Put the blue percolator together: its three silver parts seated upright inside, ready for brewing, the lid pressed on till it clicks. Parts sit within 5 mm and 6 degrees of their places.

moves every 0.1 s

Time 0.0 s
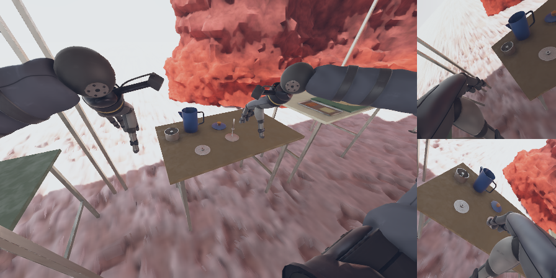C536 R541569367500600500459500591096t515488623i521606624m504606625r487607622l472604602e614522295 L445560337500600500541500409096t515512623i521394624m504394625r487393622l472396602e391532269

hold
L499499503
L498498507499500501500
L497497514498500503500
L495494523497500505500
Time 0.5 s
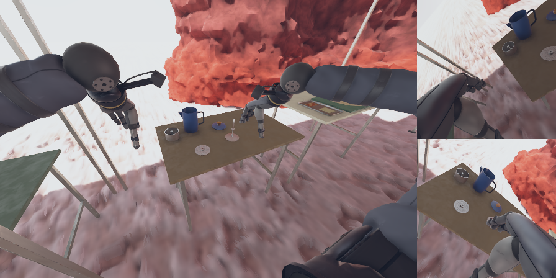C536 R541569368500600500459500591096t515488623i521606624m504606625r487607622l472604602e614522295 L444559342497600498541499409096t515512623i521394624m504394625r487393622l472396602e394532270

L493492533496500507500
L491491541495500508500
L490490544495500508500
L490490545495500509500
L491490541495500508500
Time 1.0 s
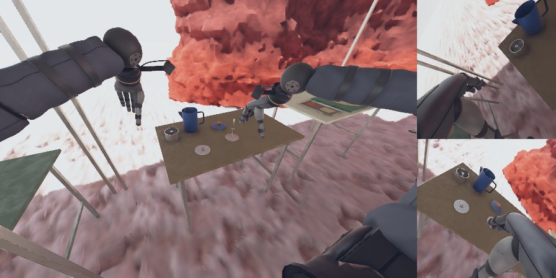C536 R541569368500600500459500591096t515488623i521606624m504606625r487607622l472604602e614522295 L438553364483598487542495409096t515512623i521394624m504394625r487393622l472396602e412528281

L492492535496500507500
L494494526498500506500
L496496516499500504500
L497497508
hold
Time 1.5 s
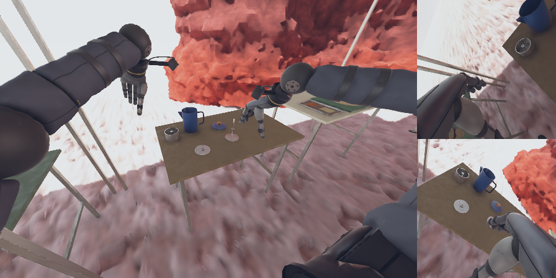C536 R541569368500600500459500591096t515488623i521606624m504606625r487607622l472604602e614522295 L435551374476596483542494409096t515512623i521394624m504394625r487393622l472396602e431527287

hold
hold
hold
hold
B500500501
hold
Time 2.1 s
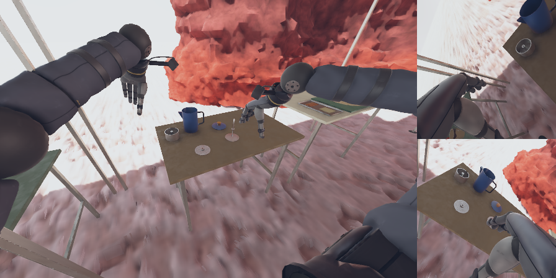C536 R541569368500600500459500591096t515488623i521606624m504606625r487607622l472604602e614522295 L435551374476596483542495409096t515512623i521394624m504394625r487393622l472396602e431527287

B500500501
B500500502
L500500500 B500500503
B500500505
B500500507
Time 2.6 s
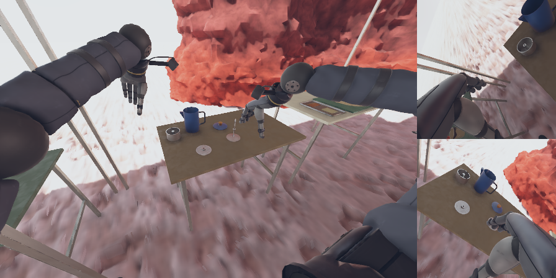C536 R541569368500600500459500591096t515488623i521606624m504606625r487607622l472604602e614522295 L435551374476596483542495409096t515512623i521394624m504394625r487393622l472396602e431527288

B500500508
B500500509
B500500510
B500500511
B500500512
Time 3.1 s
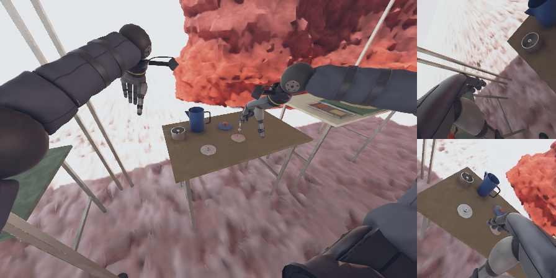C536 R541569368500600500459500591096t515488623i521606624m504606625r487607622l472604602e615522295 L435551374476596483542495409096t515512623i521394624m504394625r487393622l472396602e431527288

B500500514
B500500515
B500500515
B500500515
B500500516
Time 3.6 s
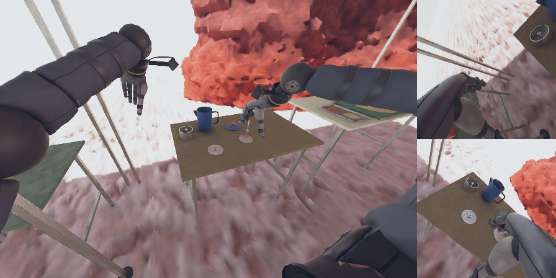C536 R541569368500600500459500591096t515488623i521606624m504606625r487607622l472604602e615522294 L435551374476596483542495409096t515512623i521394624m504394625r487393622l472396602e431527288

B500500517
B500500518
B500500518
B500500517
B500500517
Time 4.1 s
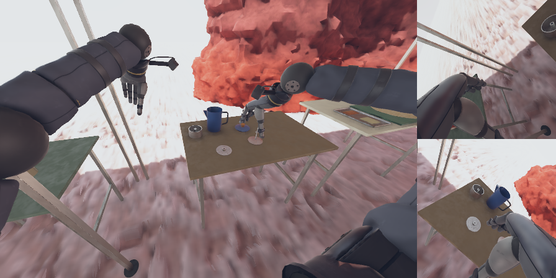C536 R541569368500600500459500591096t515488623i521606624m504606625r487607622l472604602e615522294 L435551374476596483542495409096t515512623i521394624m504394625r487393622l472396602e431527288

B500500517
B500500517
B500500516
B500500516
B500500515
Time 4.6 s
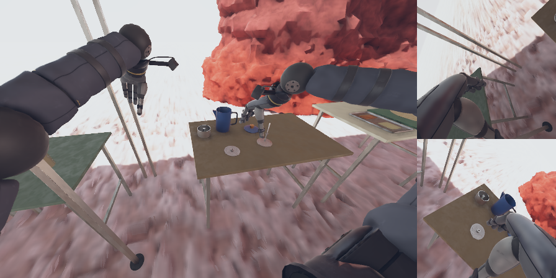C536 R541569368500600500459500591096t515488623i521606624m504606625r487607622l472604602e615522294 L435551374476596483542495409096t515512623i521394624m504394625r487393622l472396602e431527288

B500500514
B500500513
B500500513
B500500511
B500500510
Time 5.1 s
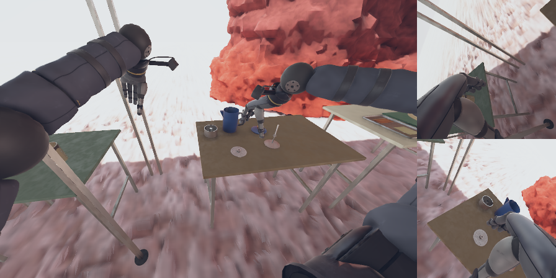C536 R541569368500600500459500591096t515488623i521606624m504606625r487607622l472604602e615522295 L435551374476596483542495409096t515512623i521394624m504394625r487393622l472396602e431527288

B500500508
B500500507
B500500505
B500500504
B500500503
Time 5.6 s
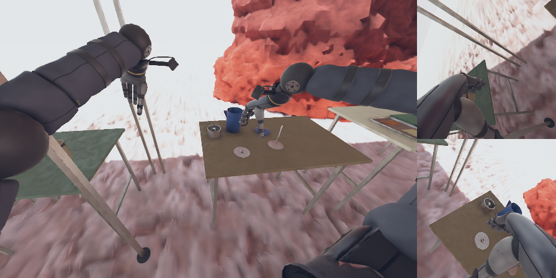C536 R541569368500600500459500591096t515488623i521606624m504606625r487607622l472604602e614522295 L435551374476596483542495409096t515512623i521394624m504394625r487393622l472396602e431527288

hold
hold
hold
hold
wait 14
L504498497
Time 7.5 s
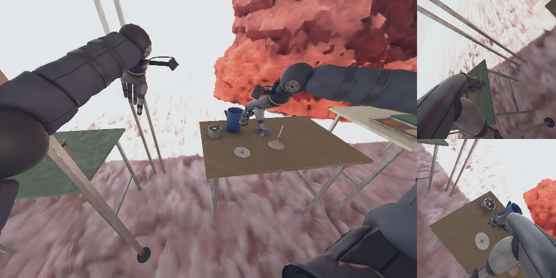C536 R541569368500600500459500591096t515488623i521606624m504606625r487607622l472604602e614522295 L435551374476596483542495409096t515512623i521394624m504394625r487393622l472396602e431527287

L510495494500501499500
L520491489501502498500
L529487485501503498500e497488494
L536483481501503497500e501482492
L541481478501503497500e505479491
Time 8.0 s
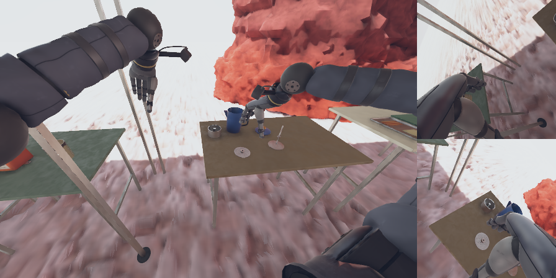C536 R541569368500600500459500591096t515488623i521606624m504606625r487607622l472604602e614522295 L450544367479597486538495408096t515512623i521394624m504394625r487393622l472396602e430522285

L539482479501503497500e506480491
L533485482501503497500e506485493
L522490488
L513495493500501498500
L506497497500501499500
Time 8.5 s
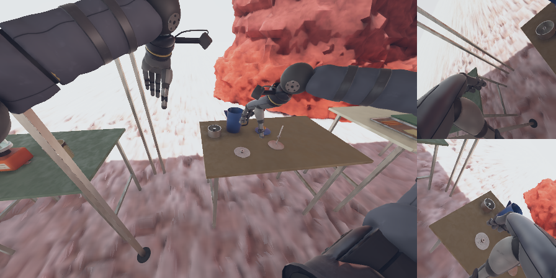C536 R541569368500600500459500591096t515488623i521606624m504606625r487607622l472604602e614522295 L464539360482598488534495406096t515512623i521394624m504394625r487393622l472396602e432515282

hold
hold
hold
B499500500
B490500500
B475500500
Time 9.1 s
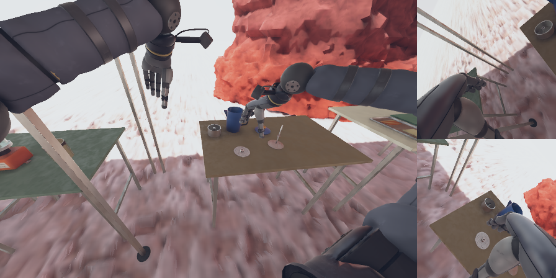C536 R541570367500600499459501591096t515488623i521606624m504606625r487607622l472604602e614522295 L464539359482598488534494406096t515512623i521394624m504394625r487393622l472396602e433515281

B463500499
B459500499
B465500499
B480500500
B495500504
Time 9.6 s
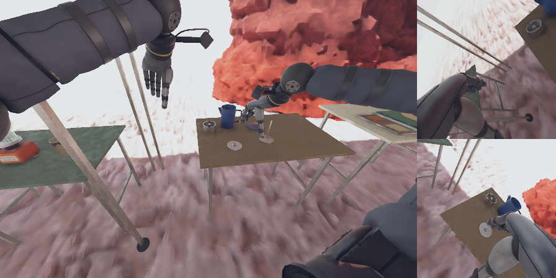C535 R541568368500600501459499591096t515488623i521606624m504606625r487607622l472604602e613522297 L464538360481598489534496406096t515512623i521394624m504394625r487393622l472396602e432515284

L495506510499500499500 B502500515
L497503505 B502500531
R498498498 L498498497 B500500546
B499500557
R498498497 B500500564
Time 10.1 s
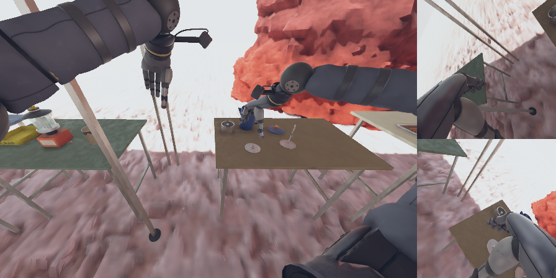C536 R540569368500600500459500591096t515488623i521606624m504606625r487607622l472604602e616522293 L463538360482598489534495406096t515512623i521394624m504394625r487393622l472396602e434515284

R498501501 L498501501 B500500569
B500500571
B500500569
B500500563
B500500554
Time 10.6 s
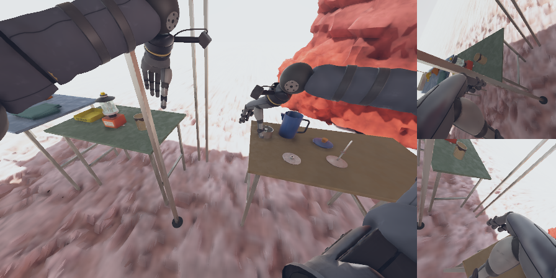C536 R540569368500600500459500591096t515488623i521606624m504606625r487607622l472604602e616521293 L463538360482598488534495406096t515512623i521394624m504394625r487393622l472396602e434515283

B500500543
B500500529
R502500500 L502500501 B500500514
R503500499 L503500500
hold
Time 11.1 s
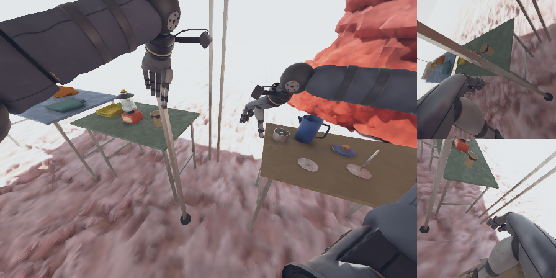C536 R541569368500600500459500591096t515488623i521606624m504606625r487607622l472604602e614522295 L464539360482598488533495406096t515512623i521394624m504394625r487393622l472396602e432515282

hold
hold
hold
hold
hold
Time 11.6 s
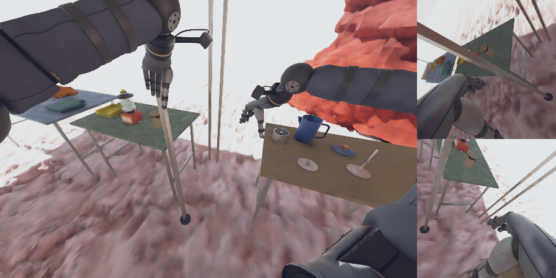C536 R541569368500600500459500591096t515488623i521606624m504606625r487607622l472604602e614522295 L464539360482598488533495406096t515512623i521394624m504394625r487393622l472396602e433515282

hold
B503500496
B510500488
B519500476
B528499464
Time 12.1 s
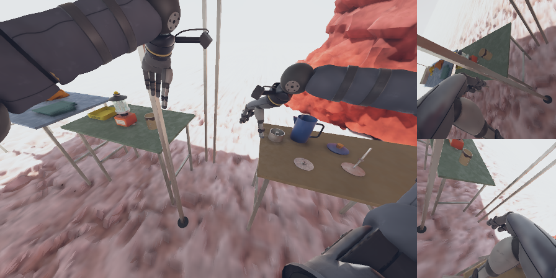C536 R541569368500600500459500591096t515488623i521606624m504606625r487607622l472604602e614522296 L464538360482598489534495406096t515512623i521394624m504394625r487393622l472396602e432515280

R501502503 L501502504 B537498453
B544498445
R502501501 L502501502 B550497439
B555497432
B558496428
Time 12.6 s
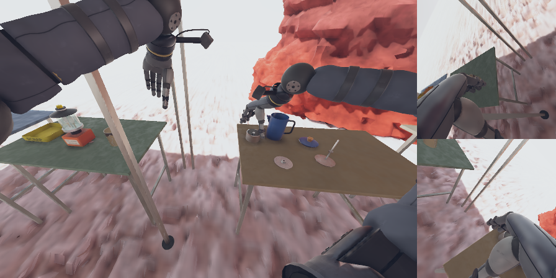C536 R541569367500600500459500591096t515488623i521606624m504606625r487607622l472604602e614523295 L464539360482598488533495406096t515512623i521394624m504394625r487393622l472396602e433515278

B560496425
B562495423
B562495424
B560496427
B556496432
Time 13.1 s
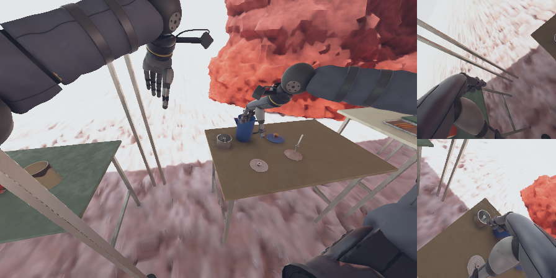C536 R541569367500600500459500591096t515488623i521606624m504606625r487607622l472604602e614523294 L464539360482598488533495406096t515512623i521394624m504394625r487393622l472396602e433515277

B551496436
B545497443
B539498454
B531498463
R498499498 B523499472
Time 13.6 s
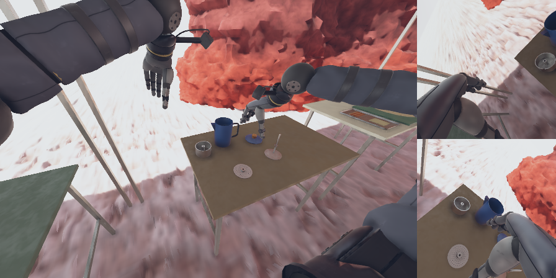C536 R541570367500600500459500591096t515488623i521606624m504606625r487607622l472604602e615523294 L464539360482598488533495406096t515512623i521394624m504394625r487393622l472396602e433515279

L499498497 B514499484
R499498498 L498498496 B507499493
B509499494
B522499489
B538499484
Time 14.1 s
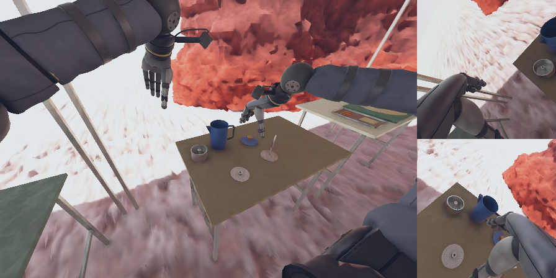C535 R541568368500600501459499591096t515488623i521606624m504606625r487607622l472604602e614522296 L464538360482598489533496406096t515512623i521394624m504394625r487393622l472396602e432515282

L499504508 B549499483
B555498481
B557498479
R501498497 L502499497 B553499481
L502498497 B544499485
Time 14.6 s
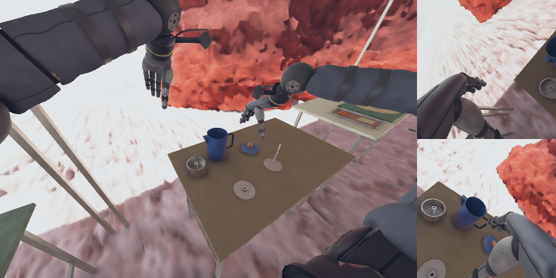C536 R541569367500600500459500591096t515488623i521606624m504606625r487607622l472604602e615522293 L464539360482598488534495406096t515512623i521394624m504394625r487393622l472396602e433515279

R500499498 B532499489
R500499498 B518500495
hold
hold
hold
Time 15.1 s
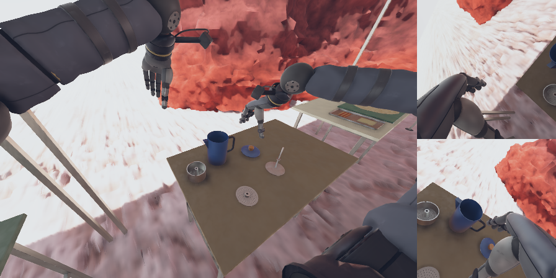C536 R541569368500600500459500591096t515488623i521606624m504606625r487607622l472604602e614522296 L464538360482598488534495406096t515512623i521394624m504394625r487393622l472396602e433515283

hold
hold
hold
hold
hold
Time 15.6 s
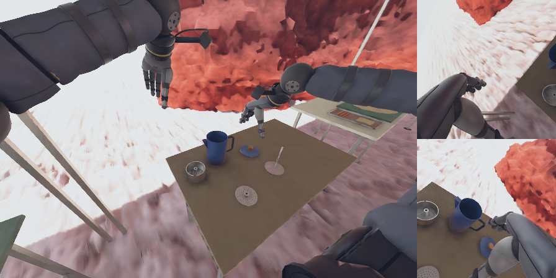C536 R541569368500600500459500591096t515488623i521606624m504606625r487607622l472604602e614522295 L464539360482598488534495406096t515512623i521394624m504394625r487393622l472396602e432515282

hold
hold
hold
Ri501500500r500492501l500499501
Ri502500500m501500500r500462496l502480507
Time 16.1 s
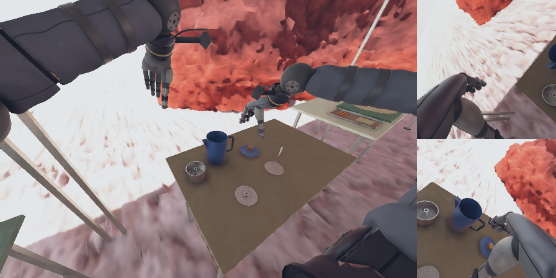C536 R541569368500600500459500591096t515488623i522605624m504606625r487600622l472603603e614522295 L464539360482598488533495406096t515512623i521394624m504394625r487393622l472396602e432515282

Rm502500500r502438471l505448498
Ri502500500m502500500r502449450l507439471
Rr503477452l505462452
Rl502488465
Rr500500492l500500484
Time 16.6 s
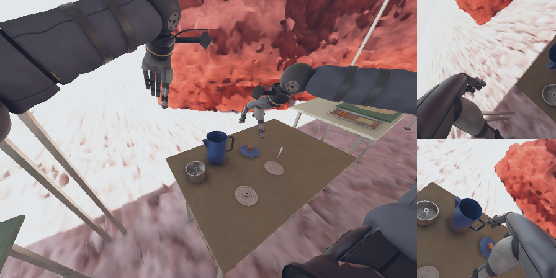C536 R541569368500600500459500591096t515488623i524605624m506606625r490540567l479538564e614522295 L464539360482598488534495406096t515512623i521394624m504394625r487393622l472396602e432515282

Rr500500498l500501496
R502501500500501500500t500508501i500489501m500492500l500501497
R506503502500502500500t500512501i500485501m500488500
R512508504500504500500t500513501i500487500m500488500
R520513507500506500500t500512500i500489500m500488500
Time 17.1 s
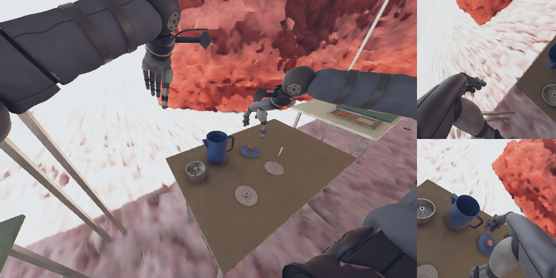C536 R545572369500600500463500593075t515501624i524589625m506593625r490540566l478539560e616524295 L464539360482598488533495406096t515512623i521394624m504394625r487393622l472396602e433515282

R529517510500509500500t500513500i500488500m500488500
R536521512500512500500t500512500i500488500m500488500
R539524513500513500500t500512500i500489500m500488500
R540525514500513499500t500510500i500495500m500489500e510520492
R540524514500513499500t500502500i500496500m500495500e506505490
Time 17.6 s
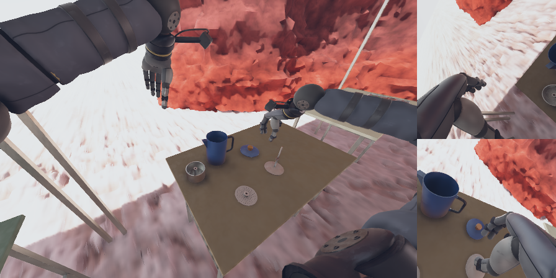C536 R565584376500600500485500599040t515519624i524574625m506574625r490540566l478539560e622538292 L464539360482598488533495406096t515512623i521394624m504394625r487393622l472396602e432515282

R541524514500513499500t500502500m500497500e503496491
R541524513500513500500t500502500i500498500m500498500
R540524513500513500500t501513498i499493499m500493498r500500498l501500498
R537522513500512499500t500503500i500498500m500498500r500499500l501500500
R531519511501510499500t500498500i500502500m500502500r500500501
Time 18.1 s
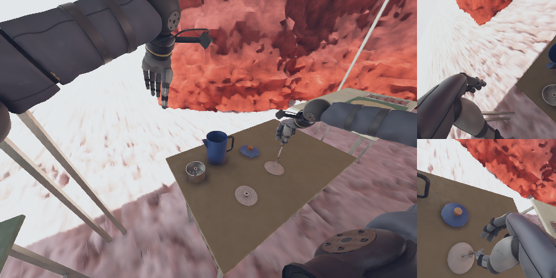C536 R586597383500600500508500600029t515525624i524569625m506570625r490540565l479539559e623537289 L464539360482598488533495406096t515512623i521394624m504394625r487393622l472396602e432515282

R523514507501508499500r500500501l500500501
R515508504500506499500
R508505502
hold
R500500500500500500500
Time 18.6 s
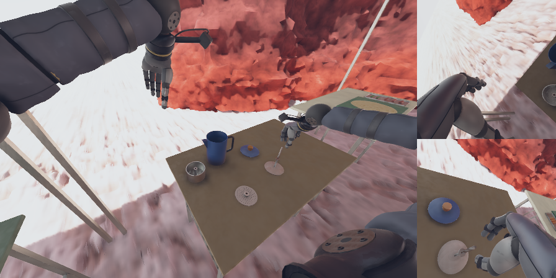C536 R592601385500600500515500599037t515521624i524572625m506573625r490540566l479539560e623538289 L464539360482598488534495406096t515512623i521394624m504394625r487393622l472396602e432515282

hold
hold
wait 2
R498505500t500504500i500496500m500497500
R497511500t500505500i500495500m500496500
R497517500i500495500m500496500
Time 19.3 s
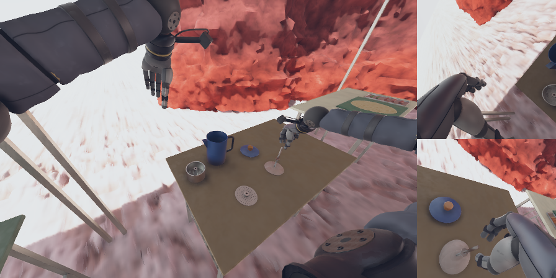C536 R591604385500600500515500599029t515525624i524568625m506570625r490540566l479539560e623539290 L464539360482598488533495406096t515512623i521394624m504394625r487393622l472396602e432515282

R497518500t500504500i500495500m500496500
R498516500t500503500i500495500m500496500
R500513500t500503500i500495500m500496500
R500507499t500504500i500495500m500496500
Ri500495500m500496500
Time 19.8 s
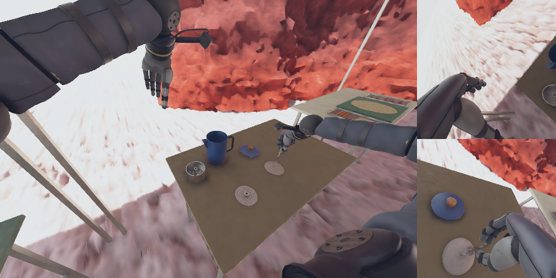C536 R591611385500600500515500599017t515530624i524560625m506563625r490540566l479539560e623542291 L464539360482598488533495406096t515512623i521394624m504394625r487393622l472396602e432515282

Rt500504500i500495500m500496500
Rt500504500i500495500m500496500
Rt499504500i500495500m500496500
Rt499504500i500494500m500496500
R500500500t500504500m500496500
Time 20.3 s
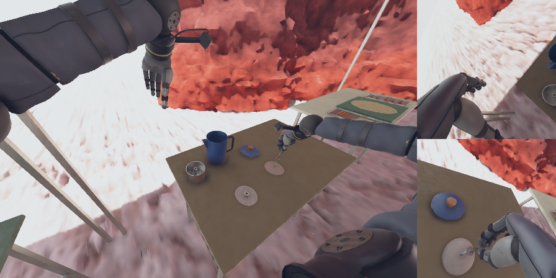C536 R591610385500600500515500599004t515536624i524553626m506557625r490540566l479539560e623542291 L464539360482598488534495406096t515512623i521394624m504394625r487393622l472396602e432515282

Rt500504500m500496500
Rt500499500m500495500
Rt500499500m500495500
R500500500t501503499i499497499m500500499r500500499l500500499
Rr500500498l500500498
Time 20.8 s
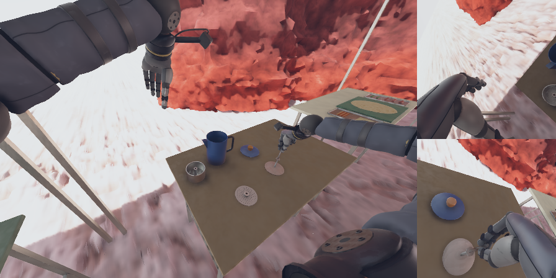C536 R591610385500600500515500599000t515536624i524551626m506553625r490540566l479539559e623542291 L464539360482598488534495406096t515512623i521394624m504394625r487393622l472396602e432515282

Rt501505499r500500498
Rr500501498l500500498
hold
Rm500499500
hold
R500498500
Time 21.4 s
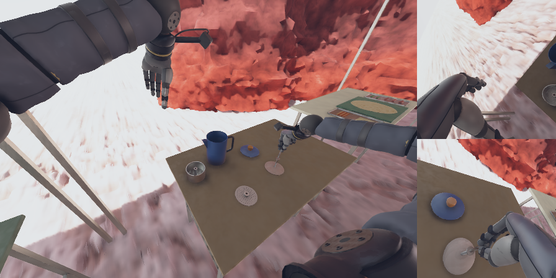C536 R591610385500600500515500599000t515538624i524551626m506554625r490541563l478539557e623542291 L464539360482598488534495406096t515512623i521394624m504394625r487393622l472396602e432515282

R500495500
R498489500501499500500
R495483501
R489476502500497500500
R483471503499494500500
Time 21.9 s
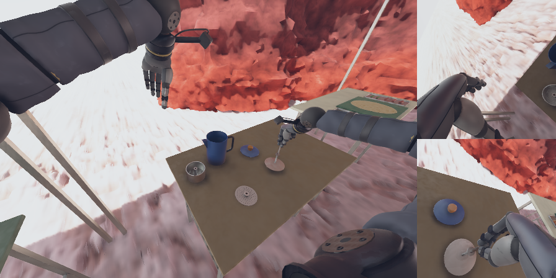C536 R588602386500600500512500599000t515538624i524551626m506554625r490541563l478539557e623541291 L464539360482598488534495406096t515512623i521394624m504394625r487393622l472396602e432515282

R476467505500492500500
R471467507500490500500
R471470507500490500500e489570528
R473475506500491501500e479567532
R470473507500490500500
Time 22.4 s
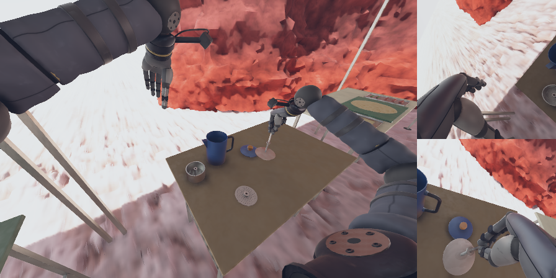C536 R573586389499600500494500600000t515538624i524551626m506554625r490541563l478539557e618566302 L464539360482598488533495406096t515512623i521394624m504394625r487393622l472396602e432515282

R466471507500489500500
R461467508500487500500
R460467508500487499500
R460469509500487499500
R459473509501486500500
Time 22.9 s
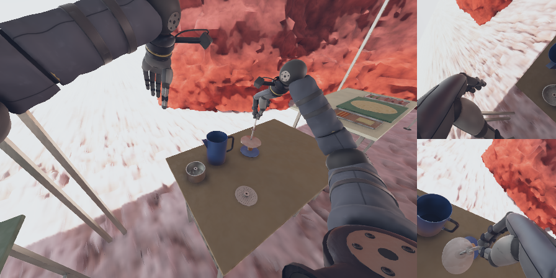C536 R552569394500600500470500595000t515538624i524551626m506554625r490541563l478539557e599573322 L464539360482598488534495406096t515512623i521394624m504394625r487393622l472396602e432515282

R457478509501486501500
R456484509500485500500
R454489510500485500500
R453495511501485500500
R454499510501485500500
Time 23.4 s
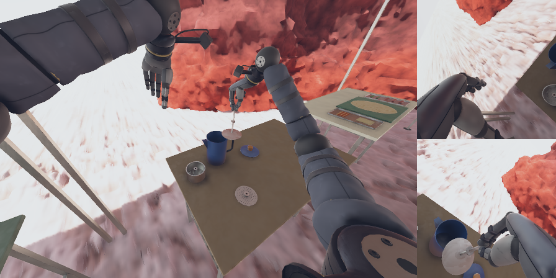C536 R527563400500600500444500583000t515538624i524551626m506554625r490541563l478539557e579568334 L464539360482598488534495406096t515512623i521394624m504394625r487393622l472396602e432515282

R459501509500486501500
R466501507500488501500
R474501505501491500500
R482500504501494500500
R490500502
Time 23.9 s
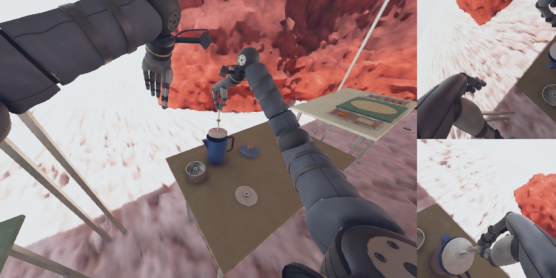C536 R512563403500600500430500572000t515538624i524551626m506554625r490541563l478539557e566566338 L464539360482598488534495406096t515512623i521394624m504394625r487393622l472396602e432515282

R495500501500499501500
hold
hold
hold
hold
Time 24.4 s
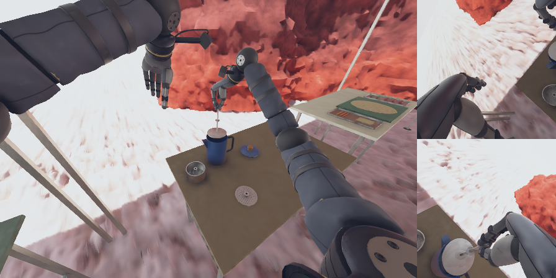C536 R511563403499600500430499571000t515538624i524551626m506554625r490541563l478539557e565566339 L464539360482598488533495406096t515512623i521394624m504394625r487393622l472396602e432515282

hold
hold
hold
hold
hold
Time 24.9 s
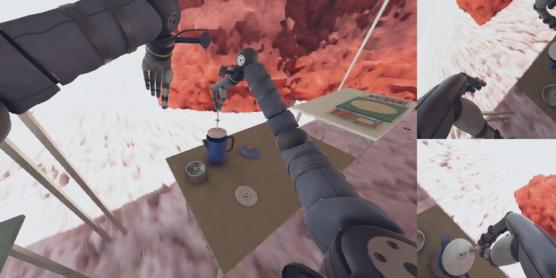C536 R511563403499600500430499571000t515538624i524551626m506554625r490541563l478539557e565566339 L464539360482598488534495406096t515512623i521394624m504394625r487393622l472396602e432515282

hold
hold
R499501500
R499503500
R498505500
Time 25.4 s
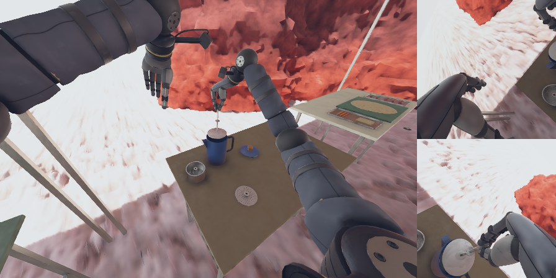C536 R511564403499600500430499571000t515538624i524551626m506554625r490541563l478539557e565566339 L464539360482598488534495406096t515512623i521394624m504394625r487393622l472396602e432515282

R498506500
R498508500
R499509500
R500509500
R500509500
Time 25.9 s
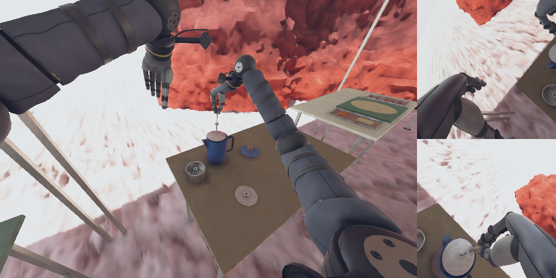C536 R510569404499600500430499571000t515538624i524551626m506554625r490541563l478539557e566569338 L464539360482598488533495406096t515512623i521394624m504394625r487393622l472396602e432515282

R500508500
R500506499
R500503499
hold
R500500500
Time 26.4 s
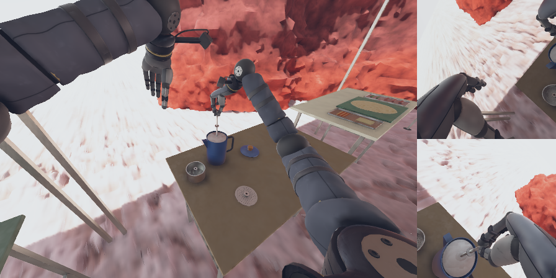C536 R510571404499600500430499571000t515538624i524551626m506554625r490541563l478539557e567571338 L464539360482598488534495406096t515512623i521394624m504394625r487393622l472396602e432515282

hold
R500501500
R500505500
R500511499
R501521499
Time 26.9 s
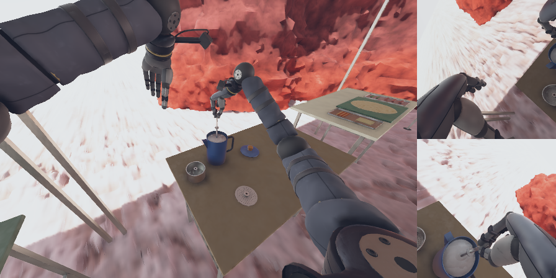C536 R510575403499600500430499571000t515538624i524551626m506554625r490541563l478539557e568572337 L464539360482598488533495406096t515512623i521394624m504394625r487393622l472396602e432515282

R501529500
R502534500500500499500
R502536500
R501537499
R501536499
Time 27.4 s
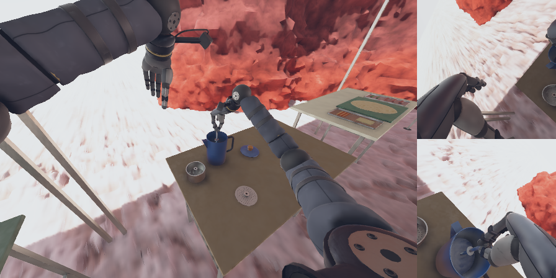C536 R511595403500600500430500571000t515538624i524551626m506554625r490541563l478539557e572583333 L464539360482598488533495406096t515512623i521394624m504394625r487393622l472396602e432515282

R501534499
R501531500
R501525500e506508495
R500518499
R500511499
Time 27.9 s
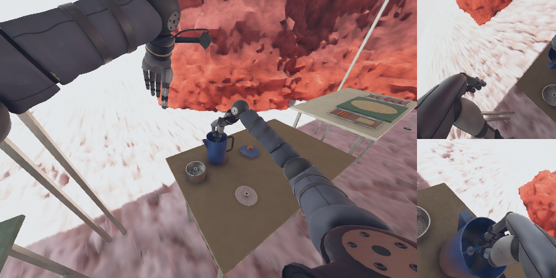C536 R511609403500600500430500571000t515538624i524551626m506554625r490541563l478539557e575589330 L464539360482598488533495406096t515512623i521394624m504394625r487393622l472396602e432515282

R500507500
R500503500
hold
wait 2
Rt500501500i500499500
Rt500499500i500499500m500499500
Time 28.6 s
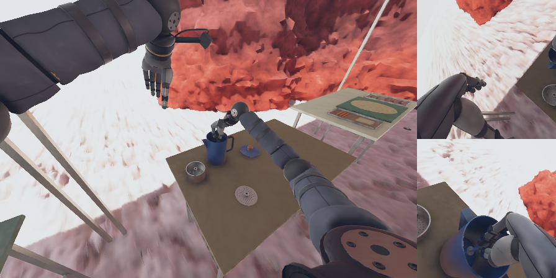C536 R511610403500600500430500571000t515538624i524551626m506554625r490541563l478539557e575590329 L464539360482598488533495406096t515512623i521394624m504394625r487393622l472396602e432515282

Rt500498500i500501500m500502500
Rt500497500i500504500m500503500
Rt500496500i500503500m500505500
Rt500493500i500515500m500508500r500500501l500500501
Rt500489500i501519501m500512500r500500502l500500502
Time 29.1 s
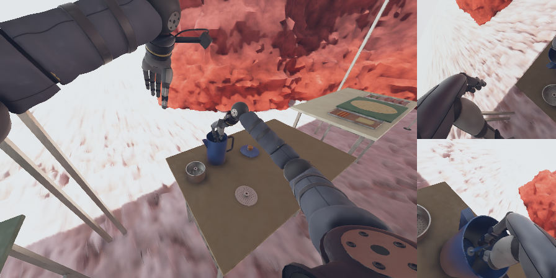C536 R511610403500600500430500571009t515533624i523553627m506560625r490541563l478539557e575590329 L464539360482598488533495406096t515512623i521394624m504394625r487393622l472396602e432515282

Ri500516499
hold
Rr500499501l501500501
hold
hold
R500496500
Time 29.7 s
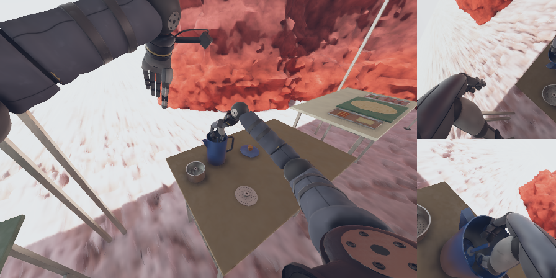C536 R511610403500600500430500571030t515524624i523569626m506569625r490540566l479539559e575590329 L464539360482598488534495406096t515512623i521394624m504394625r487393622l472396602e432515282

R500491500
R499483500
R499474500
R500473500
R500479500
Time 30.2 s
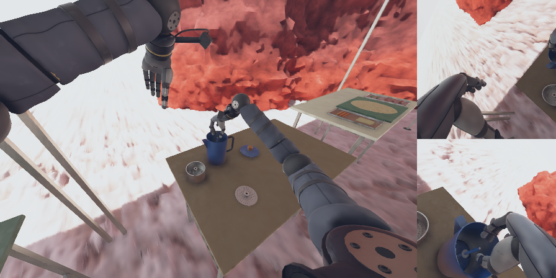C536 R511600403500600500430500571030t515524624i523569626m506569625r490540566l479539559e574586331 L464539360482598488534495406096t515512623i521394624m504394625r487393622l472396602e433515282

R500488500
hold
hold
hold
R496499495t500492500i500508500m500508500
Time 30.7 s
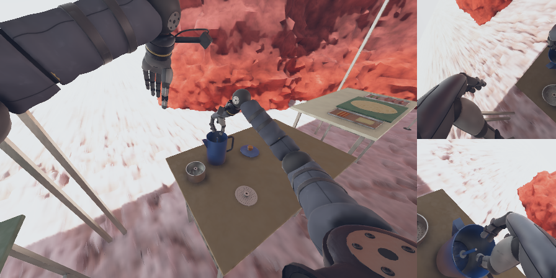C536 R511597403500600500430500571031t515523624i523570626m506569625r490540566l479539559e573584332 L464539360482598488533495406096t515512623i521394624m504394625r487393622l472396602e432515282

R491499490
R484498483502501499500
R477498475503502499500
R470501467503502499500
R467506463504503499500
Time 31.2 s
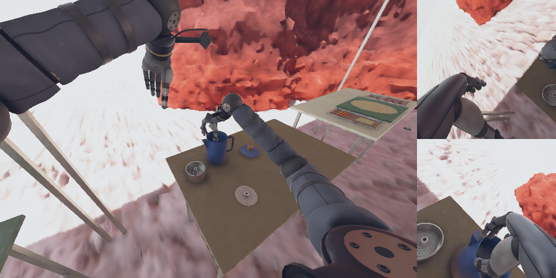C536 R499597391502600505432497573046t514516624i523577626m506577625r490540566l479539559e572588331 L464539360482598488534495406096t515512623i521394624m504394625r487393622l472396602e432515282

R469519466504503499500
R474532472503502499500
R478541476502501500500
R481543479502501500500
R484539482
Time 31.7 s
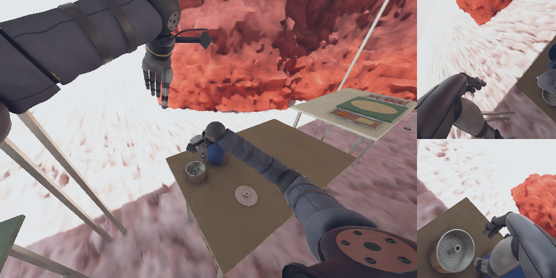C536 R486616376503599510434494575046t514516624i523577626m506577625r490540566l479539559e570599326 L464539360482598488533495406096t515512623i521394624m504394625r487393622l472396602e432515282

R487533484501501499500
R490523489501501500500
R494514493501501500500
hold
R500502499
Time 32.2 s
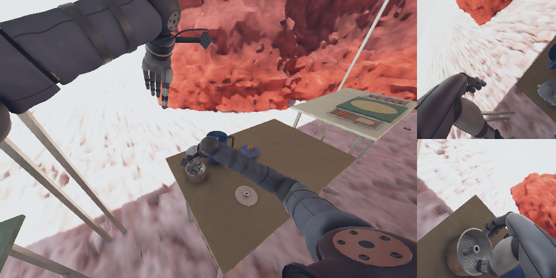C536 R483625372504599512436493576046t514516624i523577626m506577625r490540566l479539559e568605322 L464539360482598488533495406096t515512623i521394624m504394625r487393622l472396602e432515282

R500500500
hold
R500500500t501505500i500496500m500496500
R500504501t501506500i500495500
R501508501i500495500m500496500
R501513500500499500500t500504500i500495500m500496500
R501515500t500504500i500494500m500496500
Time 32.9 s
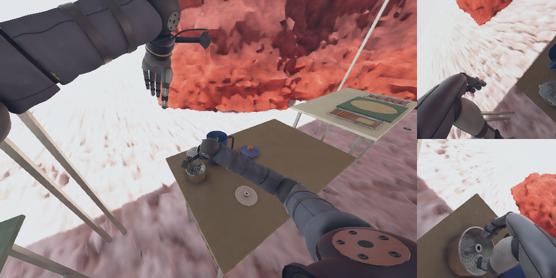C536 R483628373504599512435493576035t515522624i523571626m506572625r490540566l479539559e569606321 L464539360482598488534495406096t515512623i521394624m504394625r487393622l472396602e432515282

R500514500t500504500i500494500m500496500
R500510500t500504500i500494500m500496500
R500505500t500504500i500494500m500496500
Rt500504500i500494500m500496500
Rt500504500i500494500m500496500
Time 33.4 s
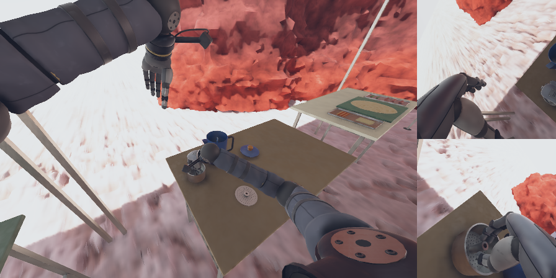C536 R483633373504599512435493576020t516528624i523561626m506565625r490540566l479539559e570608320 L464539360482598488534495406096t515512623i521394624m504394625r487393622l472396602e432515282

Rt499504500i500494500m500496500
Rt499504500i500494500m500496500
Rt500505500i500493499m500496500
Rt500500499i500499499m500496500
Rm500495500
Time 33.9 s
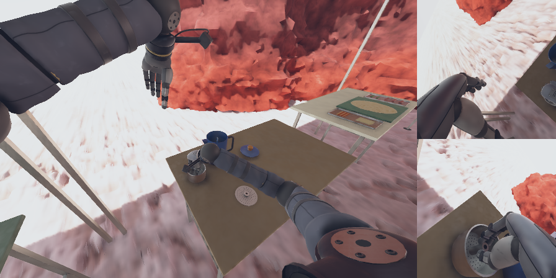C536 R483633373504599512435493576011t515531625i524555626m506560625r490540566l479539559e570608320 L464539360482598488534495406096t515512623i521394624m504394625r487393622l472396602e432515282

Rt501506498i499496499m500499499
Rt501512498i499494499m500499499r500501498l500500498
Rt501510498i499495499m500500499r500500497
Rt501509498i499495498m500498498r500500497l501500497
R500499500i499494498m500496498r500500497
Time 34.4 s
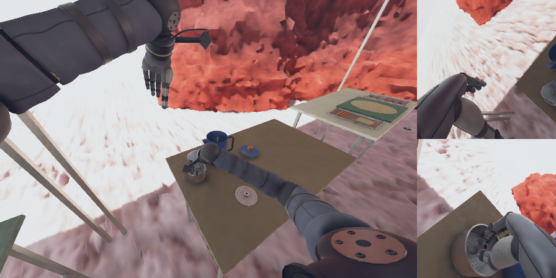C536 R483633373504599512435493576009t515533624i524554626m506560625r490540563l479539557e570608320 L464539360482598488534495406096t515512623i521394624m504394625r487393622l472396602e432515282

R500495500r500500497l501500498
R500488500r500500497l500500498
R500478500
R500468500m500497499r500500497l500500498e498487511
R500459500t501510498m500496499l500501498e496483514
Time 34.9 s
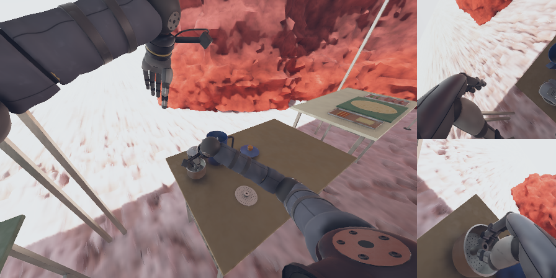C536 R483624373503599512435493576009t515533624i525553626m506560625r491540559l479539554e569604323 L464539360482598488534495406096t515512623i521394624m504394625r487393622l472396602e433515282

R500453500t501511497i498494498m500496498r499501498e493481515
R499450499t502512497m500495498l500501499
R499449499i498493497r500501499l500501499
R500449500r500501499l500501499
R502451503500501500500r500501499l500501499
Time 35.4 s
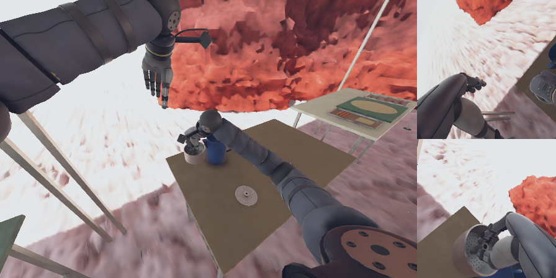C536 R483597373503599512435493576008t515533625i524553626m507560625r490541557l478541552e563593331 L464539360482598488534495406096t515512623i521394624m504394625r487393622l472396602e433515282

R512462513500504500500
R523475525500506500500
R530488534500508500500r500501499
R533497537500509500500
R533502537501510500500
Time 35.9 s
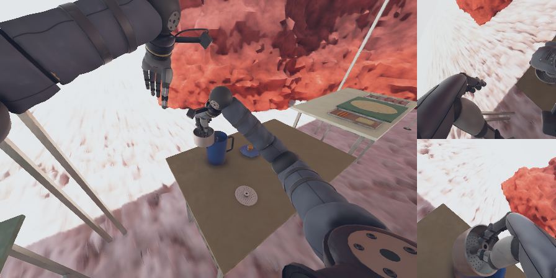C536 R496585387505599511445493583008t515533625i524553625m507560625r490542556l478542551e566585334 L464539360482598488533495406096t515512623i521394624m504394625r487393622l472396602e432515282

R532502536501510500500
R528501532501508500500
R523500526500507500500
R516500518500505500500
R510500510501503500500
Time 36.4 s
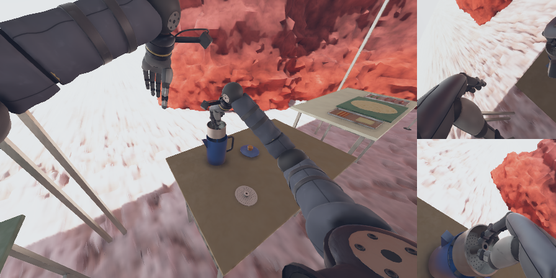C536 R510586402506599510457493590008t515533625i524553625m507560625r490543556l478542551e570583334 L464539360482598488533495406096t515512623i521394624m504394625r487393622l472396602e432515282

R504499504
hold
hold
hold
hold
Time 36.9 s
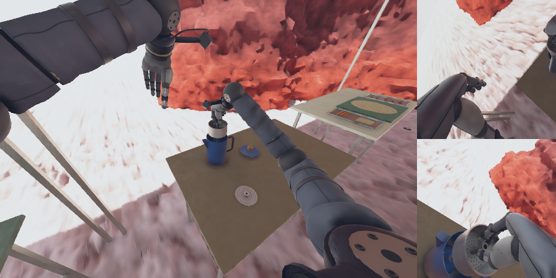C536 R511586404506599511458492590008t515533625i524553625m507560625r490543556l478542551e570583334 L464539360482598488534495406096t515512623i521394624m504394625r487393622l472396602e433515282

R500505500498500500500
R500510500497500500500
R500513500498500501500
R500513500
R500512500
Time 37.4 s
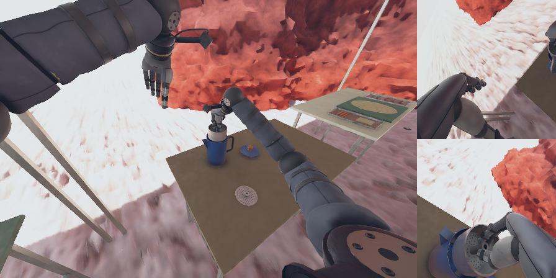C536 R511592404505600508458495591008t515533625i524553625m507560625r490543556l478542551e571585333 L464539360482598488533495406096t515512623i521394624m504394625r487393622l472396602e432515282

R500512500
R500512500
R500512499
R499517499
R499524500e505508495
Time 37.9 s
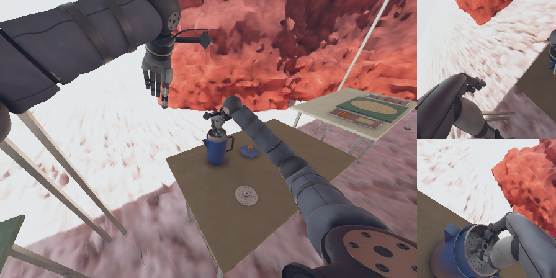C536 R510600403505600508458495591008t515533625i524553625m507560625r490543556l478542551e572589331 L464539360482598488533495406096t515512623i521394624m504394625r487393622l472396602e432515282

R499528500
R500528499
R500522499t503510497m499496498
R500515500t503508498i498494498
R500510500m500497499
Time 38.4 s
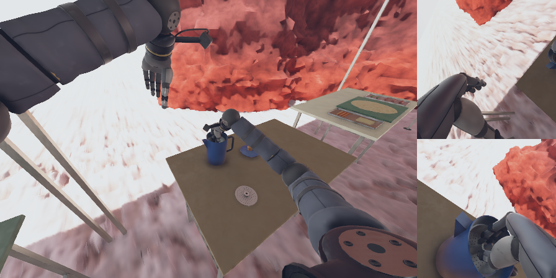C536 R510612404505600508458495591009t516533625i524554626m506559625r490543556l478542551e574593328 L464539360482598488534495406096t515512623i521394624m504394625r487393622l472396602e432515282

R499507499
Rt501509497
R500501500t501510497i498493497m500496498
Rt501511497i498492497
R500501500t502512497
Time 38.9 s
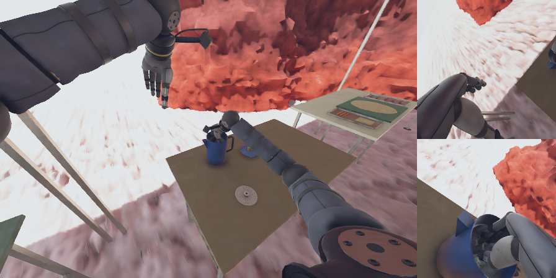C536 R510613404505600508458495591008t515533624i524553626m506559625r490543556l478542551e574594327 L464539360482598488533495406096t515512623i521394624m504394625r487393622l472396602e433515282

Rt501509498i498494498m500497499
Rt501503499i499498499m500499499
Rt500499500i500501500m500501500
R500500500t500498500i500502500m500502500
Rt500497500i500503500m500503500
Rt500496500i500504500m500504500
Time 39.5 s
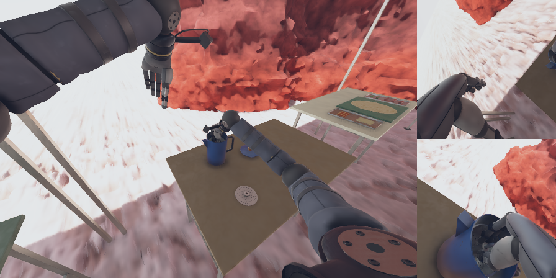C536 R510613404505600508458495591013t515530625i524556626m506562625r490543556l478542551e574594327 L464539360482598488533495406096t515512623i521394624m504394625r487393622l472396602e433515282

Ri500510500m500505501r500500503l500499501
Rt500499500m500502501r500499503l501498505
Rr500498507l500499504
Rr500499504l500499503
Rl500500502
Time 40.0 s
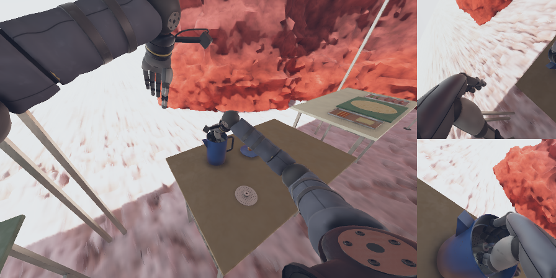C536 R510613404505600508458495591022t515528625i524566626m506565626r490541562l478540556e574594327 L464539360482598488534495406096t515512623i521394624m504394625r487393622l472396602e433515282

R500496500r500500502
R500490500l501500502
R500481500r500500502
R500474500r500500502l500500502
R499471499
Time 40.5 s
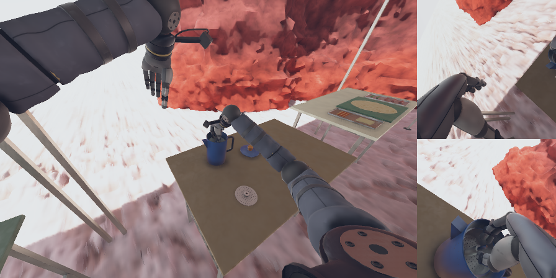C536 R510606404505600508458495591022t515528625i524566626m506565626r490541565l479540558e573591329 L464539360482598488534495406096t515512623i521394624m504394625r487393622l472396602e433515282

R499472499
R500479500l501499501
R500487500
R500494500
hold
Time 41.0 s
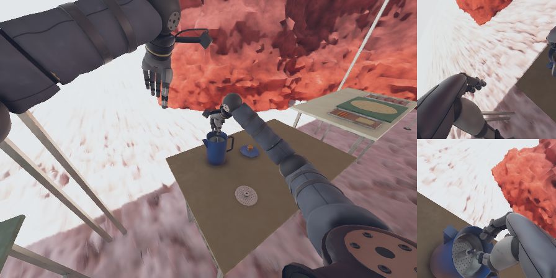C536 R510596404505600508458495591022t515528625i524566626m506565626r490541566l479539560e572587332 L464539360482598488533495406096t515512623i521394624m504394625r487393622l472396602e433515282

hold
R502500495499499500500t500497500i500503500m500504500
R506499489499497500500t500489500i500511500m500512500
R512498479499495500500t500486500i500514500m500514500
R518498469499493501500
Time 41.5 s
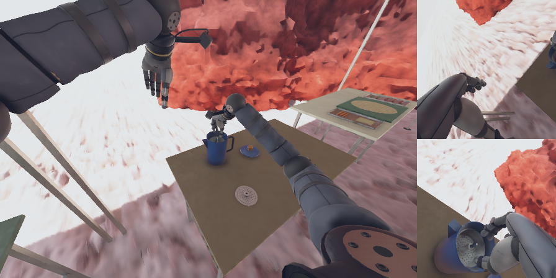C536 R513596398505600507454496589042t515519625i524576626m506576626r490541566l479539560e576588330 L464539360482598488533495406096t515512623i521394624m504394625r487393622l472396602e433515282

R522498460498490501500
R525501455497489500500e543499477
R524513457497489500500
R522526460497490501500
R520534463498491501500
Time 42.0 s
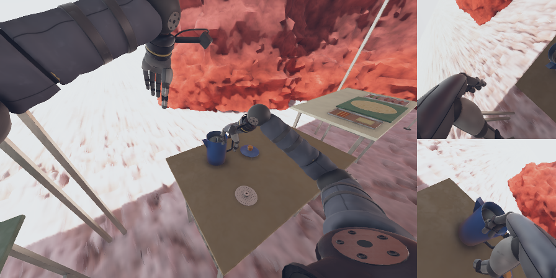C536 R525601376503600505438498579052t515514625i524580626m506580626r490541566l479539560e599589316 L464539360482598488534495406096t515512623i521394624m504394625r487393622l472396602e432515282

R520536464498491501500
R520536464498491501500
R520534465498492500500e539463465
R517531469498493500500e533439476
R514527473498493500500e522417490
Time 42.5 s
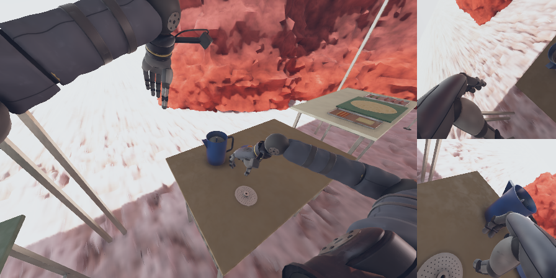C536 R536620358501600503427499568052t515514625i524580626m506580626r490541566l479539560e620572297 L464539360482598488534495406096t515512623i521394624m504394625r487393622l472396602e432515282

R512525475498494500500e505415501
R512525475498494501500e497436502
R514523477499494501500e495462500
R511517482499496501500
R507510489499498501500
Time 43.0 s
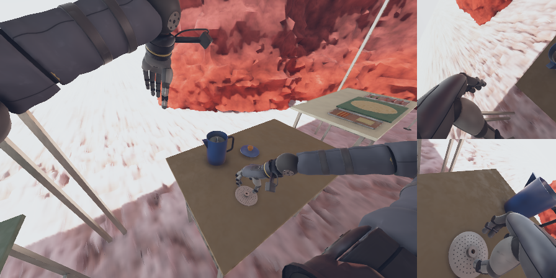C536 R542633345500600500420500560052t515514625i524580626m506580626r490541566l479539560e621543297 L464539360482598488534495406096t515512623i521394624m504394625r487393622l472396602e433515282

R503504495
R500501499
hold
hold
R500504500t500507500i500494500m500494500
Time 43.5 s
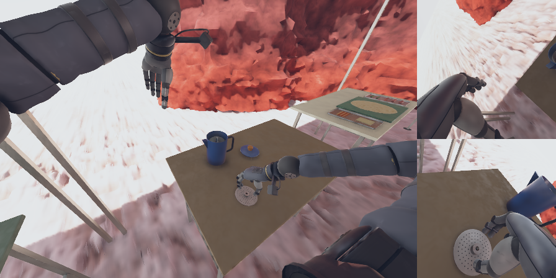C536 R543634344500600500420500559052t515514625i524580626m506580626r490541566l479539560e621542297 L464539360482598488533495406096t515512623i521394624m504394625r487393622l472396602e432515282

R500509500
R500513500t500506500i500494500m500494500
R500515500t500505500i500494500m500494500
R500514500t500505500i500494500m500494500
R500510500t500505500i500493500m500494500
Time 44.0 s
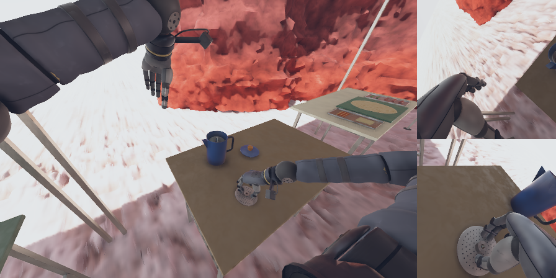C536 R543641344500600500420500559032t515523625i524570626m506570626r490541566l479539560e622550297 L464539360482598488533495406096t515512623i521394624m504394625r487393622l472396602e432515282

R500505500500500499500t500505500i500493500m500494500
Rt500505500i499493500m500494500
Rt500506500i499493500m500494500
Rt500506500i500493500m500494500
Rt500501499i500497499m500497499
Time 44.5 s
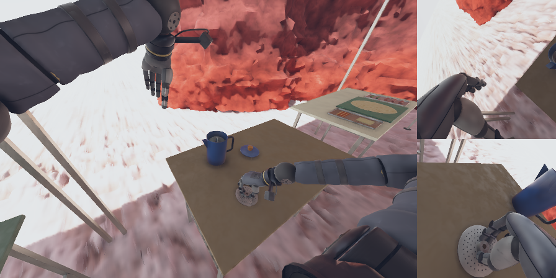C536 R543642344501600500420501559018t515528625i524561626m507562626r490541566l479539560e622552297 L464539360482598488534495406096t515512623i521394624m504394625r487393622l472396602e432515282

Rt500507498i500497499l500500499
Rt501512497i499496498m500497498r500500498l500500498
Rt501515496i499494498m499495498r500500497l501500497
hold
Rr500500497l501500497
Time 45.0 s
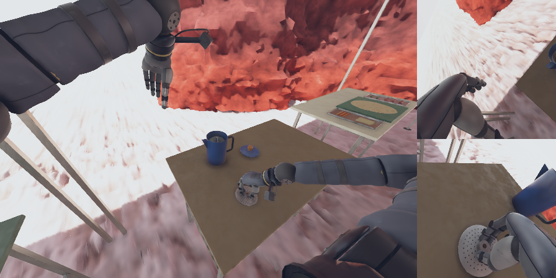C536 R543642344501600500420501559016t515530625i524560626m506561626r491541563l480539557e622552297 L464539360482598488534495406096t515512623i521394624m504394625r487393622l472396602e432515282

Rt501512497
Rr499500497l500500498
R500499500r499500497l500500498
R500494500
R500488500r500501497l500501498
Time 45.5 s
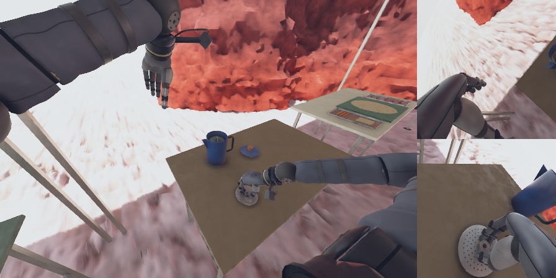C536 R543640344501600500420501559016t515530625i524560626m506561626r490540559l479539553e622551297 L464539360482598488533495406096t515512623i521394624m504394625r487393622l472396602e432515282

R498477503500501500500
R495467508500502500500
R491461517500505500500i498493498r500501499l500501499
R486461524500508500500e501508502
R487469522500508500500e501523504
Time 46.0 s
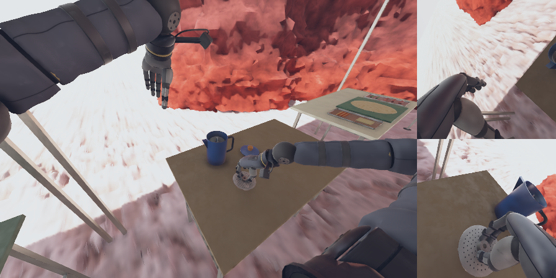C536 R538622352501600500425501566016t515530625i524561626m506561626r490542557l478541551e621545297 L464539360482598488533495406096t515512623i521394624m504394625r487393622l472396602e433515282

R491477517500506500500m500494497r500501499l500501499e501519504
R494480515500505500500e495496508
R493480515501505500500
R488473521501506500500
R484464527500509501500
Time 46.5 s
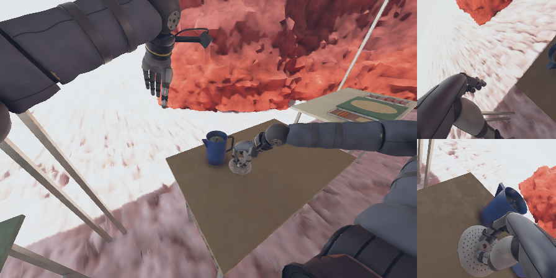C536 R534609362501600500433501574016t515530625i523560626m506561625r490542556l478542551e616539303 L464538360482598488533495406096t515512623i521394624m504394625r487393622l472396602e432515282

R482462532500510501500
R481464535501511500500
R479473539501513500500
R477482543501514500500
R475492545500515500500
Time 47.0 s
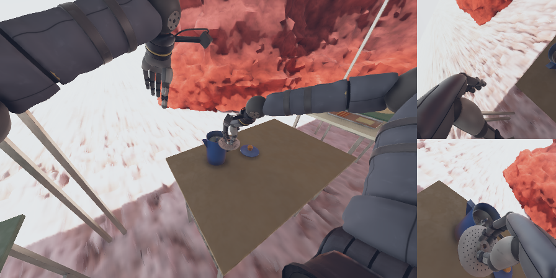C536 R522594383500600500453500588016t515530625i523560626m506561625r490542556l478542551e596519315 L464538360482598488534495406096t515512623i521394624m504394625r487393622l472396602e433515282

R475498546500515501500m500495498
R478501542501514501500
R481501536502512500500e463502520
R487501526501509500500e476508516
R493501516501506500500e488509510
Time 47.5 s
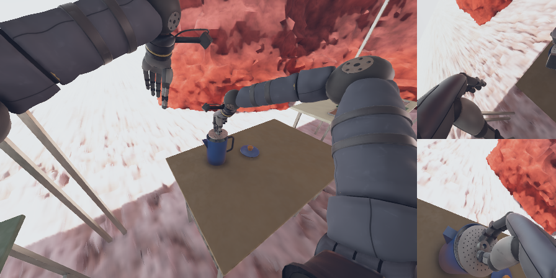C536 R511595402499600500473500596016t515530625i523560626m506561625r490542556l478542551e575518327 L464539360482598488534495406096t515512623i521394624m504394625r487393622l472396602e433515282

R498500508
hold
hold
hold
R500505501500500501500
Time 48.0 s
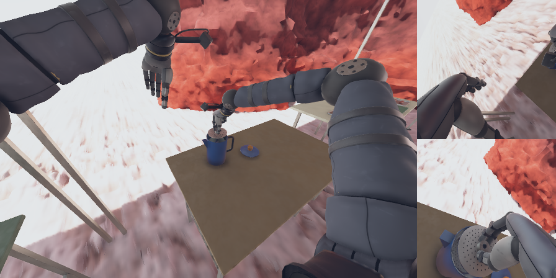C536 R511595403499600501474499597016t515530625i523560626m506561625r490542556l478542551e574519328 L464539360482598488534495406096t515512623i521394624m504394625r487393622l472396602e433515282

R501511502499500503500
R501515502
R500515501
R500513500500500501500t500512496m501496498
R500511499
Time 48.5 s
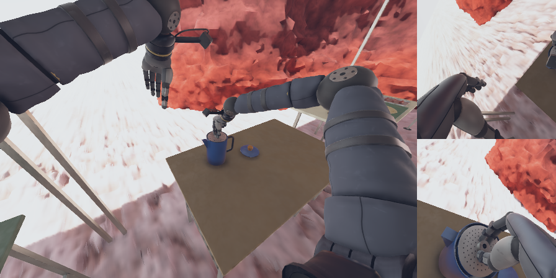C536 R511602404496600499474499597016t515530624i523560626m506561625r490542556l478542551e574523329 L464539360482598488533495406096t515512623i521394624m504394625r487393622l472396602e433515282

R500510499500500500500
R500509500
R500509500
R500509500
R500508500
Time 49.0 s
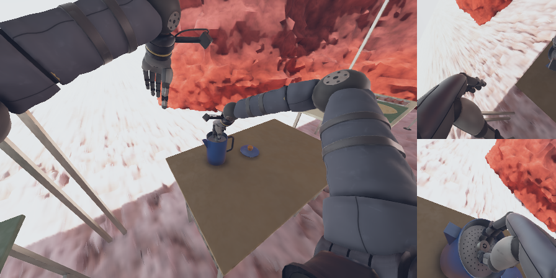C536 R511608404496600499474500597016t515530624i523560626m507561625r490542556l478542551e573525331 L464539360482598488533495406096t515512623i521394624m504394625r487393622l472396602e433515282

R500506500
R500504500
hold
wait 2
Rt500506499i499496499m500498500
R500499499t500499500i500499500m500499500
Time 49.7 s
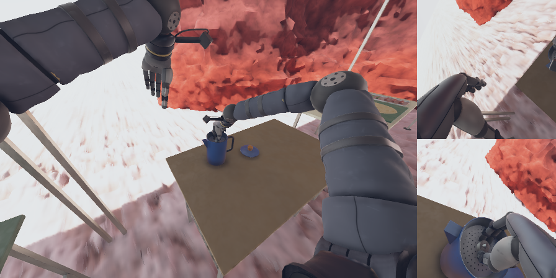C536 R511609404496600500474500597016t514530624i523560626m507562625r490542556l478542551e572525331 L464539360482598488533495406096t515512623i521394624m504394625r487393622l472396602e432515282

Rt500499500i500502500m500501500
Rt500498500i500503500m500503500
Rt500497500i500504500m500504500
Rt500495500i500508500m500506500r500499502l500499501
Rt501498500i500506500r500498506l501498505
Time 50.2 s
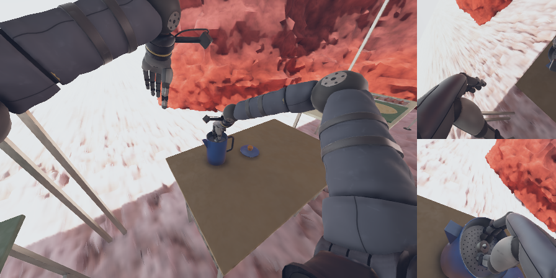C536 R511609404496600500474500597026t514525624i524566626m507566625r490542556l478541551e572525331 L464539360482598488534495406096t515512623i521394624m504394625r487393622l472396602e433515282

Rr500499505l500499504
Rm499501500l501498504
Ri500500499r500500502l501499504
R500497500i500499499r500500502l501500504
R500491500r500500502
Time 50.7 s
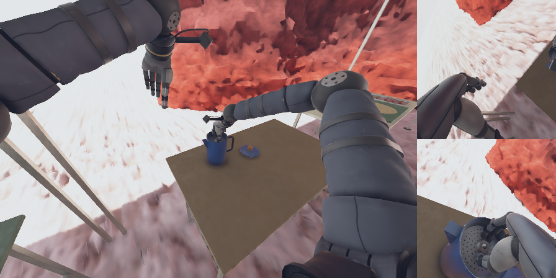C536 R511609404496600499474500597030t515525624i524569625m506569625r490541563l479539558e572525331 L464539360482598488533495406096t515512623i521394624m504394625r487393622l472396602e433515282

R499483500r500500502
R499474500r500500502l500500501
R500473500
R501480499r500499502
R500489499
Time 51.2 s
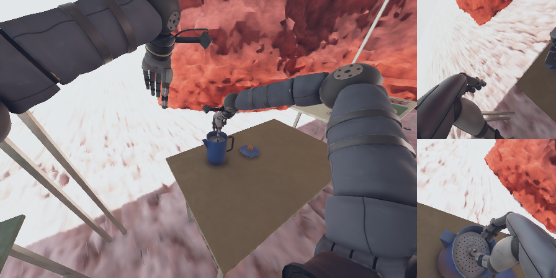C536 R511597404496600500474499597029t515525624i524569625m506569625r490541565l479539560e574521329 L464539360482598488534495406096t515512623i521394624m504394625r487393622l472396602e433515282

R499495500
hold
R500500500
hold
R503500500t500492500i500509500m500508500
R508500502500501500500t500484500i500517500m500516500
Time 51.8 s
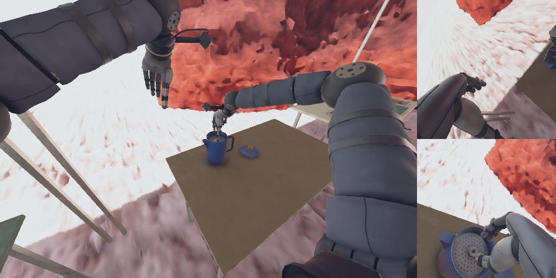C536 R511596404496600500474500597033t515523625i524571625m506571626r490540566l479539560e575521328 L464539360482598488533495406096t515512623i521394624m504394625r487393622l472396602e433515282

R517499505500503500500t500485500
R527499508500505499500
R537500511500506499500
R546501513500507499500
R550502514500508499500
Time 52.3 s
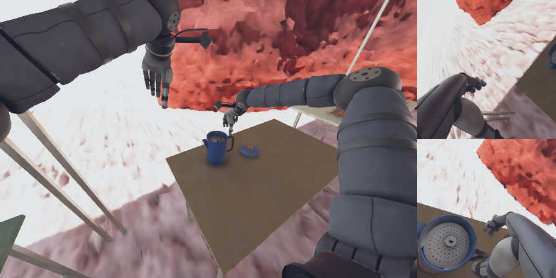C536 R528596409498600500483500599062t515508624i524585625m506585626r490540566l479539560e583523326 L464539360482598488534495406096t515512623i521394624m504394625r487393622l472396602e433515282

R550504514500508499500
R550505514500508499500
R550506514500508499500
R547506513500507499500
R541505512500507498500
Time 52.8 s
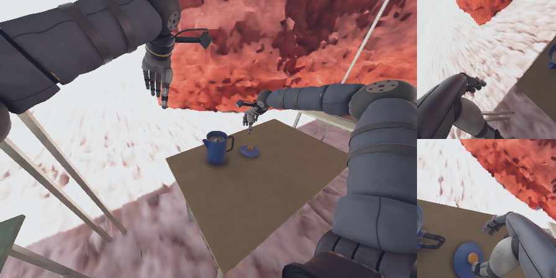C536 R555599417499600500498500600063t515508624i524585625m506585626r490540566l479539560e592529323 L464539360482598488533495406096t515512623i521394624m504394625r487393622l472396602e432515282

R531503509500505499500
R519502506500503499500
R510501503500502499500
hold
hold
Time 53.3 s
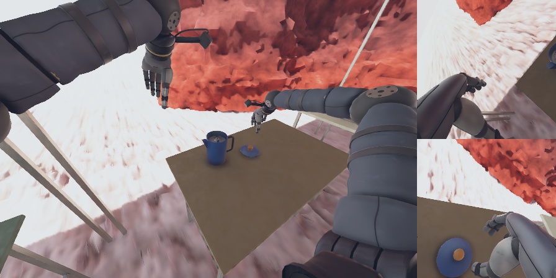C536 R565600420500600499504501600063t515508624i524585625m506585626r490540566l479539560e593531323 L464539360482598488534495406096t515512623i521394624m504394625r487393622l472396602e432515282

hold
hold
hold
R499499500
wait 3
R500501500 L500502500
R500507500e501508500 L500507500e500507500
R500514500e501516499 L499514500e500515500
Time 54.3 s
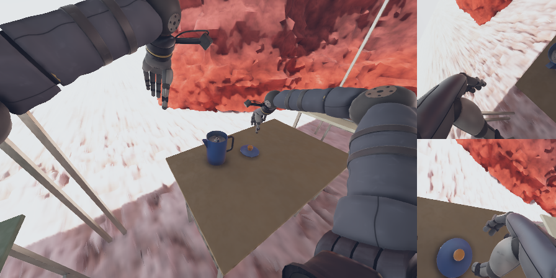C536 R565600420500600500504500600063t515508624i524585625m506585626r490540566l479539560e593531323 L464539360482598488534495406096t515512623i521394624m504394625r487393622l472396602e432515282

R500521500e500520500 L499521500e499521500
R500526500e500522500 L500526500e497523501
R500524500e500521500 L500523500e499521500
R500521499e500520500 L500520500e500520500
R499519499e500519500 L500519499e500520500
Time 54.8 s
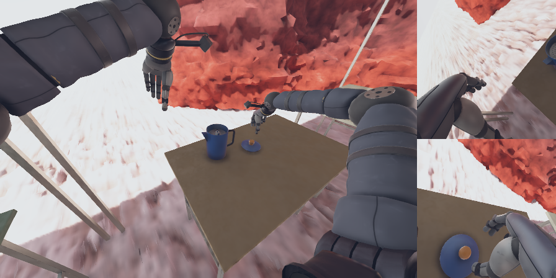C536 R565602420500600500504500600063t515508624i524585625m506585626r490540566l479539560e593531323 L464540360482598488534495406096t515512623i521394624m504394625r487393622l472396602e432516282

R500518500e500520500 L500519499e500520500
R500518500e500520500 L500519500e501519500
R500520500e501520500 L500519500e501519500
R500519500e500519500 L500519499e500519500
R500516500e500518499 L500517499e501519499
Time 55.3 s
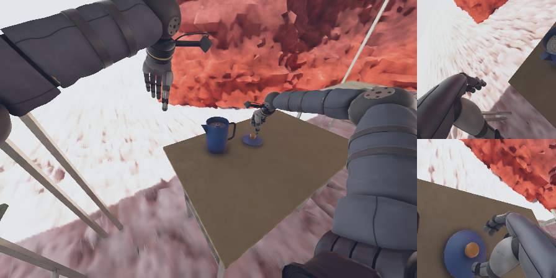C536 R565602420500600500504500600063t515508624i524585625m506585626r490540566l479539560e593531323 L464540360482598488534495406096t515512623i521394624m504394625r487393622l472396602e431516282

R500510499e501515498 L500511500e504515499
R500504499
hold
hold
hold
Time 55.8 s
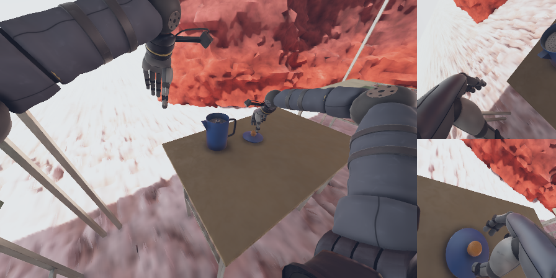C536 R565600420500600500504500600063t515508624i524585625m506585626r490540566l479539560e593531323 L464538360482598488533495406096t515512623i521394624m504394625r487393622l472396602e433515282

L499501500
R500502500t500505500i500494500m500495500
R499506500
R499512500t500505500i500495500m500495500
R499517500t500504500i500495500m500495500
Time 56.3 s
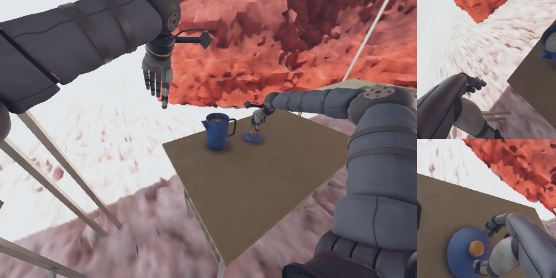C536 R565603420500600500504500600053t515512625i524580625m506580626r490540566l479539560e593532324 L464539360482598488534495406096t515512623i521394624m504394625r487393622l472396602e432515282

R499518500t500504500i500495500m500495500
R500515500t500504500i500495500m500495500
R500511499501500501500t500504500i500495500m500495500
R500505499t500504500i500496500m500495500
R500501500500500500500t500504500i500496500m500495500
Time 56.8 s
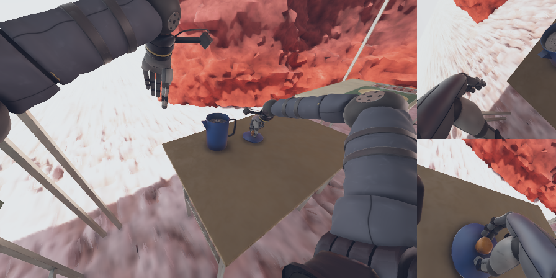C536 R565610420500600500504500600039t515518625i524572625m506572626r490540566l479539560e592534325 L464539360482598488534495406096t515512623i521394624m504394625r487393622l472396602e432515282

Rt500505500i500496500m500494500
R499500500t500505500i500496500m500494500
Rt500505500i500496500m500494500
Rt499500500i500496501m500499500
Ri500496500
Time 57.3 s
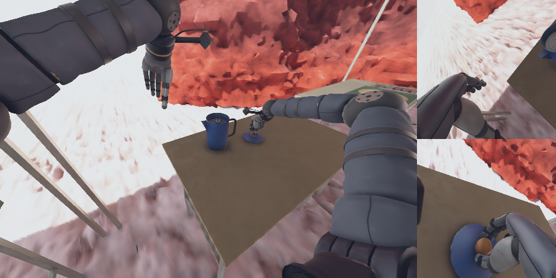C536 R564610420500600500504500600029t515522625i524566626m506566626r490540566l479539560e592534325 L464539360482598488534495406096t515512623i521394624m504394625r487393622l472396602e432515282

Rt500503500i500499500m500497499
Rt501513498i500497499m500494498r500501498l500500499
Rt502519496i499494498m500491497r500500497l500500497
Ri499493498l501500497
Rt501518496i499492498m500490497r500500497
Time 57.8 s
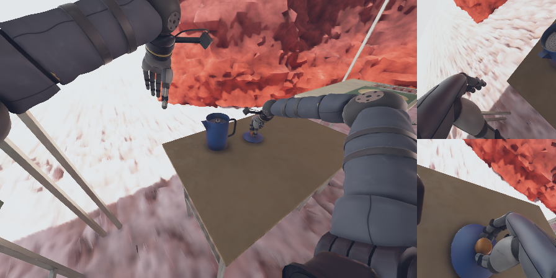C536 R564610420500600500504500600026t515524625i524565626m506565626r491540564l479539557e592534325 L464539360482598488533495406096t515512623i521394624m504394625r487393622l472396602e432515282

Rr500500497l501501498
Rt501518495m500490496l500500498
R501501500i498491497r500500497l500500498
Rt501519495l500500498
Rm499490496r499500497l500501498
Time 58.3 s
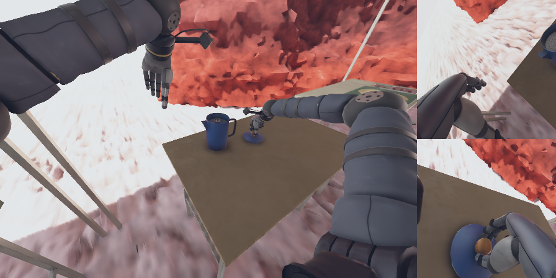C536 R565610420500600500504500600026t515524625i524565625m507565626r491540559l479540554e592534325 L464539360482598488533495406096t515512623i521394624m504394625r487393622l472396602e432515282

Rt502520494r499501498l500501498
Rr500501498l500501498
hold
R500497500
R500491500t501520495m500490496r499501499l500501499
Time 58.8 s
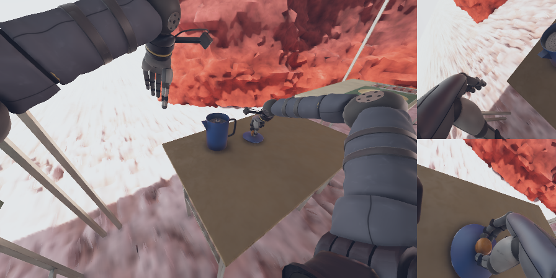C536 R565609420500600500504500600026t516524624i523565625m506565626r490541557l479541551e592534325 L464539360482598488533495406096t515512623i521394624m504394625r487393622l472396602e432515282

R499479500
R497468499500499500500
R493458497500498500500t501522494i499490497m500489496r500502499
R490451497500497500500t501524493i499489497m500488495
R488448497500496500500
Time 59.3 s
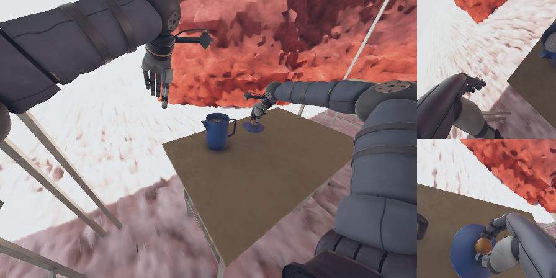C536 R562589419500600500500500600025t516524624i524565625m506565626r490543556l478542551e593528322 L464539360482598488534495406096t515512623i521394624m504394625r487393622l472396602e432515282

R487448496500495500500
R484450495500494500500
R478452493500492500500
R469463490500489500500
R459475488500485500500
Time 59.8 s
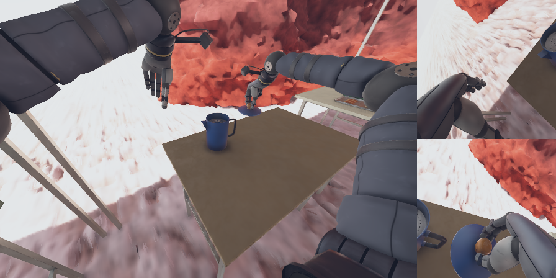C536 R549565415500600500484500599025t515524624i524565625m506565626r490543555l478542551e590520319 L464539360482598488534495406096t515512623i521394624m504394625r487393622l472396602e432515282

R452486486500483500500
R449494486500482500500
R450497485500482500500
R450497485500482500500
R454496486500484500500
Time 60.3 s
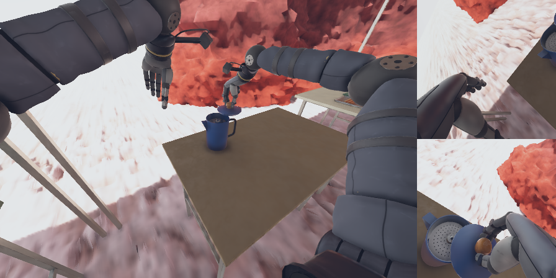C536 R522562407500600500452500588025t515524624i524565625m506565626r490543555l478542551e583517322 L464539360482598488534495406096t515512623i521394624m504394625r487393622l472396602e432515282

R461497488500486500500
R471498492500489500500
R482499495500493501500
R492499497
R498499499
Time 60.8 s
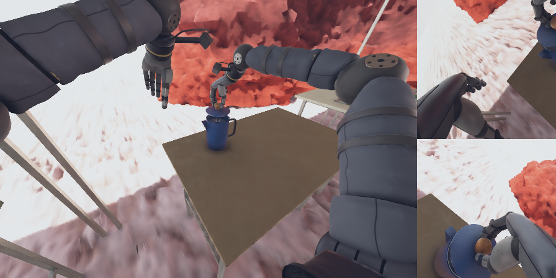C536 R510561404500600500440500580025t515524624i524565625m506565626r490543555l478542551e578517325 L464539360482598488533495406096t515512623i521394624m504394625r487393622l472396602e432515282

hold
hold
R500503500
R501506500499500501500
R502510501
R501513502499500501500
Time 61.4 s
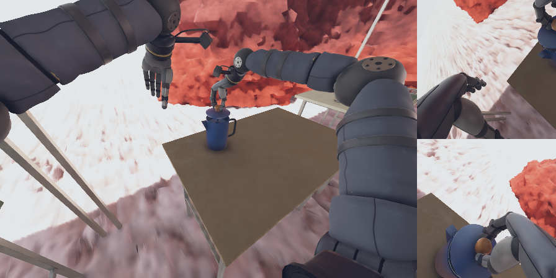C536 R511565404499600499440500580025t515524624i524565625m506565626r490543555l478542551e578518325 L464539360482598488534495406096t515512623i521394624m504394625r487393622l472396602e432515282

R500512501t503523493
R500509499
R500507499
R500505499
R500502500
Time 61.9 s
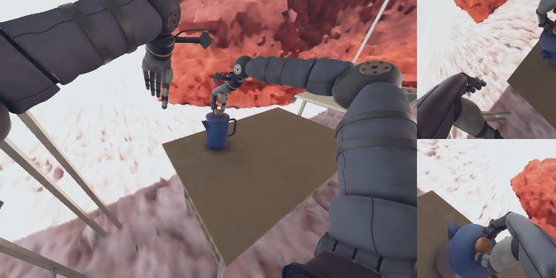C536 R511569404498600499440500580025t517525624i524565625m506564626r490543555l478542551e579520326 L464539360482598488534495406096t515512623i521394624m504394625r487393622l472396602e432515282

hold
hold
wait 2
R500500500
R500502500
R500505499t501523493
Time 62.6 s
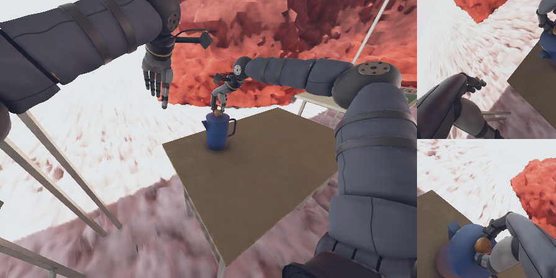C536 R511570404498600499440500580025t517524624i524565625m506564626r490543555l478542551e579520326 L464539360482598488534495406096t515512623i521394624m504394625r487393622l472396602e432515282

R500507500
R500508500
R500511500
R500513500
R500514500
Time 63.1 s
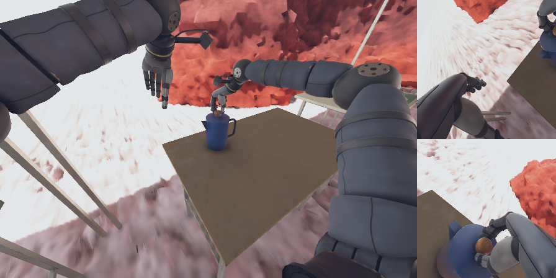C536 R510571405498600500440499580025t516524624i524564625m506564625r490543555l478542551e579521327 L464539360482598489534495406096t515512623i521394624m504394625r487393622l472396602e432515283

R500514501
R500513501
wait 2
R500510501t501522494m500491497
R500507501
R500504501
R500503501
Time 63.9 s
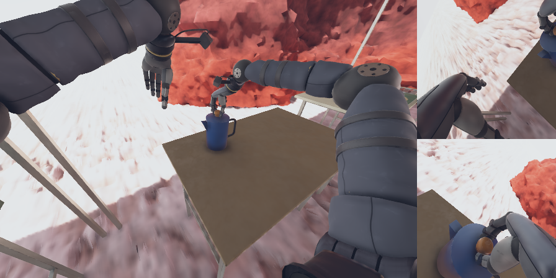C536 R510571405498600499440499580023t516525624i524563625m506562625r490543555l478542551e580521327 L464539360482598488534495406096t515512623i521394624m504394625r487393622l472396602e432515282

R500502501
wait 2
R500499501t500512498i499495499m500496499
R500498501t500501500i500501500m500499500
Rt500499500i500501500m500501500
R500498500t500498500i500503500m500503500
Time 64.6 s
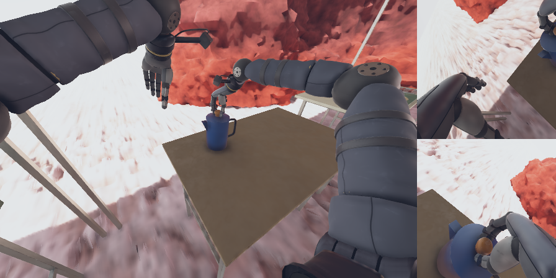C536 R511571404499600499440500580027t516522625i524565625m507563625r490543555l478542551e579521326 L464539360482598488533495406096t515512623i521394624m504394625r487393622l472396602e433515282

Rt500498500i500504500m500504500
R500498500t499494500i500510500m500511500r500499502l500499501
Rt499485499i500516500m500518500r500498506l501497503
R500498500t499483500i500519500m500520500r500499504l500499504
R500494499t499489500m500514500r500497504l500499503
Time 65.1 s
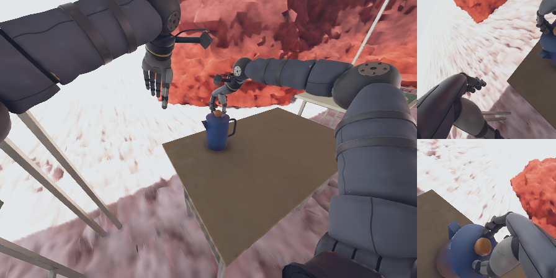C536 R511570405498600499440500580059t515508624i524582626m507583626r490541560l478540554e579521326 L464539360482598488533495406096t515512623i521394624m504394625r487393622l472396602e432515282

R500487499i499507500r500498504l501499505
R500476497l501499504
R502467491r500500502l501500504
R506467476r500500502l500500502
R510471461
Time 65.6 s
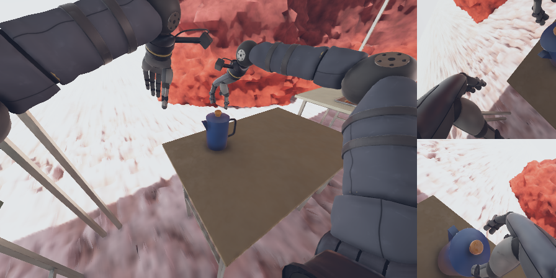C536 R512557399498600499440500580071t515504625i523589626m507589626r490539565l479539559e582516322 L464539360482598488534495406096t515512623i521394624m504394625r487393622l472396602e433515282

R513475453r500501501
R513478452r500501501
R511482457
R509485464
R506489474
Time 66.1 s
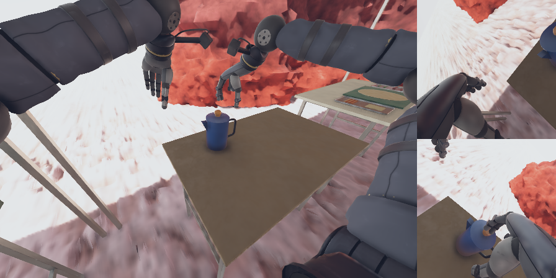C536 R518546376498600500440499580071t515504625i523589626m507589626r490540566l479539560e597512309 L464539360482598488533495406096t515512623i521394624m504394625r487393622l472396602e432515282

R504493484
R502497493
hold
hold
hold
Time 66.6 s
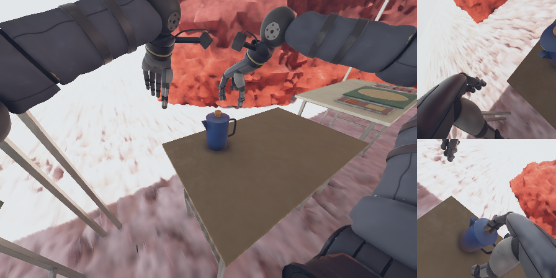C536 R519544372498600499440500580071t515504625i523589626m507589626r490540566l479539560e599512307 L464539360482598488534495406096t515512623i521394624m504394625r487393622l472396602e432515282

hold
hold
hold
hold
hold
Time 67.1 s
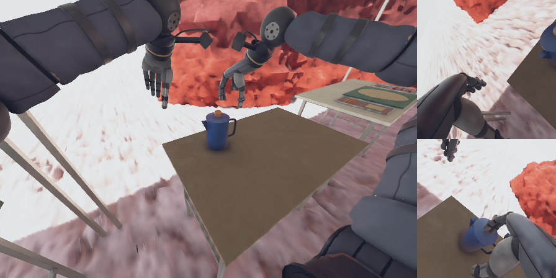C536 R519544372498600499440500580071t515504625i523589626m507589626r490540566l479539560e599512307 L464539360482598488533495406096t515512623i521394624m504394625r487393622l472396602e432515282

hold
hold
hold
hold
hold
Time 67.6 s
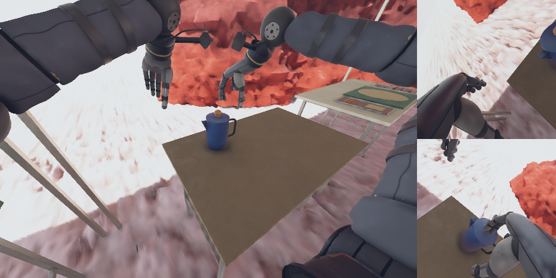C536 R519544372498600499440500580071t515504625i523589626m507589626r490540566l479539560e599512307 L464539360482598488534495406096t515512623i521394624m504394625r487393622l472396602e432515282

done
